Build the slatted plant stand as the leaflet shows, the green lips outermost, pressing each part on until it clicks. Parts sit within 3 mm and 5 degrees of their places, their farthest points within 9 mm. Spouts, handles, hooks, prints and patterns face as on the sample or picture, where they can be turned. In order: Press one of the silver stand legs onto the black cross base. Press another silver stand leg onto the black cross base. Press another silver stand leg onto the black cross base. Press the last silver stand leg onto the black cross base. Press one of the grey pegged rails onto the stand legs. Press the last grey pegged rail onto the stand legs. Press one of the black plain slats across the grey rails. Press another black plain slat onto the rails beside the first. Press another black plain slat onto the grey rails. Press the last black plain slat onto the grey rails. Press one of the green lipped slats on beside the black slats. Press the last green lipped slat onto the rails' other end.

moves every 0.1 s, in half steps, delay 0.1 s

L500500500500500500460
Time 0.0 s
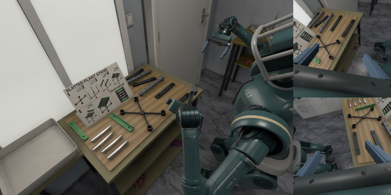C544 R581641482446561442426498568110e669656506 L521639380501563577582543463110e526664291

L493506499496500502460
L482516500492500504460
L464530499485500506500
L449542499477500507500
L436550499471500510460
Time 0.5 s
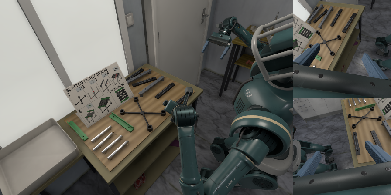C544 R581641482446561442426498568110e669656506 L514646380499572570581542458097e525661291

L430556500468500510460
L426558499467498512460
L426556499467498512460
L426556499467500512467e478488531
L426556499467500512500e479486529
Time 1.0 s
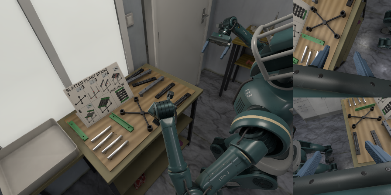C544 R581641482446561442426498568110e669655506 L494661379491589545577535447052e519658299

L424556498467500512500e479482529
L426556499469500513500e479488535
L426554499467498515500e480488538
L423554499466498513500e480490540
L423552499467500512500e480494546
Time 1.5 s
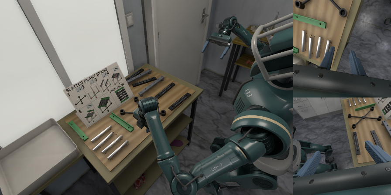C544 R581641482446561442426498568110e669655506 L473676378481597515574524438037e513655309

L426552499469500513500
L426552499469500513500
L425552500469500513500
L425552500469500513500
L425552500467500512500
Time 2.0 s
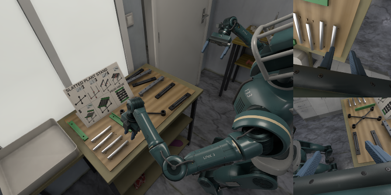C544 R581641482446561442426498568110e669655506 L455689377472595488573513432037e509655320

L428550500469500513500
L432546501471500513500
L448542501478500511500
L467538502488500506500
L485532503495500503500
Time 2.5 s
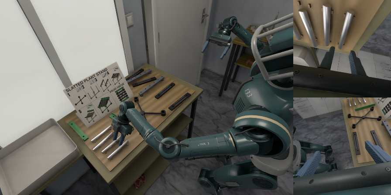C544 R581641482446561442426498568110e669655506 L438703376464586463572500431037e507656341

L495524503499500502500
L500516503
hold
hold
L500502500
L501514498
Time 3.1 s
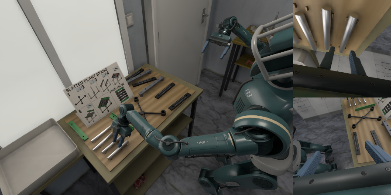C544 R581641482446561442426498568110e669655506 L437706377464585463572500431037e508657342

L504528495
L502544494
L501552496
L501544498500498500500
L503532500
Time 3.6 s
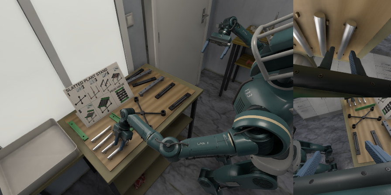C544 R581641482446561442426498568110e669655506 L438716375464585463572500431037e509661342

L502516501
hold
hold
L500500500498500499463
hold
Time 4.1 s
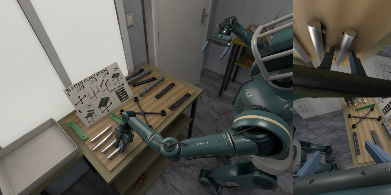C544 R581641482446561442426498568110e669655506 L438719375464585462573500431032e509662343

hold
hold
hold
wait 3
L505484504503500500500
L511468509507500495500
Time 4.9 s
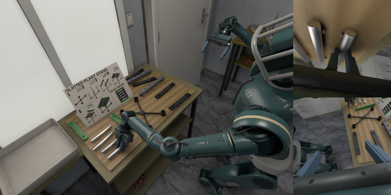C544 R581641482446561442426498568110e669655506 L438719376465585462573500431017e509662343

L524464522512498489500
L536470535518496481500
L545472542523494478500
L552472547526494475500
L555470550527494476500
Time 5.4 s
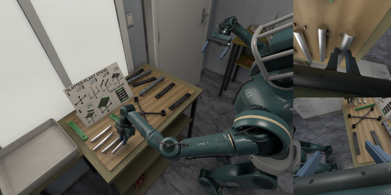C544 R581641482446561442426498568110e669655506 L445711383476593473575500433018e508659341

L554468551527492476500e502504501
L553470549529492474500e503510503
L553472549529494474500e502508501
L554470551529494477500
L554470551529494477500
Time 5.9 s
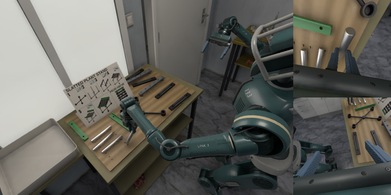C544 R581641482446561442426498568110e669656507 L461702398501600502579500439017e508660341

L555472550529494477500
L556474551529494477500
L555474553531494478500
L555476553531494478500
L556478551531494478500
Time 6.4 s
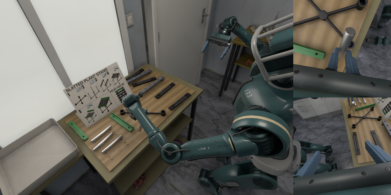C544 R581641482446561442426498568110e669656507 L474695411518595527582500443017e509664340

L556478551531494478500
L556480551531494478500
L558480552532492480500e521544499
L558480550532492480500e526548500
L556482548531494481500
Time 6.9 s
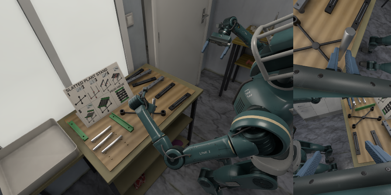C544 R581641482446561442426498568110e669655506 L491689427533575557586500450017e515676339

L555484547530496483500
L550486543528494484500
L537496533523496488500
L528508523515498491500
L514516511508498496500
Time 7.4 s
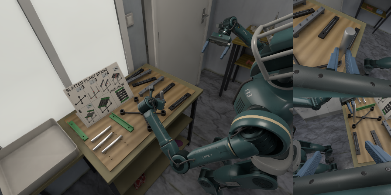C544 R581641482446561442426498568110e669655506 L503686438539554575589500454017e521686340

L505518504
hold
L500504500
hold
hold
L498512499
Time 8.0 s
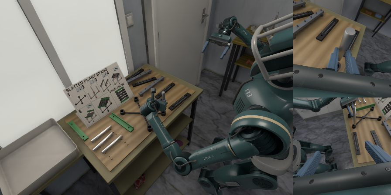C544 R581641482446561442426498568110e669655506 L505689439539552576589501454017e522687339

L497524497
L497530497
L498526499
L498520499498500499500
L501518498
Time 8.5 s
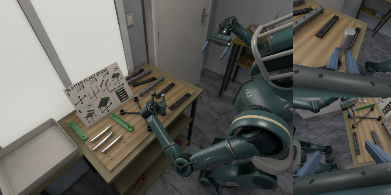C544 R581641482446561442426498568110e669655506 L504694439539552576589501454017e524689338

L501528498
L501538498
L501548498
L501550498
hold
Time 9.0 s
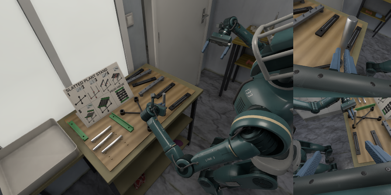C544 R581641482445561442426498568110e669655506 L504700438539552576589500454003e525690338

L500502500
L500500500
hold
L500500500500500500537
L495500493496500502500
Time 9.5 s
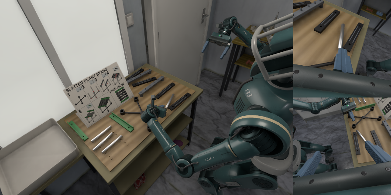C544 R581641482446561442426498568110e669655506 L504702438539553576589500454000e525691338

L488500483491502505500
L483500468482504509500
L477502455476506514500
L471502448470506517500
L469502443469506519500
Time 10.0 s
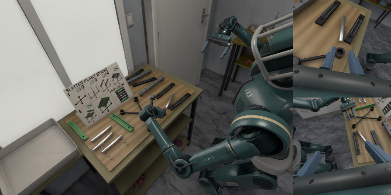C544 R581641482446561442426498568110e669655506 L501702432537564567588500452036e522686336

L469500443469506519500
L467500442469508519500
L466498441468508520500
L466498441469506522500
L464498442471506520500
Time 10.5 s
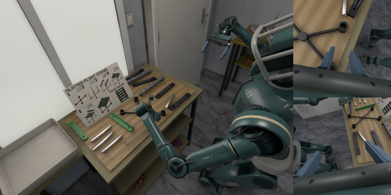C544 R581641482446561442426498568110e669655506 L491702414526588540584500446037e514674331

L464498442469508522500
L464498442469508522500
L466496441469506522500
L466496441471506523500e488466483
L466496441471508523500e488458477
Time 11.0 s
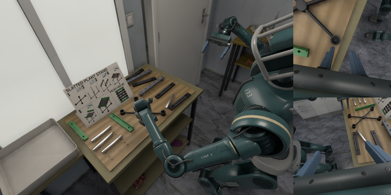C544 R581641482446561442426498568110e669655506 L482701398509599513581500441037e511666328

L466494444472506521500e489458478
L468494448475506521500e493468484
L474496459479504516500e497478485
L481496469486504511500e496482492
L488498483492502506500e498488493
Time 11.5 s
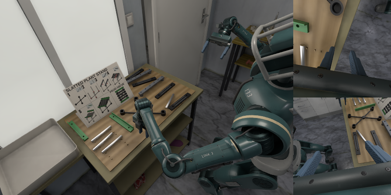C544 R581641482446561442426498568110e669655506 L475700386493599491577500437037e509659324

hold
hold
hold
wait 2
B506500500
B519500501
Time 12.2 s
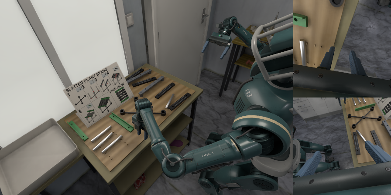C544 R581641482446561442426498568110e669655506 L473699383490599488577500436037e509657323

B534500501
B547500502
B555500502
B556501502
B554501502
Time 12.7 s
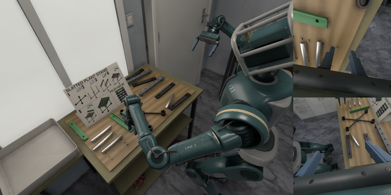C544 R562641494446561442426498567110e647655520 L454699394490599488577500436037e488657335

B546500502
B533500501
B517500501
hold
hold
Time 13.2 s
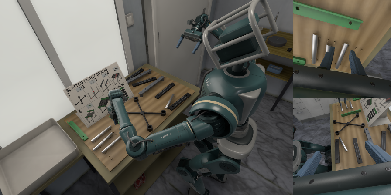C544 R545642503446561441426499567110e633655528 L438700403490599487577500437037e475657343

hold
hold
hold
hold
L495500493497500503500
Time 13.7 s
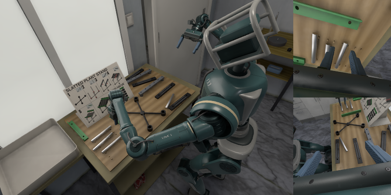C544 R546641503446561442426498567110e633655528 L439699403490599488577500437037e475657343

L491502485492502506500
L485504475487504510500
L477506465483504515500
L471508456479506519500
L471508453477506522500
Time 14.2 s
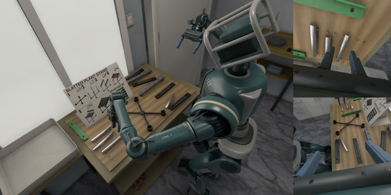C544 R546641503446561442426498567110e633655528 L434701395479595475575500434037e475656340

L471506456478506521500
L475508461482506519500
L481514469486504514500
L488522480490502510500
L492522491
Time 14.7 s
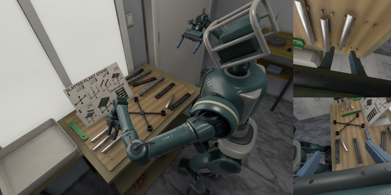C544 R546641503446561442426498567110e633655528 L428704386464585462572500431037e476656337

L497518497
L500510500
hold
hold
hold
L502514501
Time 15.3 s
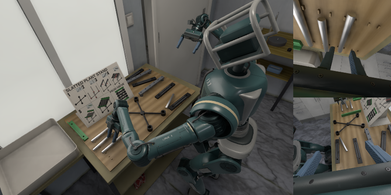C544 R546641503446561442426498567110e633655528 L428707385463585462572500431037e477657337

L502528501
L500542500
L500548500
L500544500
L499530502
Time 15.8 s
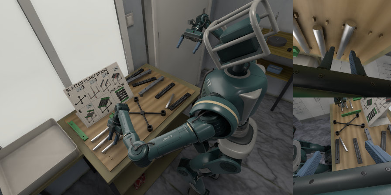C544 R546641503446561442426498567110e633655528 L428716385463585462572500431037e477661338

L500516500
hold
L500500500500500500463
hold
hold
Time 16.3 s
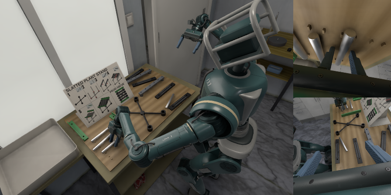C544 R546641503446561442426498567110e633655528 L428719385463585461572500431028e477662339

hold
hold
hold
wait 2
L505484504501500498500
L512470507505500497500
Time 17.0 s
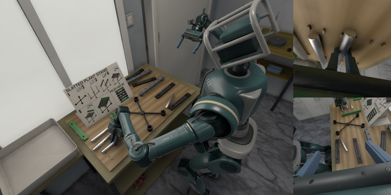C544 R546641503446561442426498567110e633655528 L428719385463585462572500431017e477661338

L527466517512500489500
L540470527518500481500
L551470536522502476500
L558470540524502473500
L560470541527502473500
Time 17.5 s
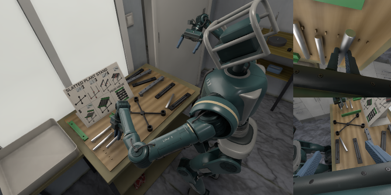C544 R546641503446561442426498567110e633655528 L438710393476594476572500430017e477659336

L560470544527502473500
L560470544524500473500
L560470544524500473500
L561470545527502473500
L560472544527502473500
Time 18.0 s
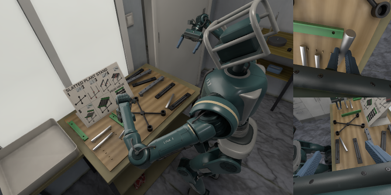C544 R546641503446561442426498567110e633655528 L454702405500600500571500430017e478659335

L560472544526502472500
L561474545526502472500
L562476548524502473500
L562476548526502472500
L562476548526502472500
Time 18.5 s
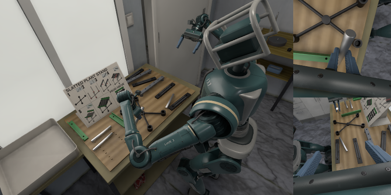C544 R546641503446561442426498567110e633655528 L469695416522595522570500429017e478661335

L560478547527502473500
L562480548526502475500
L562480548524502473500
L562480548526502472500
L562482548526500472500
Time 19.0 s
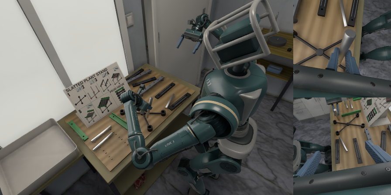C544 R546641503446561442426498567110e633655528 L487689431547576545569500427017e481669338

L559484545524500473500
L554486541522502476500
L539496532517502483500
L526508522510502488500
L512516510505500494500
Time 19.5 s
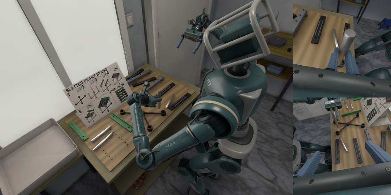C544 R546641503446561442426498567110e633655528 L500686442561555557568501427017e484678341

L505518504
L500512500
hold
hold
hold
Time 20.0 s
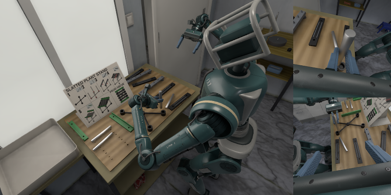C544 R546641503446561442426498567110e633655528 L501689443562553558568501427017e485679341

L506506492
L514512486
L517518483
L513520485
L506520492
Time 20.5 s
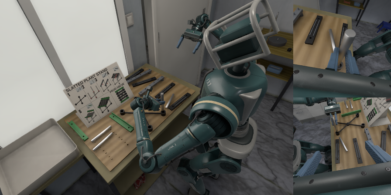C544 R546641503446561442426498567110e633655528 L504692439562554558568501427017e487680337

L503518497
L500516500
L500516500
L500518500
L500522500
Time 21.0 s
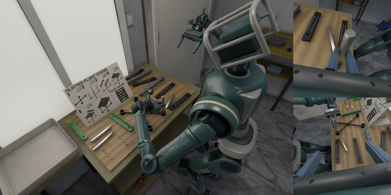C544 R546641503446561442426498567110e633655528 L505697439562554558568501427017e488681336

L499522502
L499520502
hold
L500510500
L500508500
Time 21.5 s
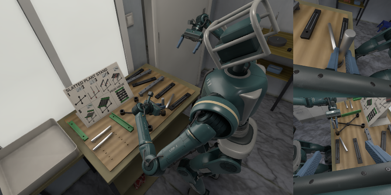C544 R546641503446561442426498567110e633655528 L505700439562553558568500427017e489683336

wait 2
L500512500497500500500
L500518500496500502500
L500524500495500503500
L500530500493500505500
L498532499
L498530499
L500522500495500503500
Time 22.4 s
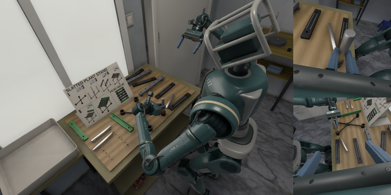C544 R546641502446561442426498567110e633655528 L505700439562553558568501427017e489683336

L500514500496500502500
L500510500
L500508500497500500500
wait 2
L500516500496500502500
L500522500495500503500
L498532499493500505500
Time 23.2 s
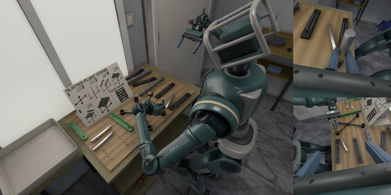C544 R546641502446561442426498567110e633655528 L505700439562553558568500427017e489683336

L498540499491500505500
hold
hold
L500520497496500502500
L501508498497500500500
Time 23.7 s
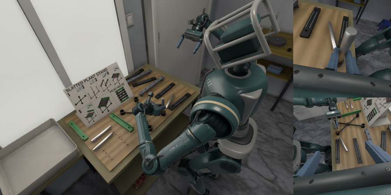C544 R546641502446561442426498567110e633655528 L505702439562554557568500426017e489683336

L500502500497500500500
L500498500500500500500
hold
hold
hold
L500498500500500500513
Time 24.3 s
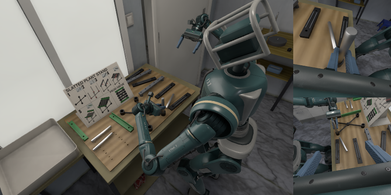C544 R546641503446561442426498567110e633655528 L505701439562554557568500426017e489683336

hold
hold
hold
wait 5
L497490497
L495476493
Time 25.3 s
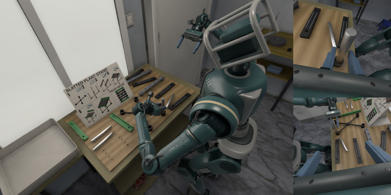C544 R546641503446561442426498567110e633655528 L505701439562554557568500426030e489682336

L490460490
L487450487
L486446486
L485446487
L488442490
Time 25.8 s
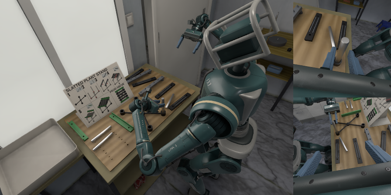C544 R546641503446561442426498567110e633655528 L502689436562554557568500426030e486677335

L495444493
L502450501496500505500
L509462508491500508500
L517484514486500514500
L520502519484500520500
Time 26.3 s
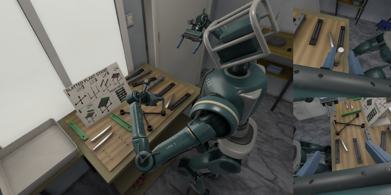C544 R546641503446561442426498567110e633655528 L501676436560558555568500426030e482672337

L519508518486500517500
L513508513490500512500
L506504505
hold
hold
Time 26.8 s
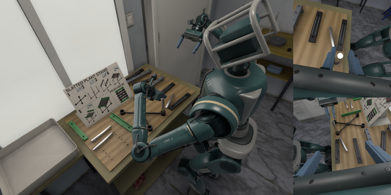C544 R546641503446561442426498567110e633655528 L505677439552571548568500426030e479669345

L500500500500500500470
hold
hold
hold
hold
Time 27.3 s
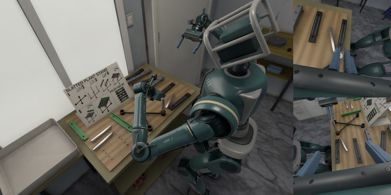C544 R546641503446561442426498567110e633655528 L505677439552571548568500426006e479669345

hold
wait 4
L503500500
hold
hold
hold
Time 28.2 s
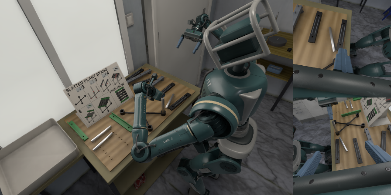C544 R546641503446561442426498567110e633655528 L506677439552571548568500426000e479669345

L500508500
L500514500
L500516500
L500516500
L500516500
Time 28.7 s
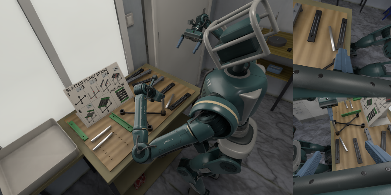C544 R546641503446561442426498567110e633655528 L506680439552571548568500426000e479670344

L500514500
L498512499
hold
hold
L500518500496500502500
L498526499495500503500
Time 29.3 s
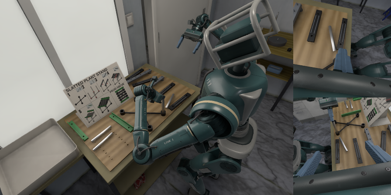C544 R546641502446561442426498567110e633655528 L506681439552570549568501426000e480671343

L498534499492500504500
L498542499
hold
hold
L498532499
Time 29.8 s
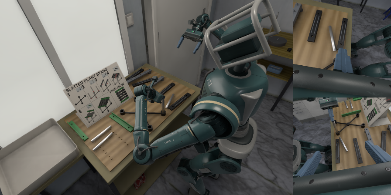C544 R546641502446561442426498567110e633655528 L506681439552570549568501426000e480671343

L498522499493500502500
L500516500496500502500
L500512500
hold
L499510502497500500500
hold
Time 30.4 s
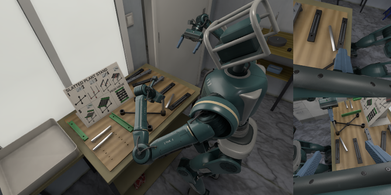C544 R546641503446561442426498567110e633656528 L506681439552570548568501426000e480671344

hold
L494500498496498502500
L489492494495498503500
L478492489492498509500
L464500484490498512500
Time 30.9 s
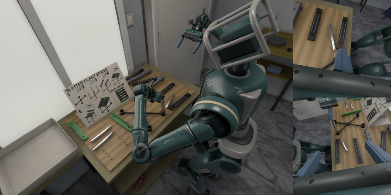C544 R546641503446561442426498567110e633655528 L504680438551572547568499427000e479668344

L454510478487498515500
L447516473485498516537
L436520468481498520500
L425524465478498524500
L419526460477496525500
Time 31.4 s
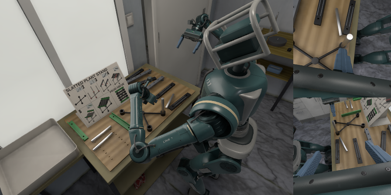C544 R546641503446561442426498567110e633655528 L492683432539584538569500428000e477664342

L418526459477496525500
L418524459476496527500
L418522459476498527500
L416524457474498525500
L416524457474496525500
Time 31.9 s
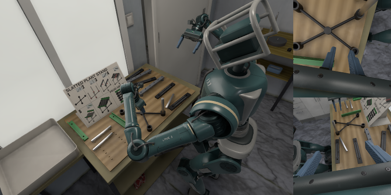C544 R546641503446561442426498567110e633655528 L467690419515598516572500430037e476657341

L418522459476496527500
L418522459477496525500
L418520459475496524500
L418520459474498525500
L419520460474498525500
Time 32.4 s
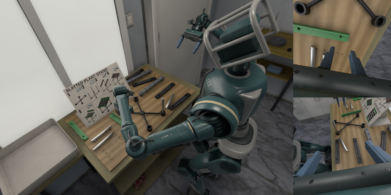C544 R546641503446561442426498567110e633655528 L445696407493599492574500433037e474654343

L419520460475496524500
L418518459475496524500
L418518459474496525500
L424516461475498524500
L431516467478498521500
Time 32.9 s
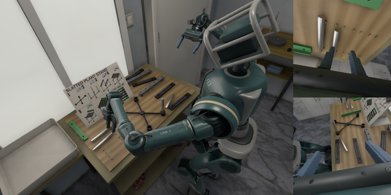C544 R546641503446561442426498567110e633655528 L425701396474592470576500435037e473653347

L449520477485498516500
L470526486492498509500
L487526494496500505500
L496520499
hold
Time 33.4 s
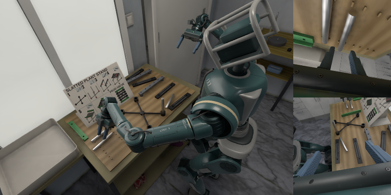C544 R546641503446561442426498567110e633655528 L413707390465583457577500436037e473655351

L500504500
hold
hold
L503512500501500498500
L503524500
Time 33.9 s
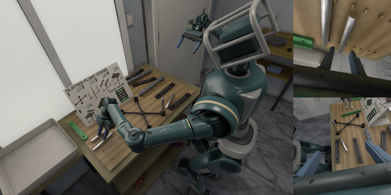C544 R546641503446561442426498567110e633655528 L413708390464583458577501436037e473655351

L503538500501500498500
L502544501501500498500
L500538500
L500528500
L500514500
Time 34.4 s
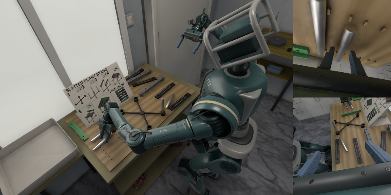C544 R546641503446561442426498567110e633655528 L413718390465584458577500436037e474659352

hold
hold
L500500500500500500463
hold
hold
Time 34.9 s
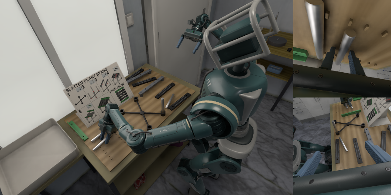C544 R546641503446561442426498567110e633655528 L413719390465584458577500436025e474659352

hold
hold
hold
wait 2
L502486504501500498500
L504472508504498495500
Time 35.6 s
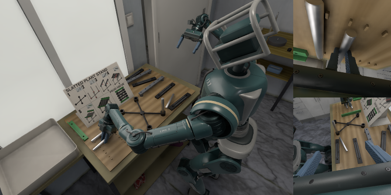C544 R546641503446561442426498567110e633655528 L413719390466584458577500436017e474659352

L509468515510494490500
L514474521517492485500
L516476531522490482500
L519476536526488480500
L520476539529488480500
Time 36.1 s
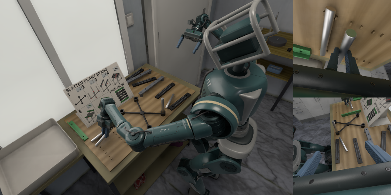C544 R546641503446561442426498567110e633655528 L417711396479593470581500442017e473656353

L518476538528488482500
L518476538528488482500
L520476539528488482500
L520478539530488483500
L518478538530488483500
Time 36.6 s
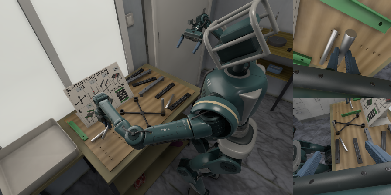C544 R546641503446561442426498567110e633655528 L422704408499600498588500452017e473655354

L517478540531488484500
L517476542530488486500
L518476541530486486500
L518478541531488487500
L517478542531488487500
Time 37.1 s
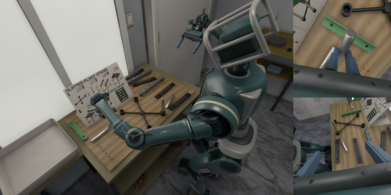C544 R546641503446561442426498567110e633655528 L427698419510596527593500463017e474657352

L516478544531488487500
L516478544533488488500
L516478541533488491500
L516478541533488491500
L517476542533488491500
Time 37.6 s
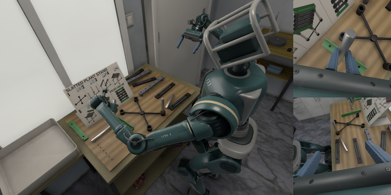C544 R546641503446561442426498567110e633655528 L431692431514581556597501474017e475662349

L516476544533490491500
L514478543533488491500
L514480543532488493500
L514482537528490494500e515536497
L510494529524494496500e516534500
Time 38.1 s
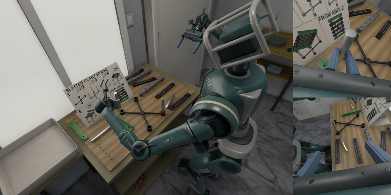C544 R546641503446561442426498567110e633655528 L434686442512561579599500485017e479670347

L506508521517494498500
L504514511508496499500
L502516504
hold
L500504500
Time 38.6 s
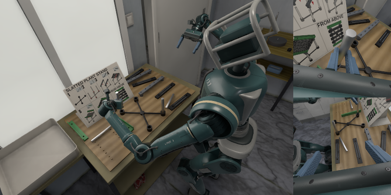C544 R546641503446561442426498567110e633655528 L435689445510554584599501488017e481674347

hold
hold
L499514502
L499526502498502499500
L499528502
L499522502
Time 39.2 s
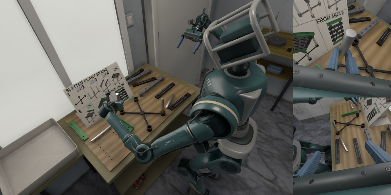C544 R546641503446561442426498567110e633655528 L435692445511555583599500487017e481675347

L500520500
L500518500
L498520499
L500522500
L500524500
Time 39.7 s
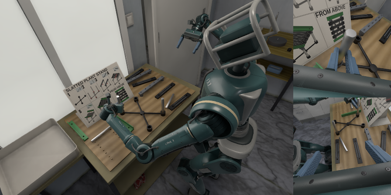C544 R546641503446561442426498567110e633655528 L435699445511555583599500487017e482677348

L500522500
L500514500
hold
hold
L500518500496500499500
L500528500493500499500
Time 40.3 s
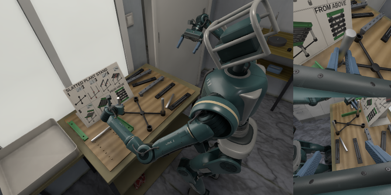C544 R546641502446561442426498567110e633655528 L435701445511554583599500487017e483678348

L500540500
L500548500490500500500
L501550498
L501548498
L501536498491500498500
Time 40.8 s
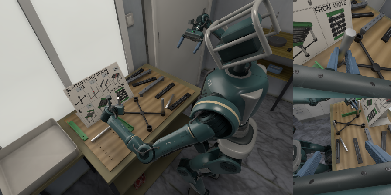C544 R546641502446561442426498567110e633655528 L435701445511554583599501487018e483678349

L500520500494500498500
L500512500
L500508500496500499500
L500506500
hold
hold
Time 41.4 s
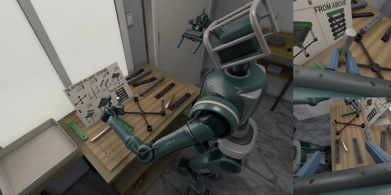C544 R546641503446561442426498567110e633655528 L435701445511554583599500487017e483678348

L500504500497500500513
L500502500
hold
hold
hold
L497490487
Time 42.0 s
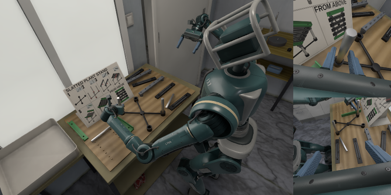C544 R546641503446561442426498567110e633655528 L435701445511555583599500487030e483678348

L495480475497500500500
L493480468489502501500
L491486470482508503506
L490494471475512505500
L488498470469512506500
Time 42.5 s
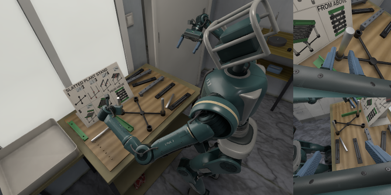C544 R546641503446561442426498567110e633655528 L433697439513563576599500483036e480672347

L485498467465512508500
L484498469465514508500
L483500468467514509500
L484500469468514510500
L483500468467514512500
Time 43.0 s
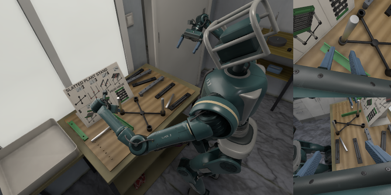C544 R546641503446561442426498567110e633655528 L429697430516584551596500471036e475662353

L483502468467514512500
L481502469469514513500
L480502471467514515500
L480502471467514515500
L480504471469514516500
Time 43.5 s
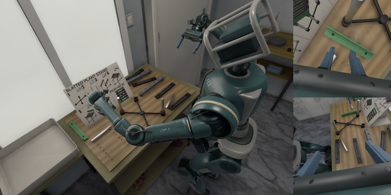C544 R546641503446561442426498567110e633655528 L425697422511596525592500460036e473655358

L478506469470514517500
L479504472470514517500
L477504474470514517500
L476506475470514517500
L476508475471514520500
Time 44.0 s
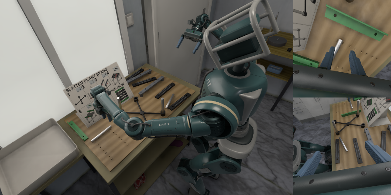C544 R546641503446561442426498567110e633655528 L419699414496600493585499447036e472650364

L475508477472514521500
L475508477472514521500
L474508478474514523500
L475510480475514521500
L477512481478512521500
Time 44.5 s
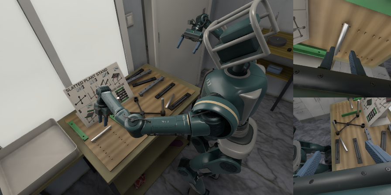C544 R546641503446561442426498567110e633655528 L413701408477593471578500437036e472650365

L480516484480510518500
L485522487487508513500
L492524494494504508500
L498520499
L500512500
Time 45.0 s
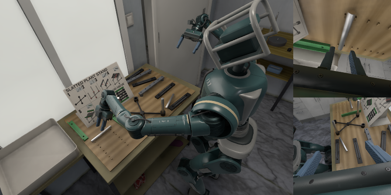C544 R546641503446561442426498567110e633655528 L408705404462583460572500431036e473652366

L500504500
hold
hold
L502512501
L502528501
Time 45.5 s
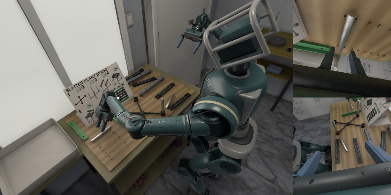C544 R546641503446561442426498567110e633655528 L408708404462583460572500431036e473653366

L500542500
L500548500
L500542500
L500530500
L499516502
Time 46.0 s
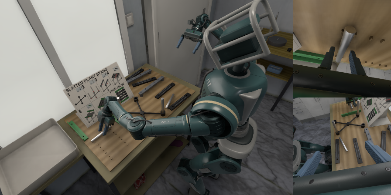C544 R546641503446561442426498567110e633655528 L408718404462583460572500431036e474657368

hold
hold
L501500498500500500464
hold
L500500500
hold
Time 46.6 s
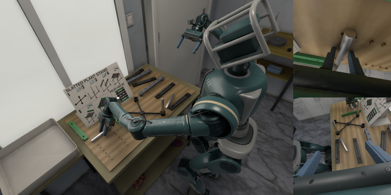C544 R546641503446561442426498567110e633655528 L408719404462583460572500431022e474658368

hold
hold
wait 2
L506484499503498497500
L511470499505498494500
L526468500512498489500
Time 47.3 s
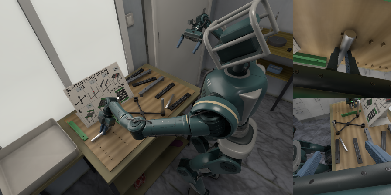C544 R546641503446561442426498567110e633655528 L409717404463584461573500431017e474656366

L540472499517496483500
L551474498523494478500e497498446
L558474498526492475500
L560474500526492475500
L558474501526494475500
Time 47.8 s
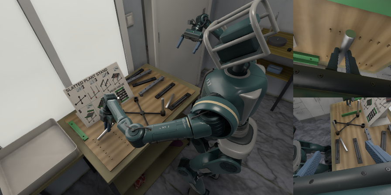C544 R546641503446561442426498567110e633655528 L421709404480595477576500435017e473655353

L558476501529494474500
L561474501529492474500
L561472501530492476500
L561474504530494476500
L559476504529494477500
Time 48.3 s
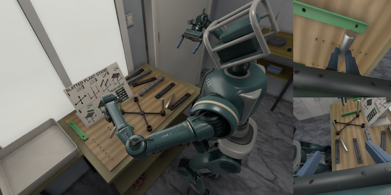C544 R546641503446561442426498567110e633655528 L437702405502600504580501440017e476656339

L559476504529492477500
L561476504529492477500
L561476504529494477500
L560476505531494478500
L560476505531494478500
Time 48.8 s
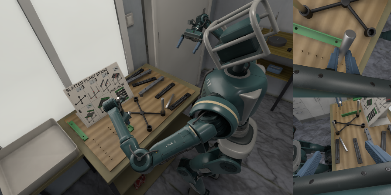C544 R546641503446561442426498567110e633655528 L454695406521593532583500445017e481658325

L560476505531494478500
L562476507532494480500
L563478505532494480500
L561478504532494480500
L557478506531494481500
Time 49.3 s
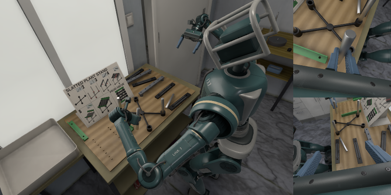C544 R546641503446561442426498567110e633655528 L470689408533574558587500450017e490657311

L553482505530494483500
L542494503521496486500
L529506503515498491500
L514514501508500496500
L506518499
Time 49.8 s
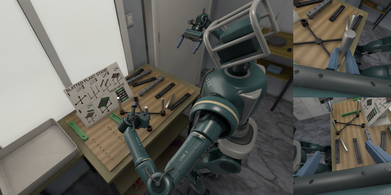C544 R546641503446561442426498567110e633655528 L482687409538556573589500454017e496654303

L500512500
hold
hold
hold
L499512502500498500500
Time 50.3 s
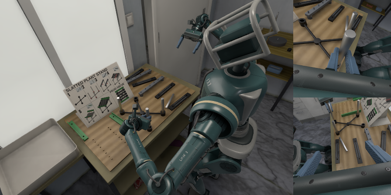C544 R546641503446561442426498567110e633655528 L482689409538556574589500454017e497655303

L497524503
L499526502
L500522500
L500518500
L499518502
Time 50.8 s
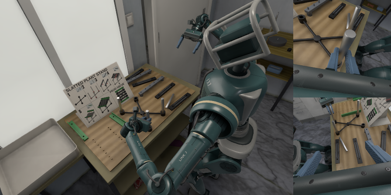C544 R546641503446561442426498567110e633655528 L481695410538556574589500454017e497657304

L499520502
L500522500
L500524500
L500522500
hold
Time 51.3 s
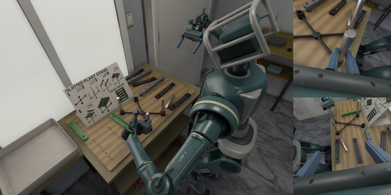C544 R546641503446561442426498567110e633655528 L481700410538556574589500454017e497659305

L501508498
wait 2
L500512500497500500500
L500518500494500501500
L498524499493500502500
L500528497
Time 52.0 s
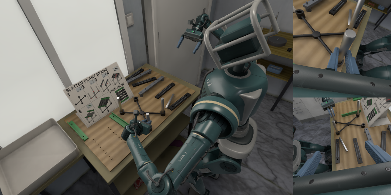C544 R546641502446561442426498567110e633655528 L481700410538556574589501454017e497659305

L500530497
hold
L501522498
L501514498494500501500
L500510500497500500500
L500508500
hold
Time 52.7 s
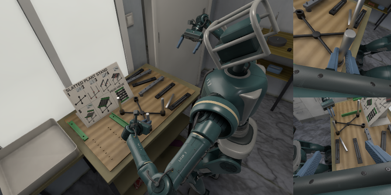C544 R546641503446561442426498567110e633656528 L481700410538556574589501454017e497659305

hold
L500504500497500500513
L500502500
hold
L501498498
hold
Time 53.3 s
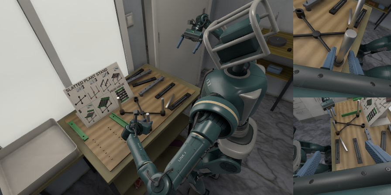C544 R546641503446561442426498567110e633655528 L481700410538557573589500454030e497659305

hold
hold
R497506497503506497460 L496492492
R493512496505514494460 L491482482500498500500
R491518495508522494460 L489474476497494500500
R489522494510528490460 L486470470495490503500
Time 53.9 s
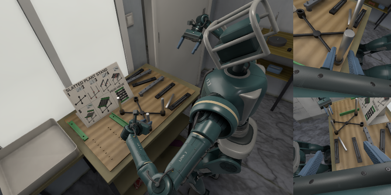C544 R545643502444564447431499572093e636653528 L480698407537557573589500455030e498655302

R488526493510532488460 L484466466491484505500
R488526493509534486460 L483466463486478504500
R489526491507532485460 L482464459485474506500
R489526491507532485468 L480460455482474506500
R488526493507534485500 L480460452481474505500
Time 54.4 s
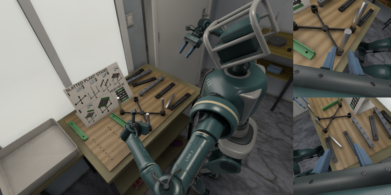C544 R541650500440575471455499589048e638646528 L476688397520567572596500473030e505638294

R488526493505534484500 L480460452482472503500
R489524491505532484500 L481462456485474503500
R490526490504532483500 L485468462486478501500
R492526488501534483500 L487478471489484501500
R492526491501534483500 L492484481493490499500
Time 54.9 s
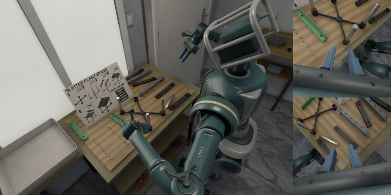C544 R539656498445583490481499598030e625651531 L472679386504577564600500494030e513626291

R493526489501534483500 L498492490497496500500
R492526488500534482500e440498508
R492526488498532483500e454482506 L500502500500500500500
R493524489497532485500e459474503
R494524488495534483500e459472503
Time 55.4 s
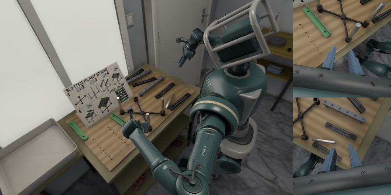C544 R536664495461592507515499599030e607650533 L471677384500579562600501499030e515623290

R494524488495534483500e462470502
R493526486494534485500e466468501
R494524485493532484500e469468500
R494524485491532485500e468472497
R494524485491534485500e473470498
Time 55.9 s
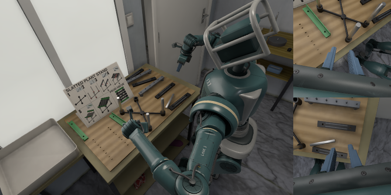C544 R535671491478597511545500589030e597642533 L471676384500579562600501499030e515624290

R493524484490534487500e473476498
R491522485489530488500
R496514492494518492500
R500504497
hold
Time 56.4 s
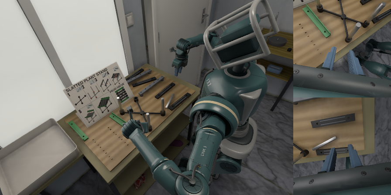C544 R533676488491599508566500576030e592639532 L471677384500579562600500499030e515623290

hold
R495510493494514495500
R493520486489528491500
R491524482488532490500
R492524481488532490500
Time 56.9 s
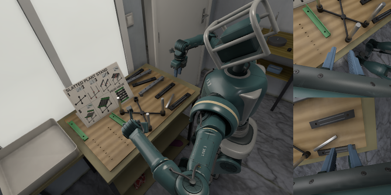C544 R532678486496600504575501566030e589641531 L471677384500579562600501499030e515623290

R491524482485532490500
R490524481485534490500
R490524481485534493500
R490524481485532493500
R490522481484532495500
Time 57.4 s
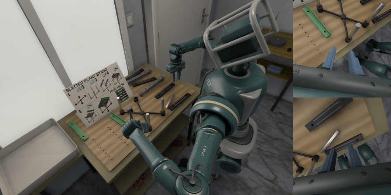C544 R530684481503600491591501542030e586645530 L471677384500579562600501499030e515623290

R488522480483532496500
R488522480484532497500
R487522481484534497500
R487522481483534499500
R487522481482532500500
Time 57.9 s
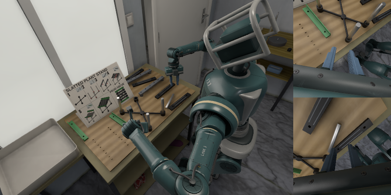C544 R526691475502596473600501509030e588651530 L471677384500579562600501499030e515623290

R487522481483532502500
R484522482483532502500
R484522482483532502500
R484522482483534505500
R485520483485532506500e523514501
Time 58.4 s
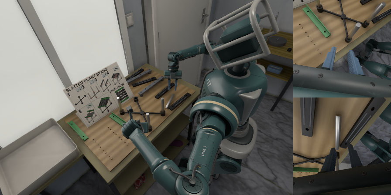C544 R523696470492591460598500482030e591656530 L471677384500579562600501499030e515623290

R484522485485530506500e520510501
R487526487489524504500e518516500
R492528491492516504500e513518497
R495526496496508502500
R498522499
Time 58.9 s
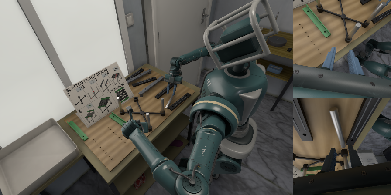C544 R519704467477585453591501458030e597661530 L471677384500579562600500499030e515624290

hold
R500502500
R500500500
hold
R500502500
R500514500
R500528500499502502500
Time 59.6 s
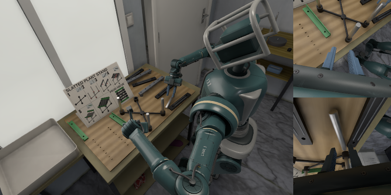C544 R519706467477585453590501457030e597662530 L471677384500579562600501499030e515624290

R500540500
R500548500
R500542500
R500530500
R500516500
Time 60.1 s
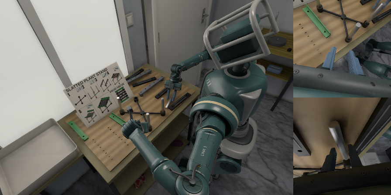C544 R518717466476585452590501456030e598666528 L471677384500579562600501499030e515624290

hold
hold
R502502501500500500470
hold
hold
L499500502
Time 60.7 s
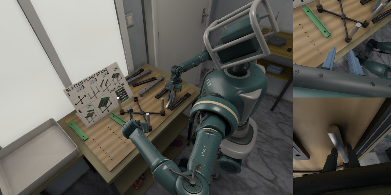C544 R519718466476585452590501456018e598666528 L471677384500579562600501499030e515624290

hold
hold
hold
R496488502503498500500
R492476504504494498500
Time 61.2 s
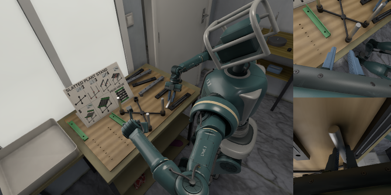C544 R519718466476585452590501457017e598666528 L471677384500579562600501499030e515624290

R489472501508486496500
R487476503514478493500
R485478506518472494500
R482482506519470495500
R482484506519468495500
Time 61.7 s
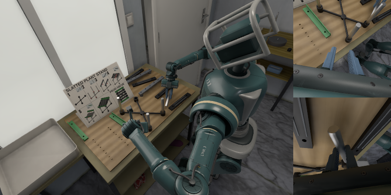C544 R515711468490591461597501477017e586662527 L471677384500579562600501499030e515624290

R481484508521468496500
R478484508521470499500
R478484508521470499500
R478484508521470499500
R478484508520470501500
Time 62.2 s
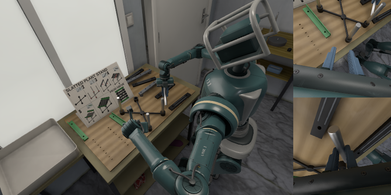C544 R510707469500597476600501503017e574658524 L471677384500579562600501499030e515624290

R477486509520470504500
R475486508520468504500
R474484507519468505500
R475484508519470505500
R475484508519470508500
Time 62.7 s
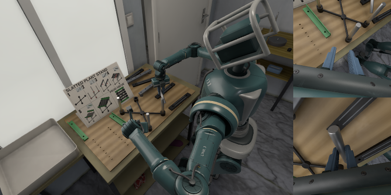C544 R503702472500600497594501535017e563651518 L471677384500579562600501499030e515624290

R472486508519470508500
R471486507518468510500e480472489
R471486507517468511500e486478491
R472486506515470513500e489482494 Le498504499
R472486506515470513500
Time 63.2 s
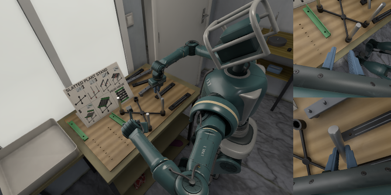C544 R495699473489599512579501561017e558645515 L471676384500579562600501499030e515624290

R469486506517468514500
R469484506514470514500
R471486504513470516500
R468488505513470516500
R468486505512468517500
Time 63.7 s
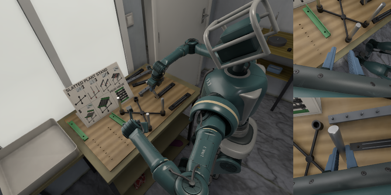C544 R487695475471594520558501581017e558642515 L471677384500579562600501499030e515624290

R467486502512468517500
R469486503509470518500
R467488502509470518500
R467488502508468519500
R469488500506468521500
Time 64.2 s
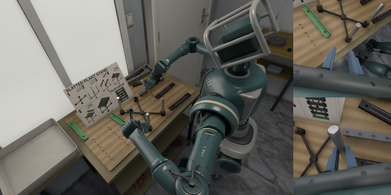C544 R478691475450585516532501595017e561641517 L471677384500579562600500499030e515624290

R469488500505470519500
R467488499505470519500
R467488499502470520500
R469488500501468521500
R470488499501468521500
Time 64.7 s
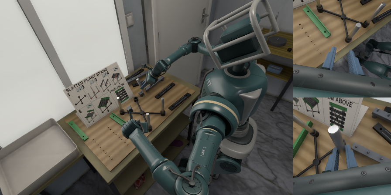C544 R470688475434575503506501600017e564643520 L471677384500579562600500499030e515624290

R470488499499470520500
R468488497498470519500
R468488497496470520500
R473490496496470520500e509502505
R474492497496470517500
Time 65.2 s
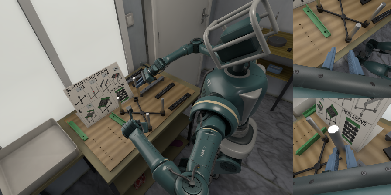C544 R461685474423561481477501597017e568646522 L471677384500579562600501499030e515624290

R478500498496476515500
R484508497497484510500
R493516499498492506500
R497516500
R500512500
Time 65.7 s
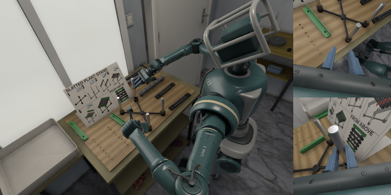C544 R457687474421552467462501592017e568647522 L471677384500579562600500499030e515624290

hold
hold
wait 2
R498512499
R500524497501500498500
R500528497
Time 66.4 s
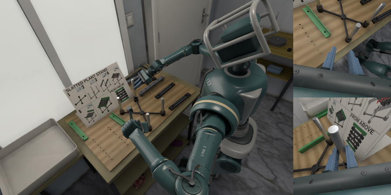C544 R457689474421552467462501592017e568649522 L471677384500579562600501499030e515624290

R501524498
R500520500
R500516500
R500520500
R502526501
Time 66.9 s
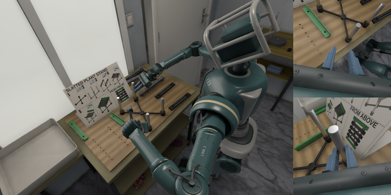C544 R457695473422553467462500592017e568651521 L471677384500579562600501499030e515624290

R500524500e497506497
R500520500
R500512500
hold
hold
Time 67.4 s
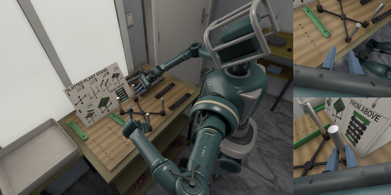C544 R457699473421552467462500592017e567653520 L471676384500579562600501499030e515624290

R500520500501500496500
R502530501501500493500
R502540501502500491500
R503550500503500490500
R503552500
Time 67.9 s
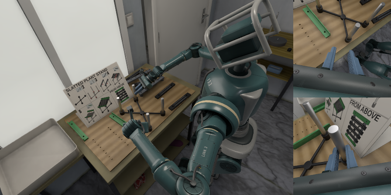C544 R457699473421552467461500592017e567654520 L471676383500579562600501499030e515624290

R503548500
R503534500503502490500
R503520500504502493500
R503512500502500494500
R502504501501500496500
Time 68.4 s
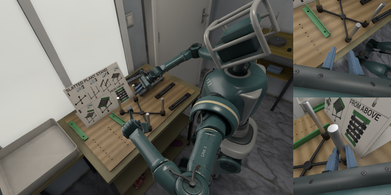C544 R457700473421552467462500592017e567654520 L471677384500579562600501499030e515625290

hold
hold
R500502500501500498513
hold
R500498500
hold
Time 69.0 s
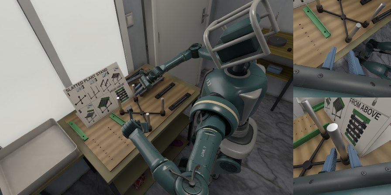C544 R457700474421553468462500592030e567654520 L471677384500579562600501499030e515624290

hold
hold
R510492503
R520482511500500497500
R528480520501496496500
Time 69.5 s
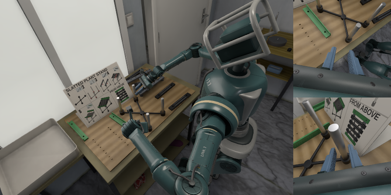C544 R458699474422553468462500592030e568654521 L470677384500579562600500499030e515624290

R533486529504490493515
R540492543506486487500
R544496554508480484500
R547496559511476480500
R552498563511474480500
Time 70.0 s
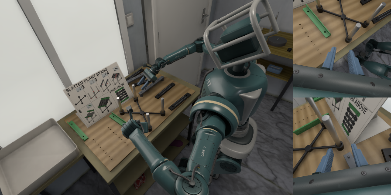C544 R469696485433563462450500587045e576647526 L471677384500579562600500499030e515624290

R553496564512474482500
R553498564514476480500
R547496559514478483500
R542498553511480486500
R531510538508486491500
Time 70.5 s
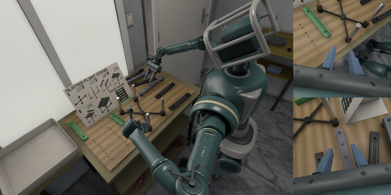C544 R483695503455578457431500572045e583645529 L471677384500579562600501499030e515624290

R519518524505492494500
R508522512504496495500
R502518504
R500512497
hold
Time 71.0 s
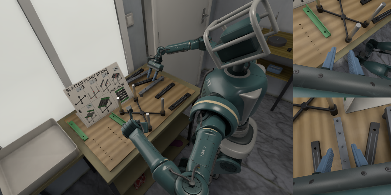C544 R486699507459581458428500569045e583646529 L471677384500579562600501499030e515624290

R500500500
hold
R500502500
R500512500
R501524498499500502500e500504500
R503538497
R503550497
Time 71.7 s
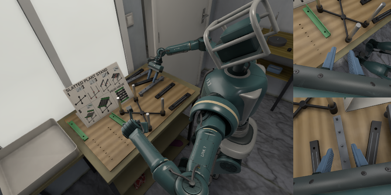C544 R486703506459580457428500570045e583648529 L471677384500579562600500499030e515625290

R501552498
R500546500
R500534500
R500526500
hold
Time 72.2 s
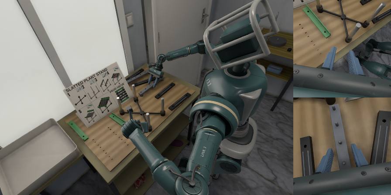C544 R486715506459580457428500570045e582653528 L471677384500579562600501499030e515625290

R498504499
hold
R500500500500500500460
R502500501500500500460
R500500500500500500460
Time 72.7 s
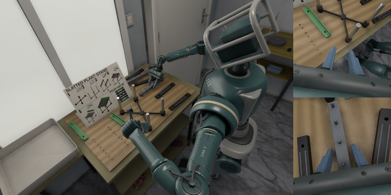C544 R486716506458580457428500570039e582653528 L471677384500579562600501499030e515625290

R500500500500500500465
hold
hold
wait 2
R500482497500502500500
R499466494500506500500
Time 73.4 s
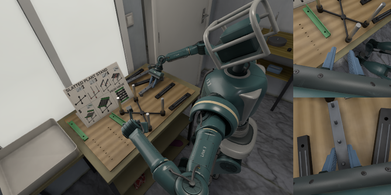C544 R486716506459580457428500570026e582653528 L471677384500579562600500499030e515625290

R499454486500516500500
R498450477500526500500
R496444473499532502500
R496442471499536502500
R495446468498536499500
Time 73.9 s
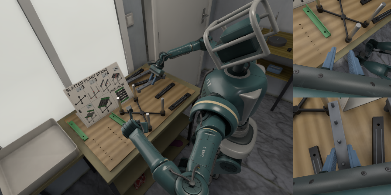C544 R486702501450580467445500583026e586643531 L471677384500579562600500499030e515625290

R494446467498538499500
R494448467500538500500e488448496
R495450465500538500500e487454494
R495456462498538499500e479464491
R493458458498540499500
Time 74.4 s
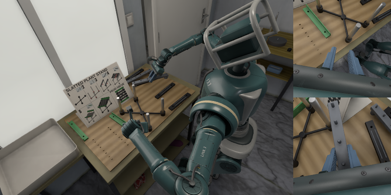C544 R484688492442580486476500597026e583631529 L471677384500579562600501499030e515625290

R494462457500538500500
R493464455500538500500
R491466454499538502500
R492470452499538502500
R493474448498538499500
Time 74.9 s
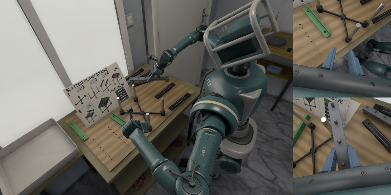C544 R483678479440580507512500599026e571624523 L471677384500579562600500499030e515625290

R493476445498540499500e434472451
R491478444500538500500e433470443
R490480443500538500500e435472437
R490482446500536500500
R492488450500532500500
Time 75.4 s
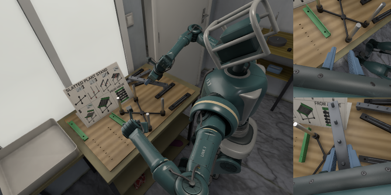C544 R481672464447581527546501589026e554617507 L471677384500579562600501499030e515625290

R494498459499524502500
R497510472500516500500
R499516486500508500500
R499518494
R500512500
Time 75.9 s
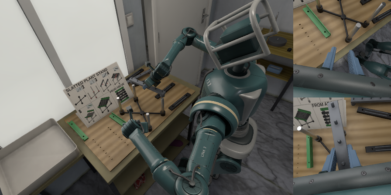C544 R480673456452581535560501580026e547617499 L471677384500579562600500499030e515625290

hold
hold
hold
R500510503500502500500
R500520503
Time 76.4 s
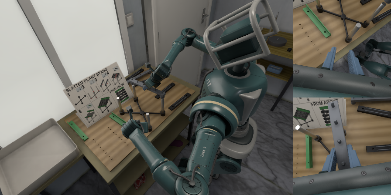C544 R480676456453581535561501580026e547619499 L471677384500579562600501499030e515625290

R500520503
R500518500
R500518500
R500520500
R500520500
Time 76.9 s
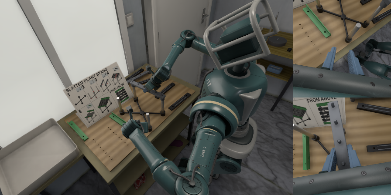C544 R480680457453581535561501579026e546621499 L471677384500579562600501499030e515625290

R500520500
R500514500
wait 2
R502516501500500497500
R502524501498500496500
R503534500497500495500
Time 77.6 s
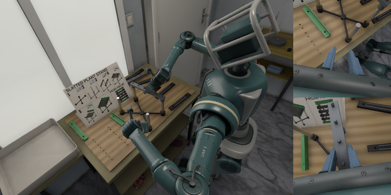C544 R480683457453581535561501579026e546623499 L471677384500579562600501499030e515625290

R501540498497500495500
hold
hold
R501530498498500496500
R501518498
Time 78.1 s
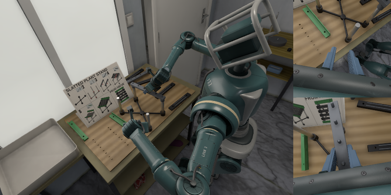C544 R480683457453581535561501579026e546623499 L471676384500579562600501499030e515625290

R500512500500500497500
R500508500
R500506500
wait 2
R500504500501500498513
R500502500
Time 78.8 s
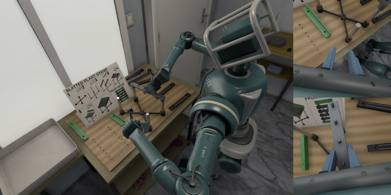C544 R480683457453581535561501579026e546623499 L471676384500579562600501499030e515625290

hold
R500498500
hold
hold
hold
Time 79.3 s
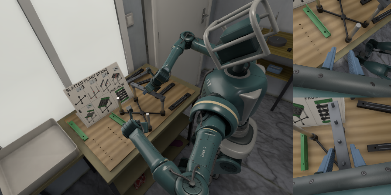C544 R480683457453581536561501579039e546623499 L471676384500579562600501499030e515625290

R502490501
R502478501
R503470505
R505468509
R511474514500498500500
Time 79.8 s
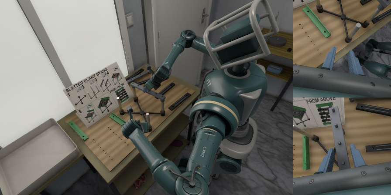C544 R481677458453581536561501579039e547620500 L471677384500579562600500499030e515625290

R516480521500498500505e522480521
R520482532500496500500
R527486540500496500500
R537492553498494499500
R544492567500494500500
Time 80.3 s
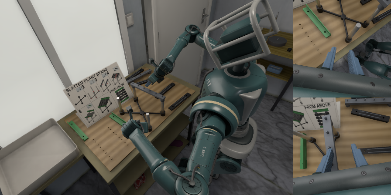C544 R486673466452581534558501581044e554617507 L471677384500579562600500499030e515625290

R550494577500492500500
R554498583500492500500
R555504584500492500500
R555512584500492500500e603516551
R555518584500492500500e607520543
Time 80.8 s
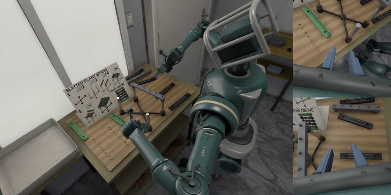C544 R500672488449581530552501585044e576619524 L471677384500579562600500499030e515625290

R552520581502492501500e604528534
R551526580502492501500e608530526
R552530581500492500500
R552528581500492500500
R552528581500492500500
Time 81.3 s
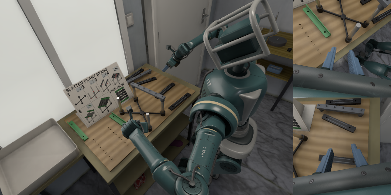C544 R515680513446580526544501590044e611629533 L471677384500579562600500499030e515625290

R551528580500492500500
R552528581502492501500
R552530581502492501500
R552530581500492500500
R552530581500490500500
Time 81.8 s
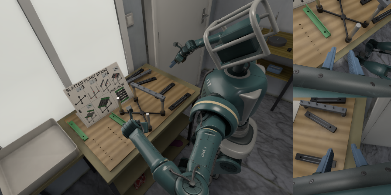C544 R528687533443579523538501592044e631636530 L471677384500579562600501499030e515625290

R552528581502490501500
R550528577502492501500
R544526569500494500500
R534520553501494498500
R525512539
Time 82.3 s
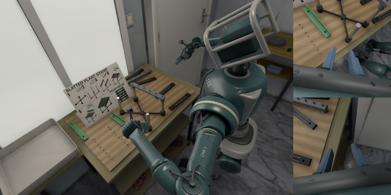C544 R541695554441579518531501595044e645640525 L471677384500579562600501499030e515625290

R513506519
R503502505500500500500
hold
hold
R500500500 B499499502
B498497510
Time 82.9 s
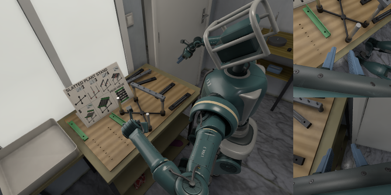C544 R543695557441579518530501595044e646640524 L471677384500579562600500499030e515625290

B496495521
B494492533
B492489542
B491486551
B490483560
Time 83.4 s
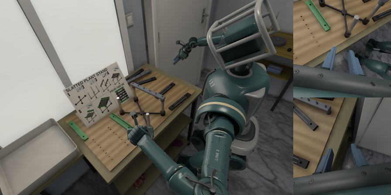C544 R530695553440579511519500598044e634640533 L478677373494579561600500510030e536625284

B488481567
B487480572
B487479576
B487479579
B487479579
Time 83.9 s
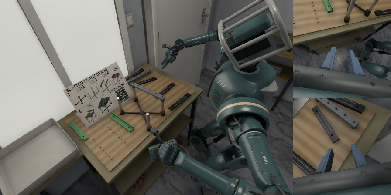C544 R506695540439579497496500600044e614640545 L497677353479579558594501533030e571625280

B487479578
B488479576
B488480571
B489482566
B490484558
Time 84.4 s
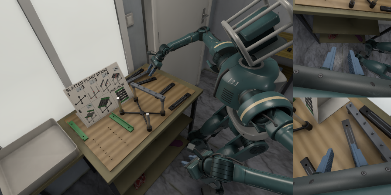C544 R480695517442579479467501594044e582640553 L526677335463579550581501559030e618625287

B491487550
B493489541
B495492531
B496495520
B498498509
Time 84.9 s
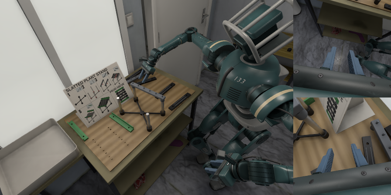C544 R469695500447579469451500587044e563640553 L546676329455579542569501572030e645625298

hold
hold
hold
hold
R497500516500498500500
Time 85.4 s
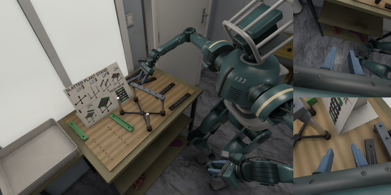C544 R468695498447579469449500586044e561640553 L548677328454579542568500573030e647625299

R491500534
R486500558500496500500
R482500579500492500500
R478500593499490502500
R475500601499490502500
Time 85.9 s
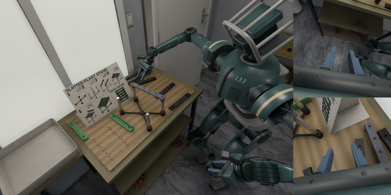C544 R464695512449579466445501584044e563640553 L548677328454579542568500573030e647625299

R476500599500492500500
R478500590502492501500
R484508567500492503500
R489516545
R495520522
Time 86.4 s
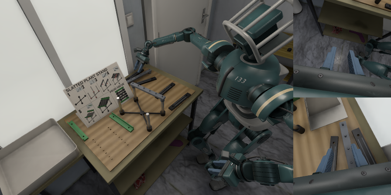C544 R459696534450578461439501580044e560640552 L548677328454579542568501573030e647625299

R499520507
R500512500
R500504500
hold
hold
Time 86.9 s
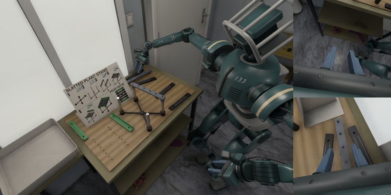C544 R458699536450578461439501579044e559640552 L548677328454579542568501573030e647625299

R500510500501500498500
R500524500
R500540497
R500550497
R500552497
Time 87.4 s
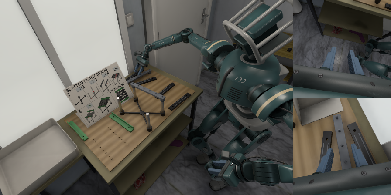C544 R458707536451578462439501579044e556641551 L548677328454579542568501573030e647625299

R500544500
R500534500
R500524500
R500512500
R500504500
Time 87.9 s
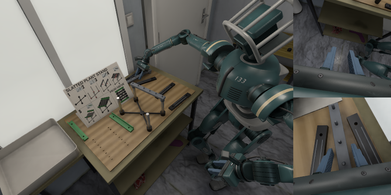C544 R458716536451578462439501579044e553642549 L548677328454579542568501573030e647625299

hold
R500500500500498500460
R500500500500498500460
R500500500500500500460
R500500500500500500466
hold
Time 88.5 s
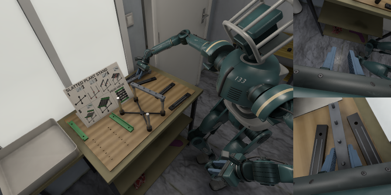C544 R458716536451578461439501579027e553642549 L548677328454579542568501573030e647625299

hold
hold
hold
R500480500
R501460498
R501440498500504500500
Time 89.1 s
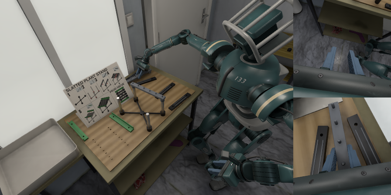C544 R458712536451578461439501579026e555642550 L548677328454579542568500573030e647625299

R501424498500506500500
R505410491500516500500
R509402479500526500500
R519406464500530500500
R529418449498532499500e542510511 Le500498500
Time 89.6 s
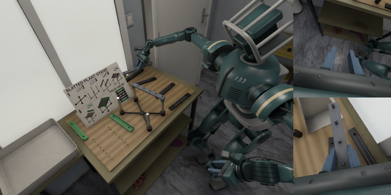C544 R460690533446578469451500587026e563640553 L548677328454579542568501573030e647625299

R538436435498532499500
R542450426498530499500
R547460417500528500500
R548466416500526500500
R548470413498526499500
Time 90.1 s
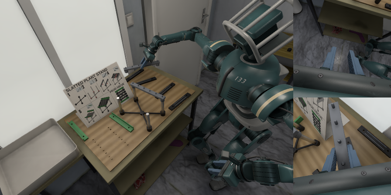C544 R472675514440579486477500597026e571641555 L548677328454579542568501573030e647625299

R544474412498526499500
R536476408498528499500
R527478406498530499500
R513482402498530499500
R500488399500530500500e380458438
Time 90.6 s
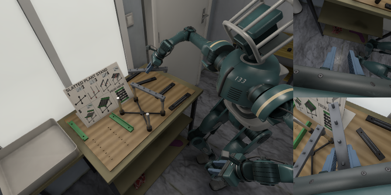C544 R482668490438579501503500600026e559638552 L548677328454579542568501573030e647625299

R486496401501530498500
R473498403500530500500
R463504406498528499500
R455506406500526500500
R452506407500524500500
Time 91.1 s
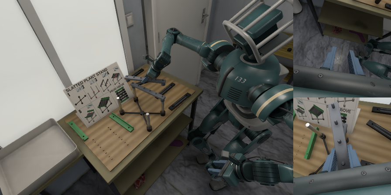C544 R475668461443579520532500595026e523628523 L548677328454579542568501573030e647624299

R452506407499526502500e437488381
R452506410499526502500e449490379
R454506411500524503500e461496377
R456504415500522503500e472500382
R458504422499522502500
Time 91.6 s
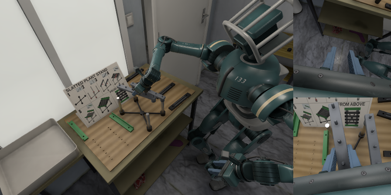C544 R462670436449579533554500584026e511626490 L548677328454579542568501573030e647625299

R469512443499514502500
R482520465500508500500
R491522485
R495518496
R499510502
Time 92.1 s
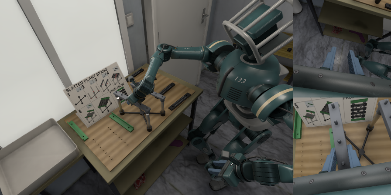C544 R458674427452579537561500579026e510628477 L548677328454579542568501573030e647625299

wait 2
R500500500
R499502502
R499510504499500502500
R498518509
R499520507
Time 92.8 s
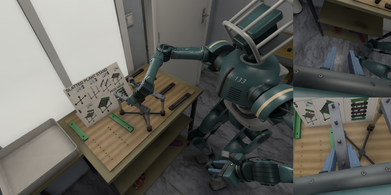C544 R458676427452579537561500579026e510629478 L548677328454579542568501573030e647625299

R502518501
R501518498500502500500
R498520499
R500522500
R500520500
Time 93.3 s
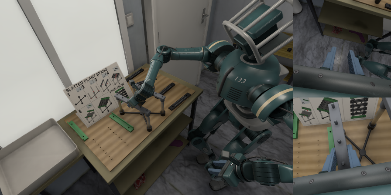C544 R458682428452579537561501579026e509633479 L548677328454579542568501573030e647625299

R500512500
R500508500
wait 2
R502518501500500497500
R502526501498500496500
R502536501499500494500
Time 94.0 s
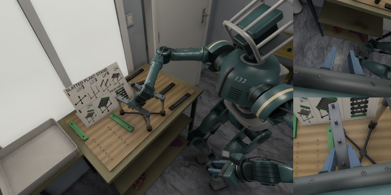C544 R458683428451579537562501579026e509633479 L548676328454579542568501573030e647625299

R503544500498500493500
R503546500
R502544501
R502532501499498494500
R502520501501498496500
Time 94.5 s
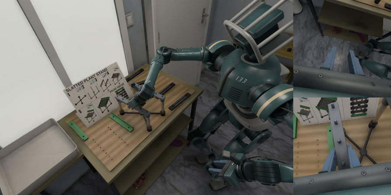C544 R458683428451579536562502579026e509634478 L549677328454578542568501573030e647625299

R502512501
R500508500501498498500
R500506500
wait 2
R500504500501498498513
R500500500
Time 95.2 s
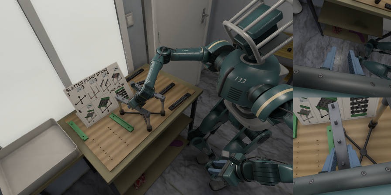C544 R458683428451579536562502579026e509633479 L548676328454579542568501573030e647625299

hold
hold
hold
R500482500
R500462503
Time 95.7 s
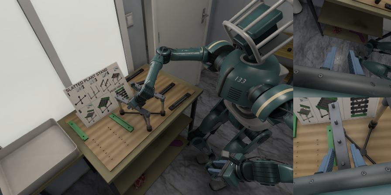C544 R458683428452580536561501579039e509633479 L548677328454579542568501573030e647625299

R500446510500498500500
R495444522500494500500
R490458544500484500500
R488478562500474500540
R484494583500468500500
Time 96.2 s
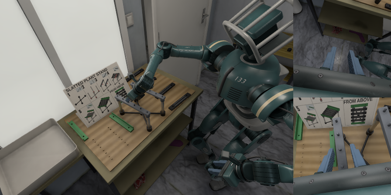C544 R456671435448579532554501584039e511627491 L548677328454579542568500573030e647625299

R481504596500466500500
R482508601500466500500e540506615
R482508601500466500500
R482506599500466500500
R483508600500464500500
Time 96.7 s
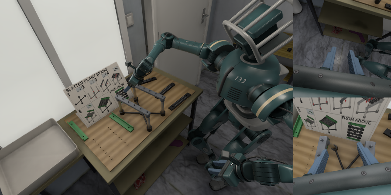C544 R451671458441579516528501596076e519628516 L548676328454579542568501573030e647624299

R486510600500464500500
R489512599500466500500
R492516599500466500500
R494520596500464500500
R498524597502464501500
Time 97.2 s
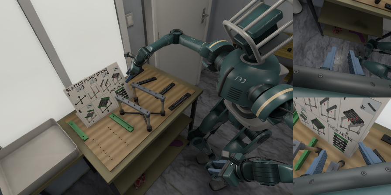C544 R447674485438579496495502600079e537634539 L548677328454579542568500573030e647624299

R503528598502464501500
R507532596500464500500
R510536596500464500500
R512540595502464501500
R515542592502464501500
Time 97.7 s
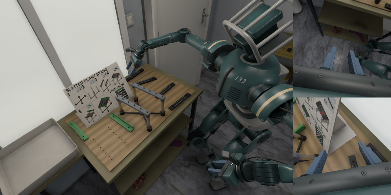C544 R448682512443578475462502593079e551638548 L548677328454579542568500573030e647624299

R518544592502466501500
R518544592502464501500
R516540588500466500500
R515536579500468500500
R510534560502476501500
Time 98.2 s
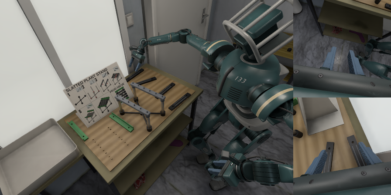C544 R452694539454578457433501574079e549641547 L548677328454579542568501573030e647624299

R505532535502488501500
R503528515
R502520504501498498500e491500495
R499510502e492496494
hold
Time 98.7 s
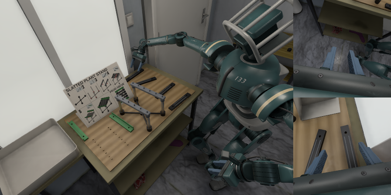C544 R454701546458578453426501568079e546643545 L548677328454579542568501573030e647625299

R500502500
hold
R500502500
R501512498
R501524498
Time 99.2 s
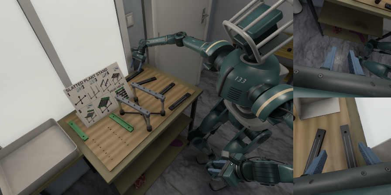C544 R453702546458578454426501568079e545643545 L548677328454579542568501573030e647625299

R501540496
R499550494502500501500
R501550496
R500544497
R500534497
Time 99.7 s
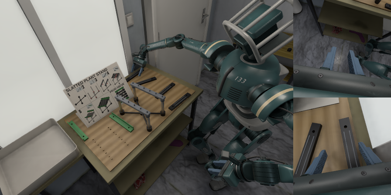C544 R454713545458578454426500568079e543647543 L548677328454579542568501573030e647625299

R500524500
R500512500
hold
R500500500500500500460
R500502500500500500460
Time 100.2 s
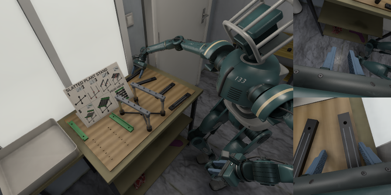C544 R453718545458578454426500568076e542649542 L548677328454579542568501573030e647625299

R500500500500500500460
R499500502500500500460
R499500502500500500460
R500500500500500500460
R500500500500500500460
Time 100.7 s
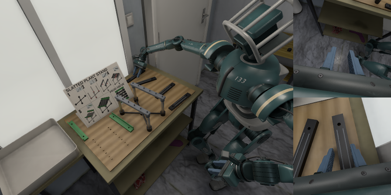C544 R453718545458578454426500568036e541649542 L548677328454579542568501573030e647625299

hold
hold
hold
R501486498
R504468493
R511448478
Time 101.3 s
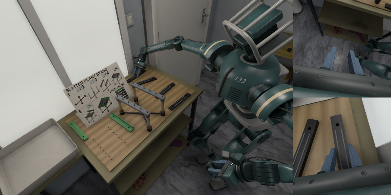C544 R454716544458578454426500568030e543647543 L548677328454579542568500573030e647625299

R516438461
R520432447499498502500
R523428437
R526426433498496499500
R524428432
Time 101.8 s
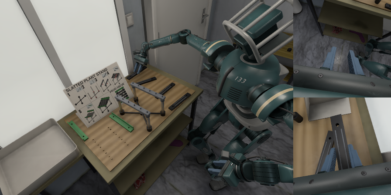C544 R459698532457578454426499567030e557640551 L548677328454579542568500573030e647625299

R523432428
R519436426500498500500
R513440420500496500500
R506444417
R500450412498498499500
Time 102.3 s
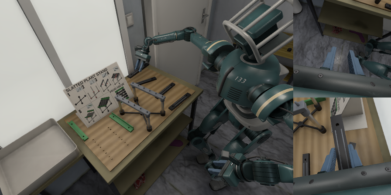C544 R464682514459578453424499565030e561639553 L548677328454579542568501573030e647625299

R495456408498498499500
R490462404500496500500
R486468406
R483472406499498502500e449486474 Le500502500
R480474404
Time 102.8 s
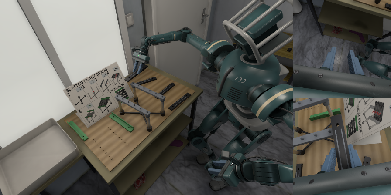C544 R463670489460579452423500564030e551638549 L548677328454579542568501573030e647625299

R480474404500498500500
R480476404500496500500
R481474407
R482476411
R485492426500498500500
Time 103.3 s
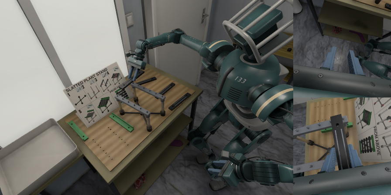C544 R458663461461578451421500562030e533633535 L548677328454579542568501573030e647625299

R489512444e470490468
R494530469
R497534487
R500530497
R500520500
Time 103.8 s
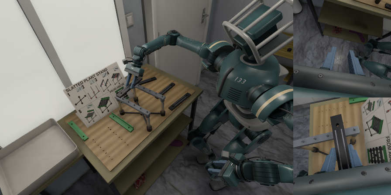C544 R456668450462578451421500561030e529634531 L548677328454579542568501573030e647625299

R502510501
hold
hold
hold
R497508503
R499516504
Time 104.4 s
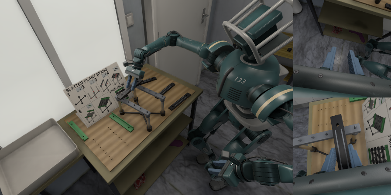C544 R456670450462578451421500561030e529634531 L548677328454579542568501573030e647625299

R499520504
R499518502
R500516500
R500514500
R500514500
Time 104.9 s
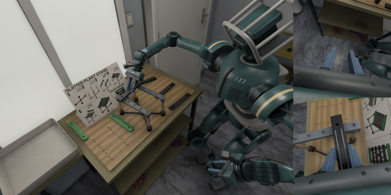C544 R455675451462578451421500561030e529636531 L548677328454579542568500573030e647625299

R500516500
hold
R502508501502500501500
hold
hold
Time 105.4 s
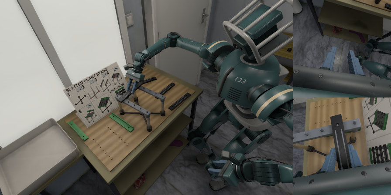C544 R455676451461578451421499561030e529636531 L548677328454579542568501573030e647625299

R500516500501500498500
R502524501503500497500
R502534501
R502542501504500495500
R502544501
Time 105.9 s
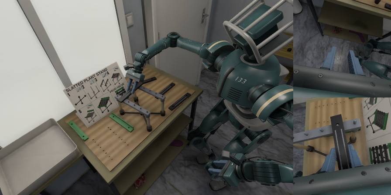C544 R455677451461578451421500562030e529637531 L548676328454579542568501573030e647625299

R502542501
R502532501
R502520501504500495500
R502514501503500497500
R500508500
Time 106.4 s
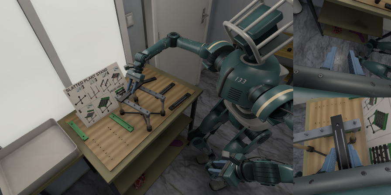C544 R455677451461578451421500562030e529637532 L548677328454579542568501573030e647625299

hold
hold
R500504500501500498511
R500502500
R500500500
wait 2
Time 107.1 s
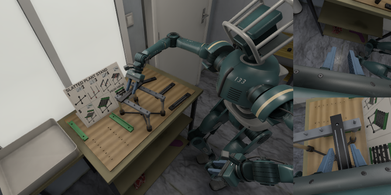C544 R455677451461578451421500562041e529637531 L548677328454579542568501573030e647625299

hold
R500488503
R502478507
R503476518500502500500
R504480527500504500508
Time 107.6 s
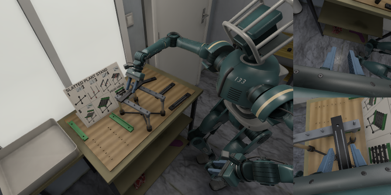C544 R456674451462578451421500562041e530636532 L548677328454579542568501573030e647625299

R507486536500506500500
R507488545500508500500
R508490550500510500500
R510492560501512498500
R513496575501514498500
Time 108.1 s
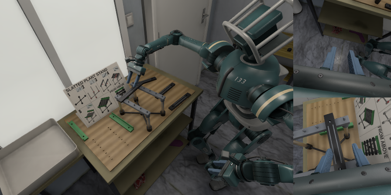C544 R457670464458578454426500567049e537636539 L548677328454579542568500573030e647625299

R516500588500516500500e555502540
R518510595500518500500e561502539
R520520596500518500500
R521532595500518497500
R522540590500518497500
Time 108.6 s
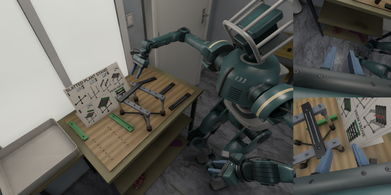C544 R462673488451578462438500578049e554638550 L548677328454579542568500573030e647625299

R521550585500518500500
R523556583500518500500
R522560580500518500500
R522560577501518498500
R520558573501516498500
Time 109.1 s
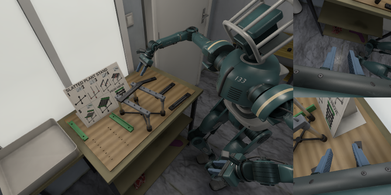C544 R467687511446579470452500588049e568639555 L548677328454579542568500573030e647625299

R520554568500514500500
R513546547500510500500e519504502
R508538528500506500500e507506501
R504530511e498502499
R500520503e496500499
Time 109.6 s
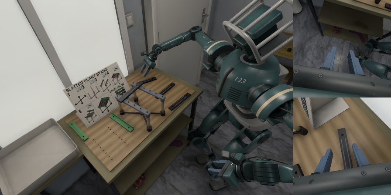C544 R471700524444579475461501592049e573640556 L548677328454579542568501573030e647625299

R500510500e496500499
Re498500499
hold
hold
R498510499
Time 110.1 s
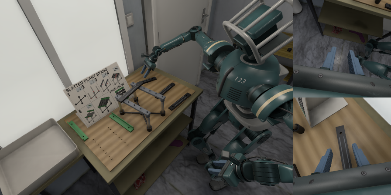C544 R471702525444579475461501592049e572640556 L548677328454579542568501573030e647625299

R500524497
R500540497
R498550499
R498550499503502500500
R500544500
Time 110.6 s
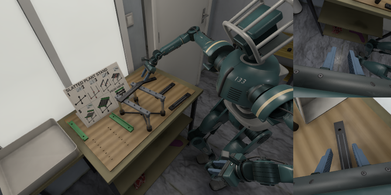C544 R470712524444579476461500592049e569640555 L548677328454579542568500573030e647625299

R500534500500500500500
R502524501
R500512500
hold
hold
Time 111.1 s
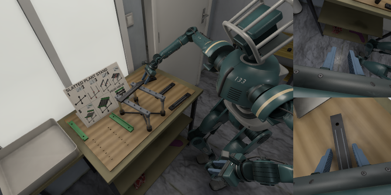C544 R470718524444579476461500592049e566641554 L548677328454579542568501573030e647625299

R500500500500500500460
R500500500500500500460
R500500500500500500460
R500500500500500500465
hold
hold
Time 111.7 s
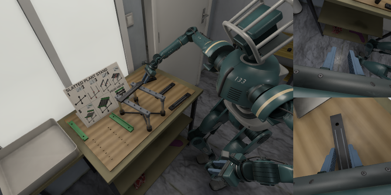C544 R470718524444579476461500592030e566641554 L548677328454579542568501573030e647625299

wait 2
R500482500
R500462497500498500500
R498438490500494500500
R497422482500490500500
R497412466500488500500
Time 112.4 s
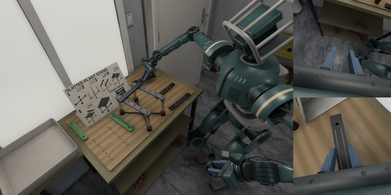C544 R470708523445579475459500591030e569640555 L548677328454579542568501573030e647625299

R495412449500486500500
R492416440500484500500
R490420433498484499500
R490422427500486500500
R491424423500486500500
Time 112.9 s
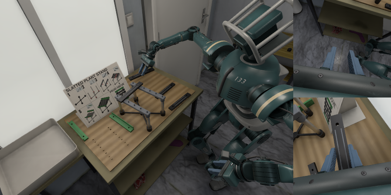C544 R469683506449580467446500584030e566639554 L548677328454579542568501573030e647625299

R492432418500484500500
R491438413500484500500
R491450407500484500500e444486477 Le500502500
R490460402499484502500e440480472
R491470397499484502500e438482468
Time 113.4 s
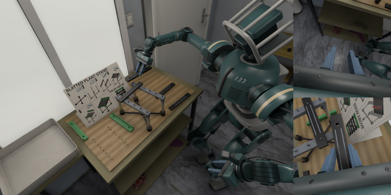C544 R467668484454580461435500576030e554638550 L548677328454579542568500573030e647625299

R494484397498484499500e436484461
R492492396498486499500
R492496396500486500500
R493500401499486502500
R495504411499488502500
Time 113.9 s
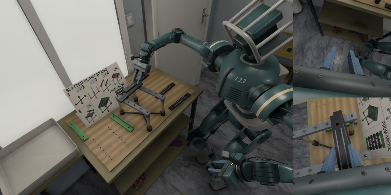C544 R465665456460580455425500566030e537633539 L548677328454579542568500573030e647626298

R495512434500490500500
R497518459
R500520482
R501518496
R500510500
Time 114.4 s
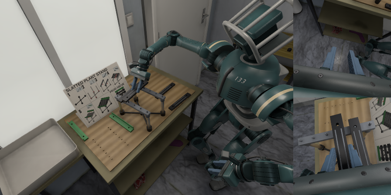C544 R465669443463580452421500562030e528633530 L548677328454579542568501573030e647626298

hold
hold
R500508503
R501516506500498503500
R501520506
R500518503
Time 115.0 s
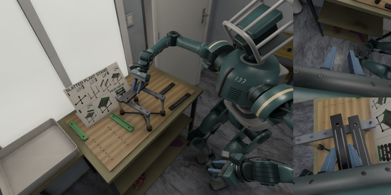C544 R465672444462579452421499561030e529635531 L548677328454579542568500573030e647626298

R500514500
R500514500
R500516500
R500518500
hold
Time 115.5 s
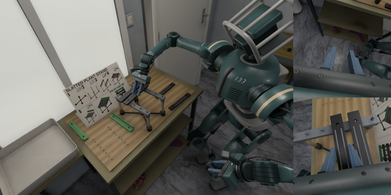C544 R465676444462579452421499561030e529636531 L548677328454579542568500573030e647626298

hold
hold
R500514500503500500500
R502524501504500498500
R502532501
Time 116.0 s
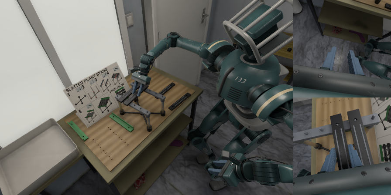C544 R465677444463579452421500561030e529636531 L548676328454579542568501573030e647626298

R502540501505500497500
R502542501
R502540501
R502530501504500495500
R502520501
R502512501503500497500
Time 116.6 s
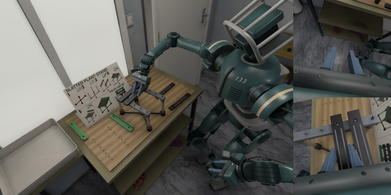C544 R465677444462579452421499561030e529637531 L548677328454579542568501573030e647626298

R500508500
R500506500
R500506500501500498500
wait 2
R500504500501500498510
R500502500501500498508
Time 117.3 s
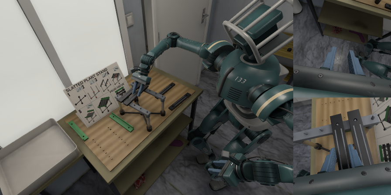C544 R465677444462579452421499561032e529637531 L548676328454579542568501573030e647626298

R501500498
hold
hold
hold
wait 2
R503486497500498500500
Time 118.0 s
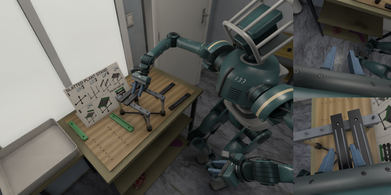C544 R465677444462579452421499561038e529637531 L548677328454579542568500573030e647626298

R502472491500494500511e495486493
R503468484501486498500e492484491
R505470475501476498500e487488484
R508472465501468498500
R509472461500464500500
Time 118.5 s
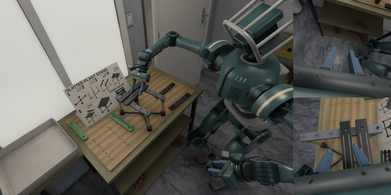C544 R466670439470580448413500550049e527634529 L548677328454579542568500573030e647625298

R510470459500464500500
R510472459501464498500
R509470461503464500500
R508474465502468501500
R506480474500476500500
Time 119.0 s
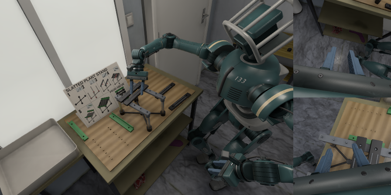C544 R469662429489581442402499518049e521632520 L548677328454579542568500573030e647625298

R505488484500484500500
R502494491500492500500
hold
hold
hold
B500501498
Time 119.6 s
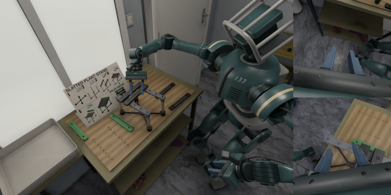C544 R470659425495581441400499507049e518632515 L548677328454579542568500573030e647625298

B501503492
B502507484
B503511476
R500500500 B504515468
B505518461
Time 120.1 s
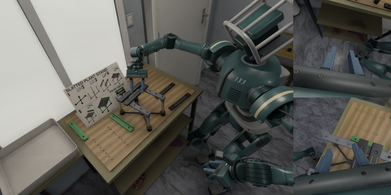C544 R470659431491581442401499515049e525632517 L541677329457579545573501568030e638625292

B506521454
B508523446
B509526440
B509529435
B510531430
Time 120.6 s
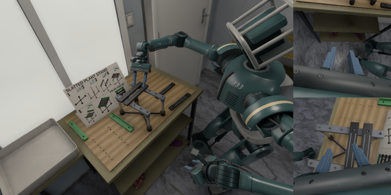C544 R472659445480581444405499532049e539632520 L524677332466579552584500554030e616625279

B511532426
B511533423
B512535420
B512536418
B512536418
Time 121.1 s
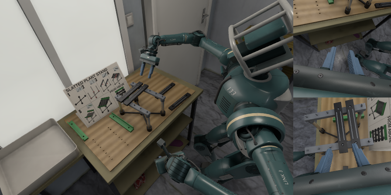C544 R483659469463581453421499561049e572632517 L495677345485579560597500524030e562625265

B512536418
B512536418
B512535421
B512534422
B511532426
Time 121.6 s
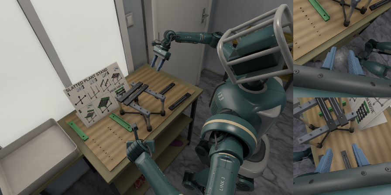C544 R499659486451581467443499582049e599632506 L473677364503579562600500494030e513625269

B510531429
B509529434
B508526440
B507524447
B506521453
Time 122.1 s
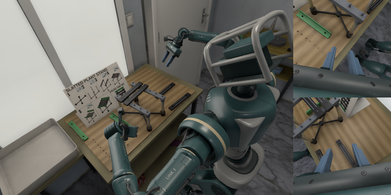C544 R515659497445581479464499593049e617632492 L461677384518579559595500470030e476625282

B505518460
B505514467
B504511475
B502507483
B500504492
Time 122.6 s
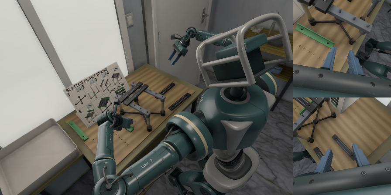C544 R523659500443581485475499597049e623632484 L457677395525579557592500460030e462625290

hold
hold
hold
hold
R500502500
R497512497500496500500
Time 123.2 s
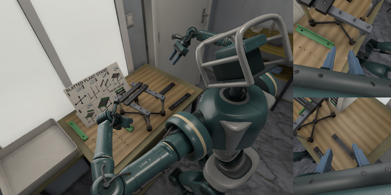C544 R523659500443581486475499597049e624632483 L457677395525579557591500459030e460625291

R491526495500490500500
R485544493500480500500
R482560490500474497500
R476572488500470497500
R473578486500466500500
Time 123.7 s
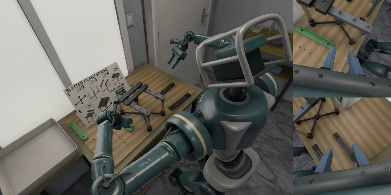C544 R520670499446581477460500592049e617638484 L457677395525579557591501459030e460625291

R475580487500466500500
R476578488501466498500
R476574488501468498500
R478570489501470498500
R485558493503480500500
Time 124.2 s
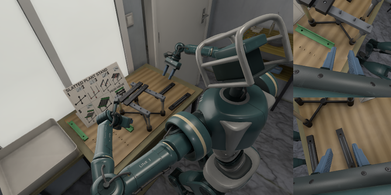C544 R513691495457581461434500575049e603648483 L457677395525579557591501459030e460625291

R493546496501488498500
R497532500
R498522499
R500510500
hold
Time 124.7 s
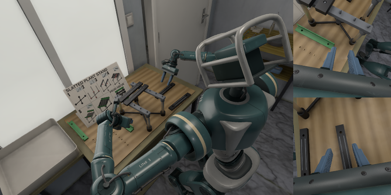C544 R511701494460582458428500569049e600651482 L457677395525579557591500459030e460625291

hold
R500512500
R500524500
R498540499
R498550499502500501500
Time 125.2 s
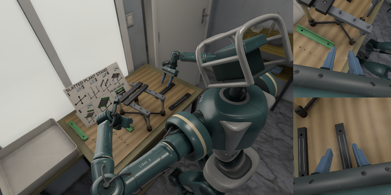C544 R511704494460582459428500569049e599653482 L457677395525579557591500459030e460625291

R498552499
R498544499
R498534499
R500524500
R500514500
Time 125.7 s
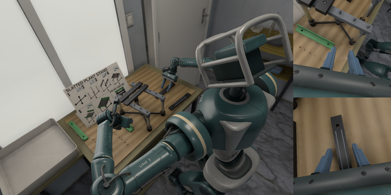C544 R511717494460582459428499569049e598659480 L457677395525579557591500459030e460625291

R500504500
hold
R500500500500500500460
R500500500500500500460
R500500500500500500460
R500500500500500500461
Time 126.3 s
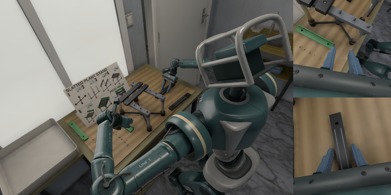C544 R511718494460582459428499569034e597659480 L457677395525579557591501459030e460625291

hold
hold
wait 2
R500482500
R500460500
R500436500e510464510
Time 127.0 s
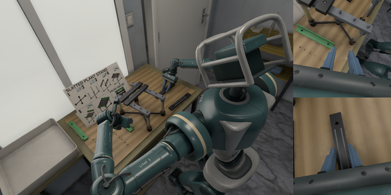C544 R511715494460582459428499569030e598657481 L457677395525579557591500459030e460625291

R502418501e508456512
R502404501500498500500e507450511
R500398497e504452508
R497396495500496500500
R491398485
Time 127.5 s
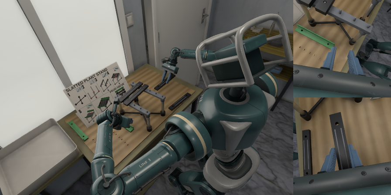C544 R511691494460582459427499568030e600645483 L457677395525579557591500459030e460625291

R478406467497496500500
R468420448497496500500
R455442432500496500500
R446462420500496500500
R443480415500496500500
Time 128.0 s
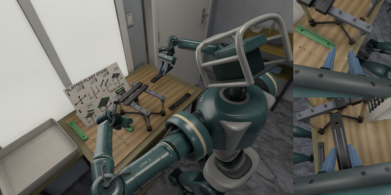C544 R503670481462582457424500566030e594636482 L457677395525579557591500459030e460625291

R442488414500496500500
R443494412
R440494409500498500500e451486481
R439494414500496500500
R439492414499496502500
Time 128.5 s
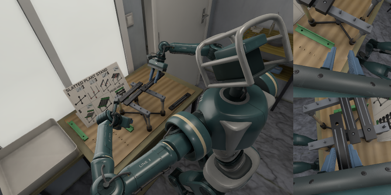C544 R487667456464582456422500563030e579633477 L457677395525579556591500459030e460625291

R444494420500498503500
R449494427502498501500
R463504447500498500500
R475514467
R489520486
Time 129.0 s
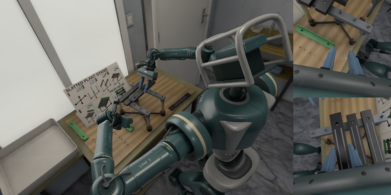C544 R475667438465582455421500561030e568632471 L456677395525579557591500459030e460625291

R498518496
R501510498
hold
hold
R500508500
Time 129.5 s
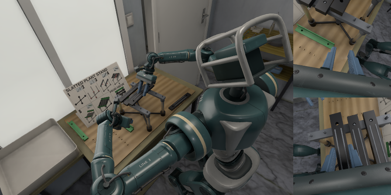C544 R474670436465582455421500561030e567634470 L457677395525579557591500459030e460625291

R500518500
R500520500
R502516501502500501500
R500514500
R500514500
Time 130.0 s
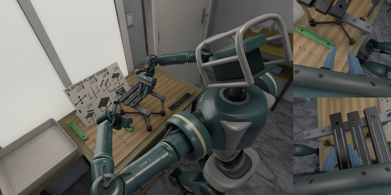C544 R474674436464582455421499561030e568636470 L457677395525579557591500459030e460625291

R500516500
R500516500
R500510500
hold
hold
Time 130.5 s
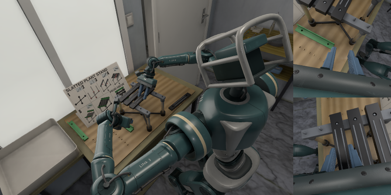C544 R474677436465582455421500561030e568637471 L457677395525579557591501459030e460625291

R500516500501500498500
R500526500
R500538500503500497500
R500546500
R502548501
R502546501
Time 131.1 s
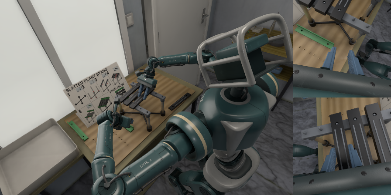C544 R474677436463581455421498561030e568638471 L457676395525579557591501459030e460625291

R500534500
R500522500502500494500
R500514500
R500508500
R500506500
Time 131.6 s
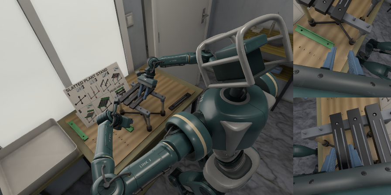C544 R474677436463581455421499561030e568638471 L457677395525579557591501459030e460626291

hold
hold
R500504500501500498510
R500502500501500498508
R501502498
hold
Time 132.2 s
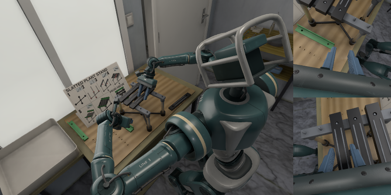C544 R474677436464582455421499561038e568638471 L456677395525579557591500459030e460625291

hold
hold
R506486502
R512474504501500498511
R525472510
R539480516498502499500
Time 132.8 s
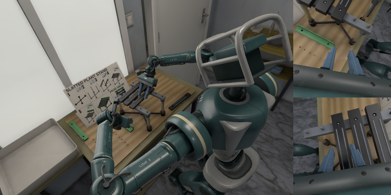C544 R476673437465582456421499561045e570635472 L457677395525579557591501459030e460625291

R555484524498504499500
R568486530500506500500e570488534
R583492534501506498500e583488534
R592500539501506498500e593496532
R595514542501506498500e599508527
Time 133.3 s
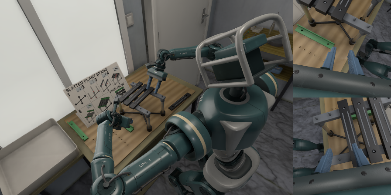C544 R494670445463583458424499565049e590633481 L457677395525579557591500459030e460625291

R597526543500506497500e600512520
R591542538500506497500
R583552537501506498500
R579564536501506498500
R574570532500506497500
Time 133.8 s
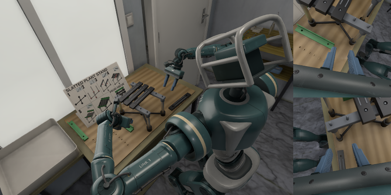C544 R518680456461584462428499570049e616639484 L457677395525579557591500459030e460626291

R571572530500506497500
R563568528501506498500
R546558520
R527548512
R511534506
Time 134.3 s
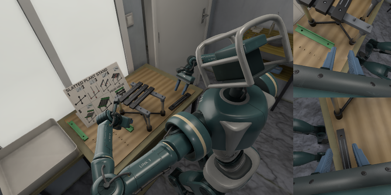C544 R534697463460584464432499573049e631646482 L457676395525579557591501459030e460626291

R503524503
R500512500
hold
R500500500
hold
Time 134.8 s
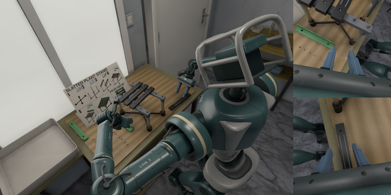C544 R535702464460584464432499573049e631647482 L457677395525579557591500459030e460626291

R500500500
R500510500
R500522500500502500500
R499538502
R499550502e493516499
R498552499e493516499
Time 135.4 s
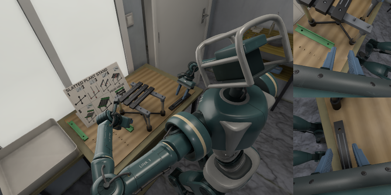C544 R534709464460584464432500574049e630650481 L457676395525579557591501459030e460626291

R498544499e493514499
R500534500
R500524500
hold
R502504501
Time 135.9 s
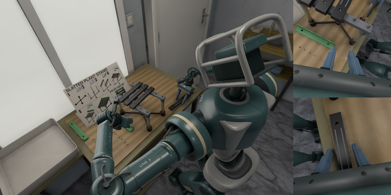C544 R534718464460584464432500574049e629653481 L457677395525579557591501459030e460625291

hold
R500500500498500499460
R500500500498500499460
R500500500500500500460
R500500500500500500462
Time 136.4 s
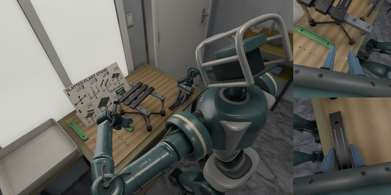C544 R534718464460584464432500574033e629653481 L457677395525579557591500459030e460625291

hold
hold
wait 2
R500482500
R500464500
R500440500
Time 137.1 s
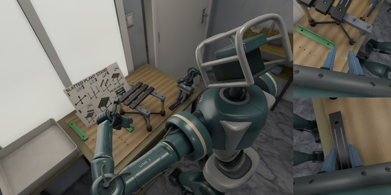C544 R534715464460584464432500574030e629652481 L457677395525579557591500459030e460625291

R500424500
R500410500
R498402499
R496400499e500460503
R489400494e493458505
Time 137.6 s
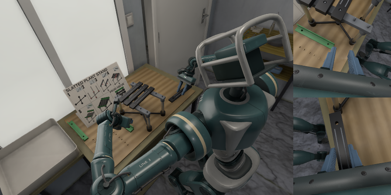C544 R534693464461584464432500574030e631643482 L457677395525579557591500459030e460625291

R477406484500498500500e474462507
R462416474500494500500e454462509
R442432463499492502500
R429452455499492502500
R418470449500492500500
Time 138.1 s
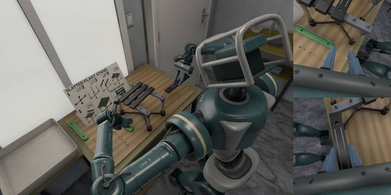C544 R527672458462584462430500571030e622634484 L457677395525579557591500459030e460626291

R415484446500492500500
R416492445500494500500
R415494446499494502500
R415494446499494502500e408486479
R415494446502494501500
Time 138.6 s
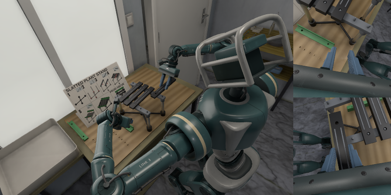C544 R502667442465584458424501565030e591630481 L457677395525579557591501459030e460625291

R422494450502494501500
R431496454502494501500
R450506470
R470516483499498502500
R488520493
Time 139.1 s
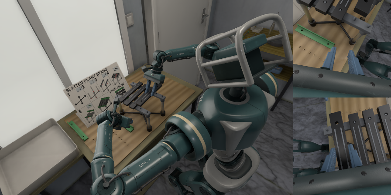C544 R485666430467585458421500562030e575629474 L456677395525579557591500459030e460625291

R497516497
R500510500
hold
hold
hold
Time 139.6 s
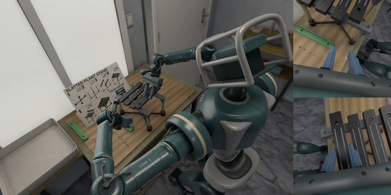C544 R483670429467584457421501561030e573631474 L457677395525579557591500459030e460625291

R503508500
R503518500502500501500
R500520500
R500516500
R500514500
R500514500
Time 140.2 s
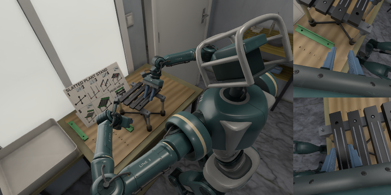C544 R483674429467584457421500561030e574633474 L457677395525579557591500459030e460625291

R500516500
R500518500
R500512500
hold
hold
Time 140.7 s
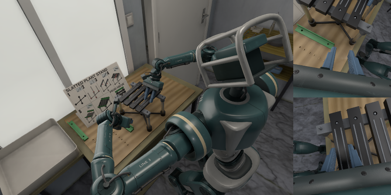C544 R483677429467584457421500561030e573635474 L457677395525579557591501459030e460625291

R500514500503500500500
R500524500
R502532501503500497500
R503540500
R503542500
R503540500
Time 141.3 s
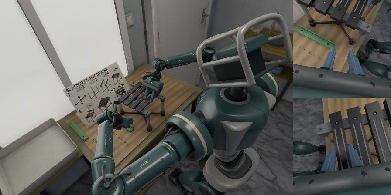C544 R483677429466584457421499561030e574635474 L457676395525579557591501459030e460625291

R502530501
R502518501502500494500
R500512500
R500506500503500497500
hold
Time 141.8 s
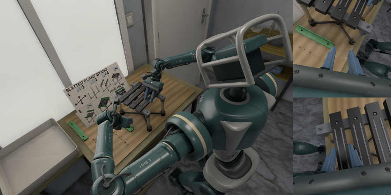C544 R483677429466584457421499561030e574635474 L457677395525579557591501459030e460625291

hold
R500504500503500497510
R500502500503500497508
R501500498
hold
R503500500
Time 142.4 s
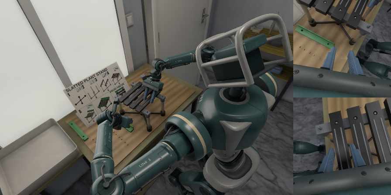C544 R483677429467584458421499561038e573635474 L456677395525579557591500459030e460625291

hold
hold
hold
R502490501 L495504503500494500540
R505480504 L490508510500488500540
R510476510497500500500 L483514515500480500540
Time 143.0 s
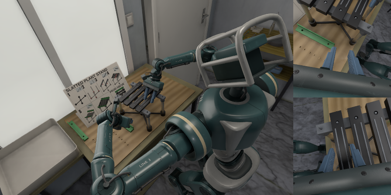C544 R484675429467585458421499561038e574633474 L456677395523579557592501462039e460625292

R515478520 L475518518499472502534
R523482529499500502500 L472522521497466500500
R531486535499500502537 L469524522497464500500
R539490547496500502500 L469524522500464500500
R548492558496500502500 L469524522500464500500
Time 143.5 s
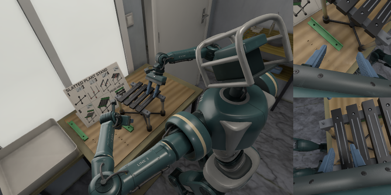C544 R490670437466583457421500562042e583633479 L448683401506579560599500489077e457628295

R558496565495500503500e569504523 L471524520497464500500
R563502572495500503500e573512521 L471524520497464500500
R563510575496500502500e574520517 L469524519497464500500
R563518575496498502500e565522512 L469524519499464502500
R559524566496498502500e561522508 L469524519500464500500
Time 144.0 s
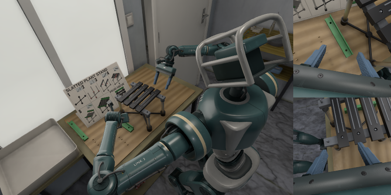C544 R504670454463581454421500562075e598636483 L441688405489580558598500519077e453637299

R552524560496500502500 L468522520498464499500
R540518546 L468522520498464499500
R526512531499500502500 L472524518497464500500
R513508516 L470524517497464500500
L470524517500464500500
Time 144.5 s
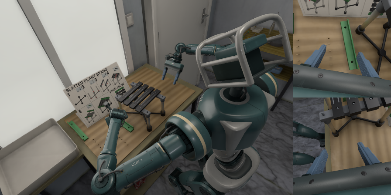C544 R516675468462578451421500561075e611641484 L433695410471581550586500550077e449653308

L472524518500466500500
L476522517498468499500
L483522517498476499500
L493524518500484500500
L501522514499492502500
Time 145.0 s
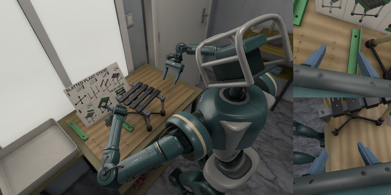C544 R516676469462578451421500561075e611641484 L426701415458582539568500573077e449666319

L505516509
L505508507500500500500
hold
hold
hold
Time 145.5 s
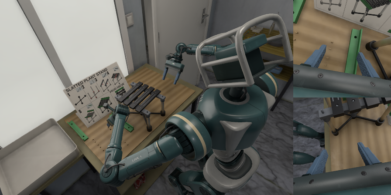C544 R516676469462578451421500561075e611641484 L427705418456582537565500576077e449669323

L506506505
L513514513
L519528521
L519536521
L513544513
L503544505
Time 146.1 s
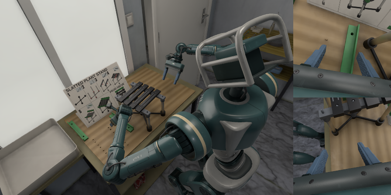C544 R516676469462578451421500561075e611641484 L430711422456582537565500576077e451675327

L502536501
L500526500
L500512500
hold
hold
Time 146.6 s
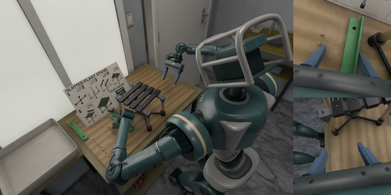C544 R516676469462578451421500561075e611641484 L431719422456582537565500576077e452677327

L500500500500500500460
L500500500500500500460
L500500500500500500460
L500500500500500500460
L500500500500500500460
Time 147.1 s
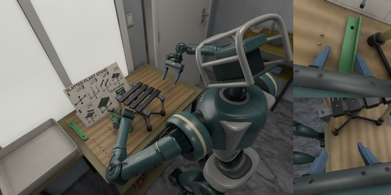C544 R516676469462578451421500561075e611641484 L431719422456582537565500576053e452677327

L498500499500500500460
L498502499500500500464
hold
hold
hold
L500484500
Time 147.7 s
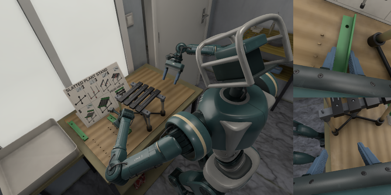C544 R516676469462578451421500561075e611641484 L431719422456582537565500576031e452677327

L498464499500504500500
L490446490502514501500
L481436476502524501500
L471430463500530500500
L466424457498534499500
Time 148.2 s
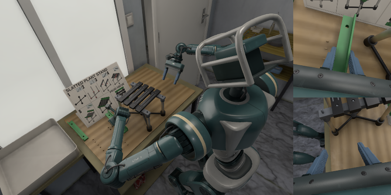C544 R516676469462578451421500561075e611641484 L428706418461582543574500567031e450670322

L472424459501536498500
L482424462501536498500
L498426467500538500500
L514426473500538500500
L532430480500538500500
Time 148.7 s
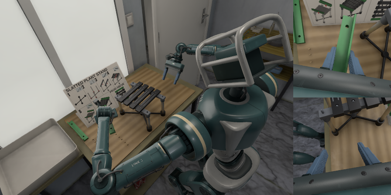C544 R516676469462578451421500561075e611641484 L424684407480582554594500535031e450646305

L547432487500536500500
L565440496500536500500
L577448504500538500500
L586456511500538500500
L591464518501536498500
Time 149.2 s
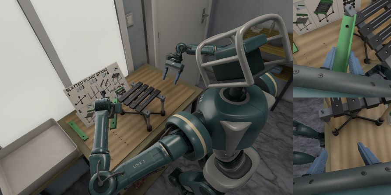C544 R516676469462578451421500561075e611641484 L442668407499582558600501501031e450643304

L595474523501536498500
L594480527500538500500
L596488532500538500500
L599496534500536500500
L597504536500536500500
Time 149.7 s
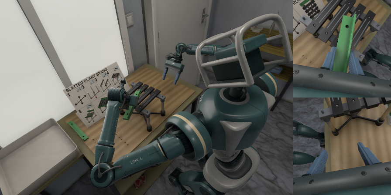C544 R516676469462578451421500561075e611641484 L466663414517581555595500470031e446653316

L598506538500536500500
L595508536500534500500
L586508531500532500500
L562514522500524500500
L537520515500514500500
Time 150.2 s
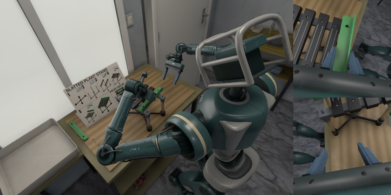C544 R516676469462578451421500561075e611641484 L492666424534582546580500440031e445663343

L518520507
L506518502
L500510500
hold
hold
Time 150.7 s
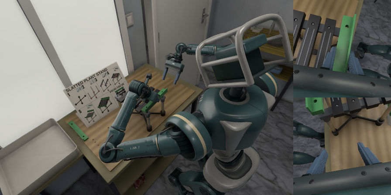C544 R516676469462578451421500561075e611641484 L494670425535582546579500439031e445665344

hold
hold
hold
L497500500
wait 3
L500506500
L498516499
L500518497
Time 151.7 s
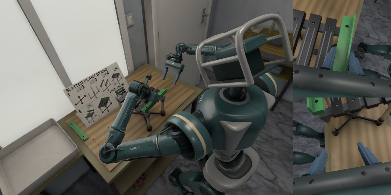C544 R516676469462578451421500561075e611641484 L493672425535582546579500439031e445665343

L501516498
L500516500
L499516502
L500516500
L500516500
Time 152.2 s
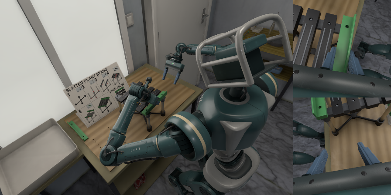C544 R516676469462578451421500561075e611641484 L493676425535582546579500439031e446667341

hold
L500502500
R500500500
hold
L500504500
L500508500
L500514500499500502500
L500518500
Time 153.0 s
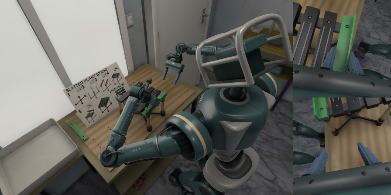C544 R516676469462578451421500561075e611641484 L493677425535582546579500439031e446667340

L500524500496500502500
hold
hold
L500516500497500500500
L500508500
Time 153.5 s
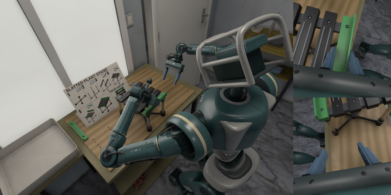C544 R517676469462578451421500561075e611641484 L493677425535582546579501439030e446668340

L500504500498500499500
L500500500
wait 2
L500500500498500499510
L500500500498500499508
hold
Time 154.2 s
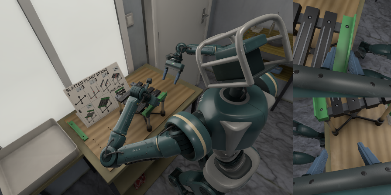C544 R516676469462578451421500561075e611641484 L493677425535582546579501439030e446668340

L500500500500500500500
hold
L501500498
hold
hold
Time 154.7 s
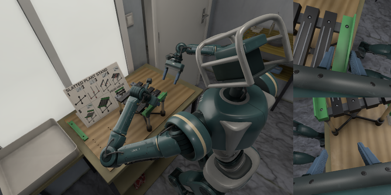C544 R516676469462578451421500561075e611641484 L493677425535582546579501439038e446668340

hold
L501484498
L500466500
L496452499
L488444498500500500507
L474446497500496500500
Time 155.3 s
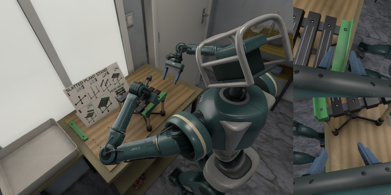C544 R516676469462578451421500561075e611641484 L493669425535582546579501439038e445663344

L458454497500492500500
L441476496497482500500
L429496496497474500500
L413516496500468500500
L401526494500466500500
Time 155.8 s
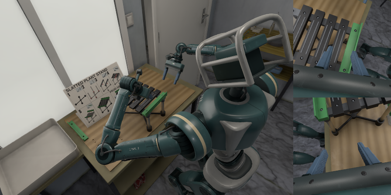C544 R516676469462578451421500561075e611641484 L481662424529582549586500449045e444659339

L395530492499464502500
L397530493499464502500
L398530492497466500500
L397530491497466500500
L397530491499464502500
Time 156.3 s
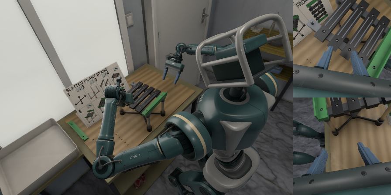C544 R516676469462578451421500561075e611641484 L450670421510583555598500483045e445657323

L397530491499464502500
L398530492497466500500
L398532492497466500500
L398534492499464502500
L398532492499464502500
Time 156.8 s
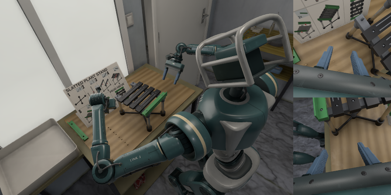C544 R516676469462578451421500561075e611641484 L425678418494584554599500512045e446657321

L400532490500466500500
L401534492500466500500
L400536493497464500500
L401536494497464500500
R500500500 L401536494500464500500
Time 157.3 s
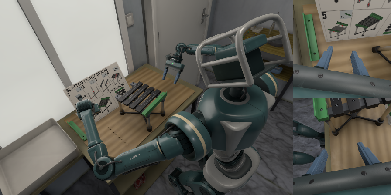C544 R516676469462578451421500561075e611641484 L394688415475585546588500547045e445661328

L403536493500466500500
L407534494500468500500
L419532495499470502500
L442530499499480502500
L465528502500490500500
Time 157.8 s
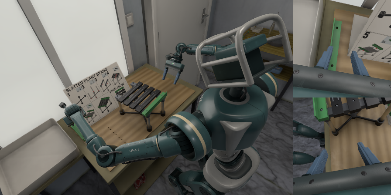C544 R516676469462578451421500561075e611641484 L372697412464586538572500569045e444662340

L483522505
L493516505500498503500
L497508503
L500504503500500500500
hold
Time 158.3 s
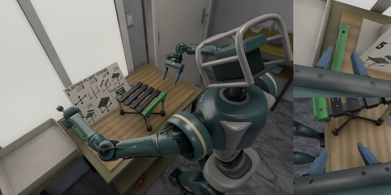C544 R516676469462578451421500561075e611641484 L367703412462585535569500573045e445662345

hold
L499510502
L497522503
L496540507
L495550506
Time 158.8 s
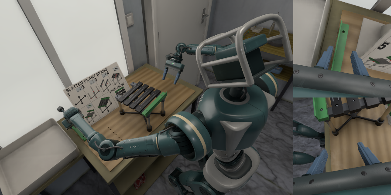C544 R516676469462578451421500561075e611641484 L366706413462585536569500573045e445664347

L496552505
L499546502
L500536500
L500524500
hold
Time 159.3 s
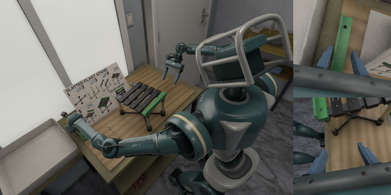C544 R516676469462578451421500561075e611641484 L366718414462586536569500573045e447667350

hold
L500500500498500499460
L500500500498500499460
L500500500500500500460
L500500500500500500467
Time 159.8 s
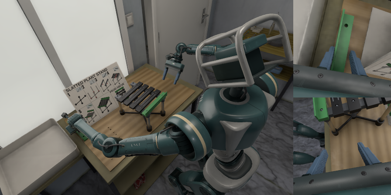C544 R516676469462578451421500561075e611641484 L366719414463586535569500573031e447667351

hold
hold
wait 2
L500484500
L501464498
L504442495
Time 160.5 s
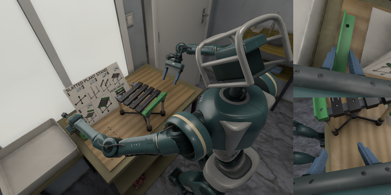C544 R516676469462578451421500561075e611641484 L366717414463586535569500573030e446666349

L508428491
L515416484
L522410476500502500500
L528410472500514500500
L532418470501526498500
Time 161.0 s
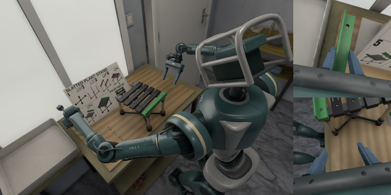C544 R516676469462578451421500561075e611641484 L370696410463586536570501572030e444660338

L537426474501534498500
L544436481500536500500
L552448491500538500500
L558458498500536500500
L562468509500536500500
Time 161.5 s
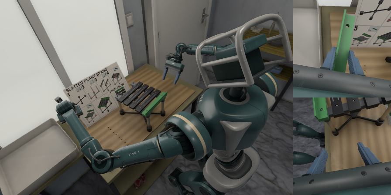C544 R516676469462578451421500561075e611641484 L382678405476586546589500546030e443654328

L566474520501536498500
L569480536500536497500
L572482548500536500500
L572486561500536500500
L572488569500536500500
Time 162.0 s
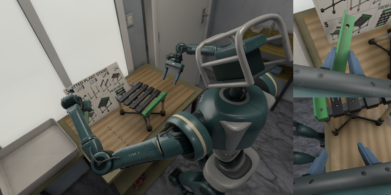C544 R516676469462578451421500561075e611641484 L398672413491586551598500518030e443654329

L574490574500536500500
L575490572500536500500
L574490571501534498500
L574490571500534500500
L572490569502536501500
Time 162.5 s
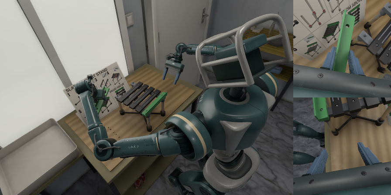C544 R516676469462578451421500561075e611641484 L420669434510586551598500481030e443656348

L572492569500536500500
L572490569500534500500
L574490568500534500500
L567492563502532501500
L559496554502528501500
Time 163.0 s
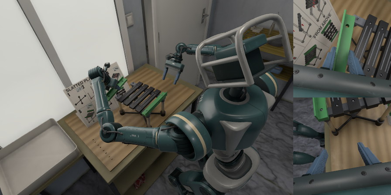C544 R516676469462578451421500561075e611641484 L440667454526586545586500450030e447653368

L542504540500520500500e522502546
L525514523500512500500
L510520510
L503518503
L500510500
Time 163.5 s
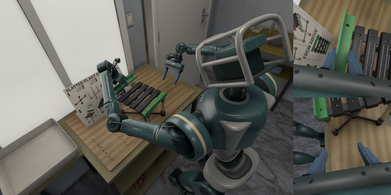C544 R516676469462578451421500561075e611641484 L448669461531586541579501439030e450654374

hold
hold
hold
L498508499
L497518497
L497522497498502499500
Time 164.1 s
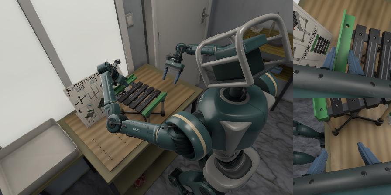C544 R516676469462578451421500561075e611641484 L447672461531586541579501439030e450656373

L498520499
L502518501
L500516500
L500516500
L500516500
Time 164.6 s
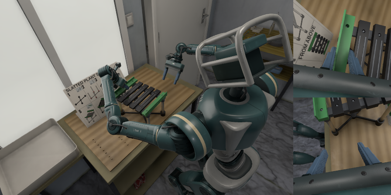C544 R516676469462578451421500561075e611641484 L447677461532586540578500438030e450658373

L500510500
hold
hold
L500516500
L500524500497500500500
L500534500
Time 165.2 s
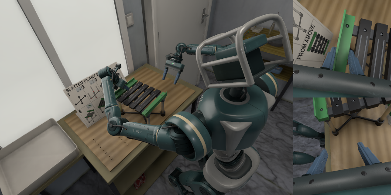C544 R517676469462578451421500561075e611641484 L447678461532586541579500438030e450658373

L498542499494500501500
L498544499
L498542499
L500530500496500502500
L500518500
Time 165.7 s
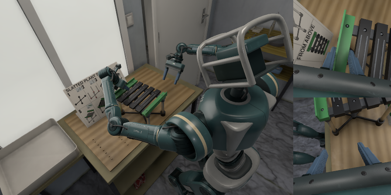C544 R517676468462578451421500561075e611641484 L447678461532585541578500438030e450658373

L500512500497500500500
L500506500
hold
L500504500
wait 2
L500502500499500502510
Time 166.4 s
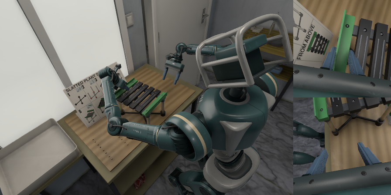C544 R516676469462578451421500561075e611641484 L447678461532586541578500438030e450658372

L500502500499500502508
L499500502
hold
hold
hold
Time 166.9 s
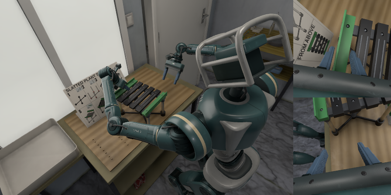C544 R516676469462578451421500561075e611641484 L447678461532586540578500438038e450658373

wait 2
L498488499
L498476499
L500468497
L501464493
L501458480
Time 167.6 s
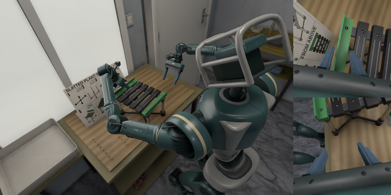C544 R516676469462578451421500561075e611641484 L447673461532586540578500438038e450656373

L502456466500500500537
L503456448
L505458434
L505458424
L505458421e478484435
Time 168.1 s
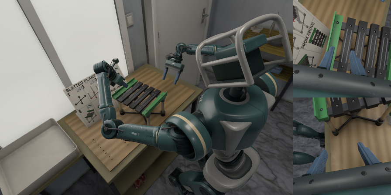C544 R516676469462578451421500561075e611641484 L448661448531586541579501438043e446653366

L505460427e481480438
L505464437e486480445
L505474453498500499500e490478456
L503484468e494484469
L501492486e497492487
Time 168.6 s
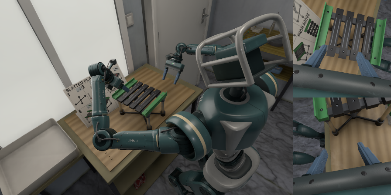C544 R516676469462578451421500561075e611641484 L450651431531586540579500438075e442648349

hold
L500500500
hold
hold
hold
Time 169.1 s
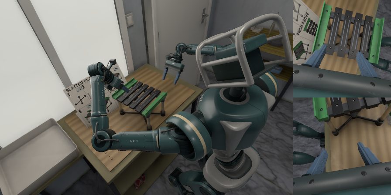C544 R516676469462578451421500561075e611641484 L450651430532586540579500438075e442647348

hold
hold
hold
hold
hold
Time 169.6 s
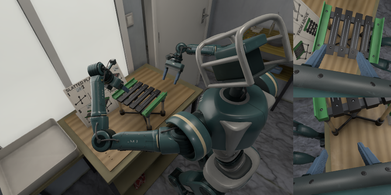C544 R516676469462578451421500561075e611641484 L450651430532586540579500438075e442647348

done
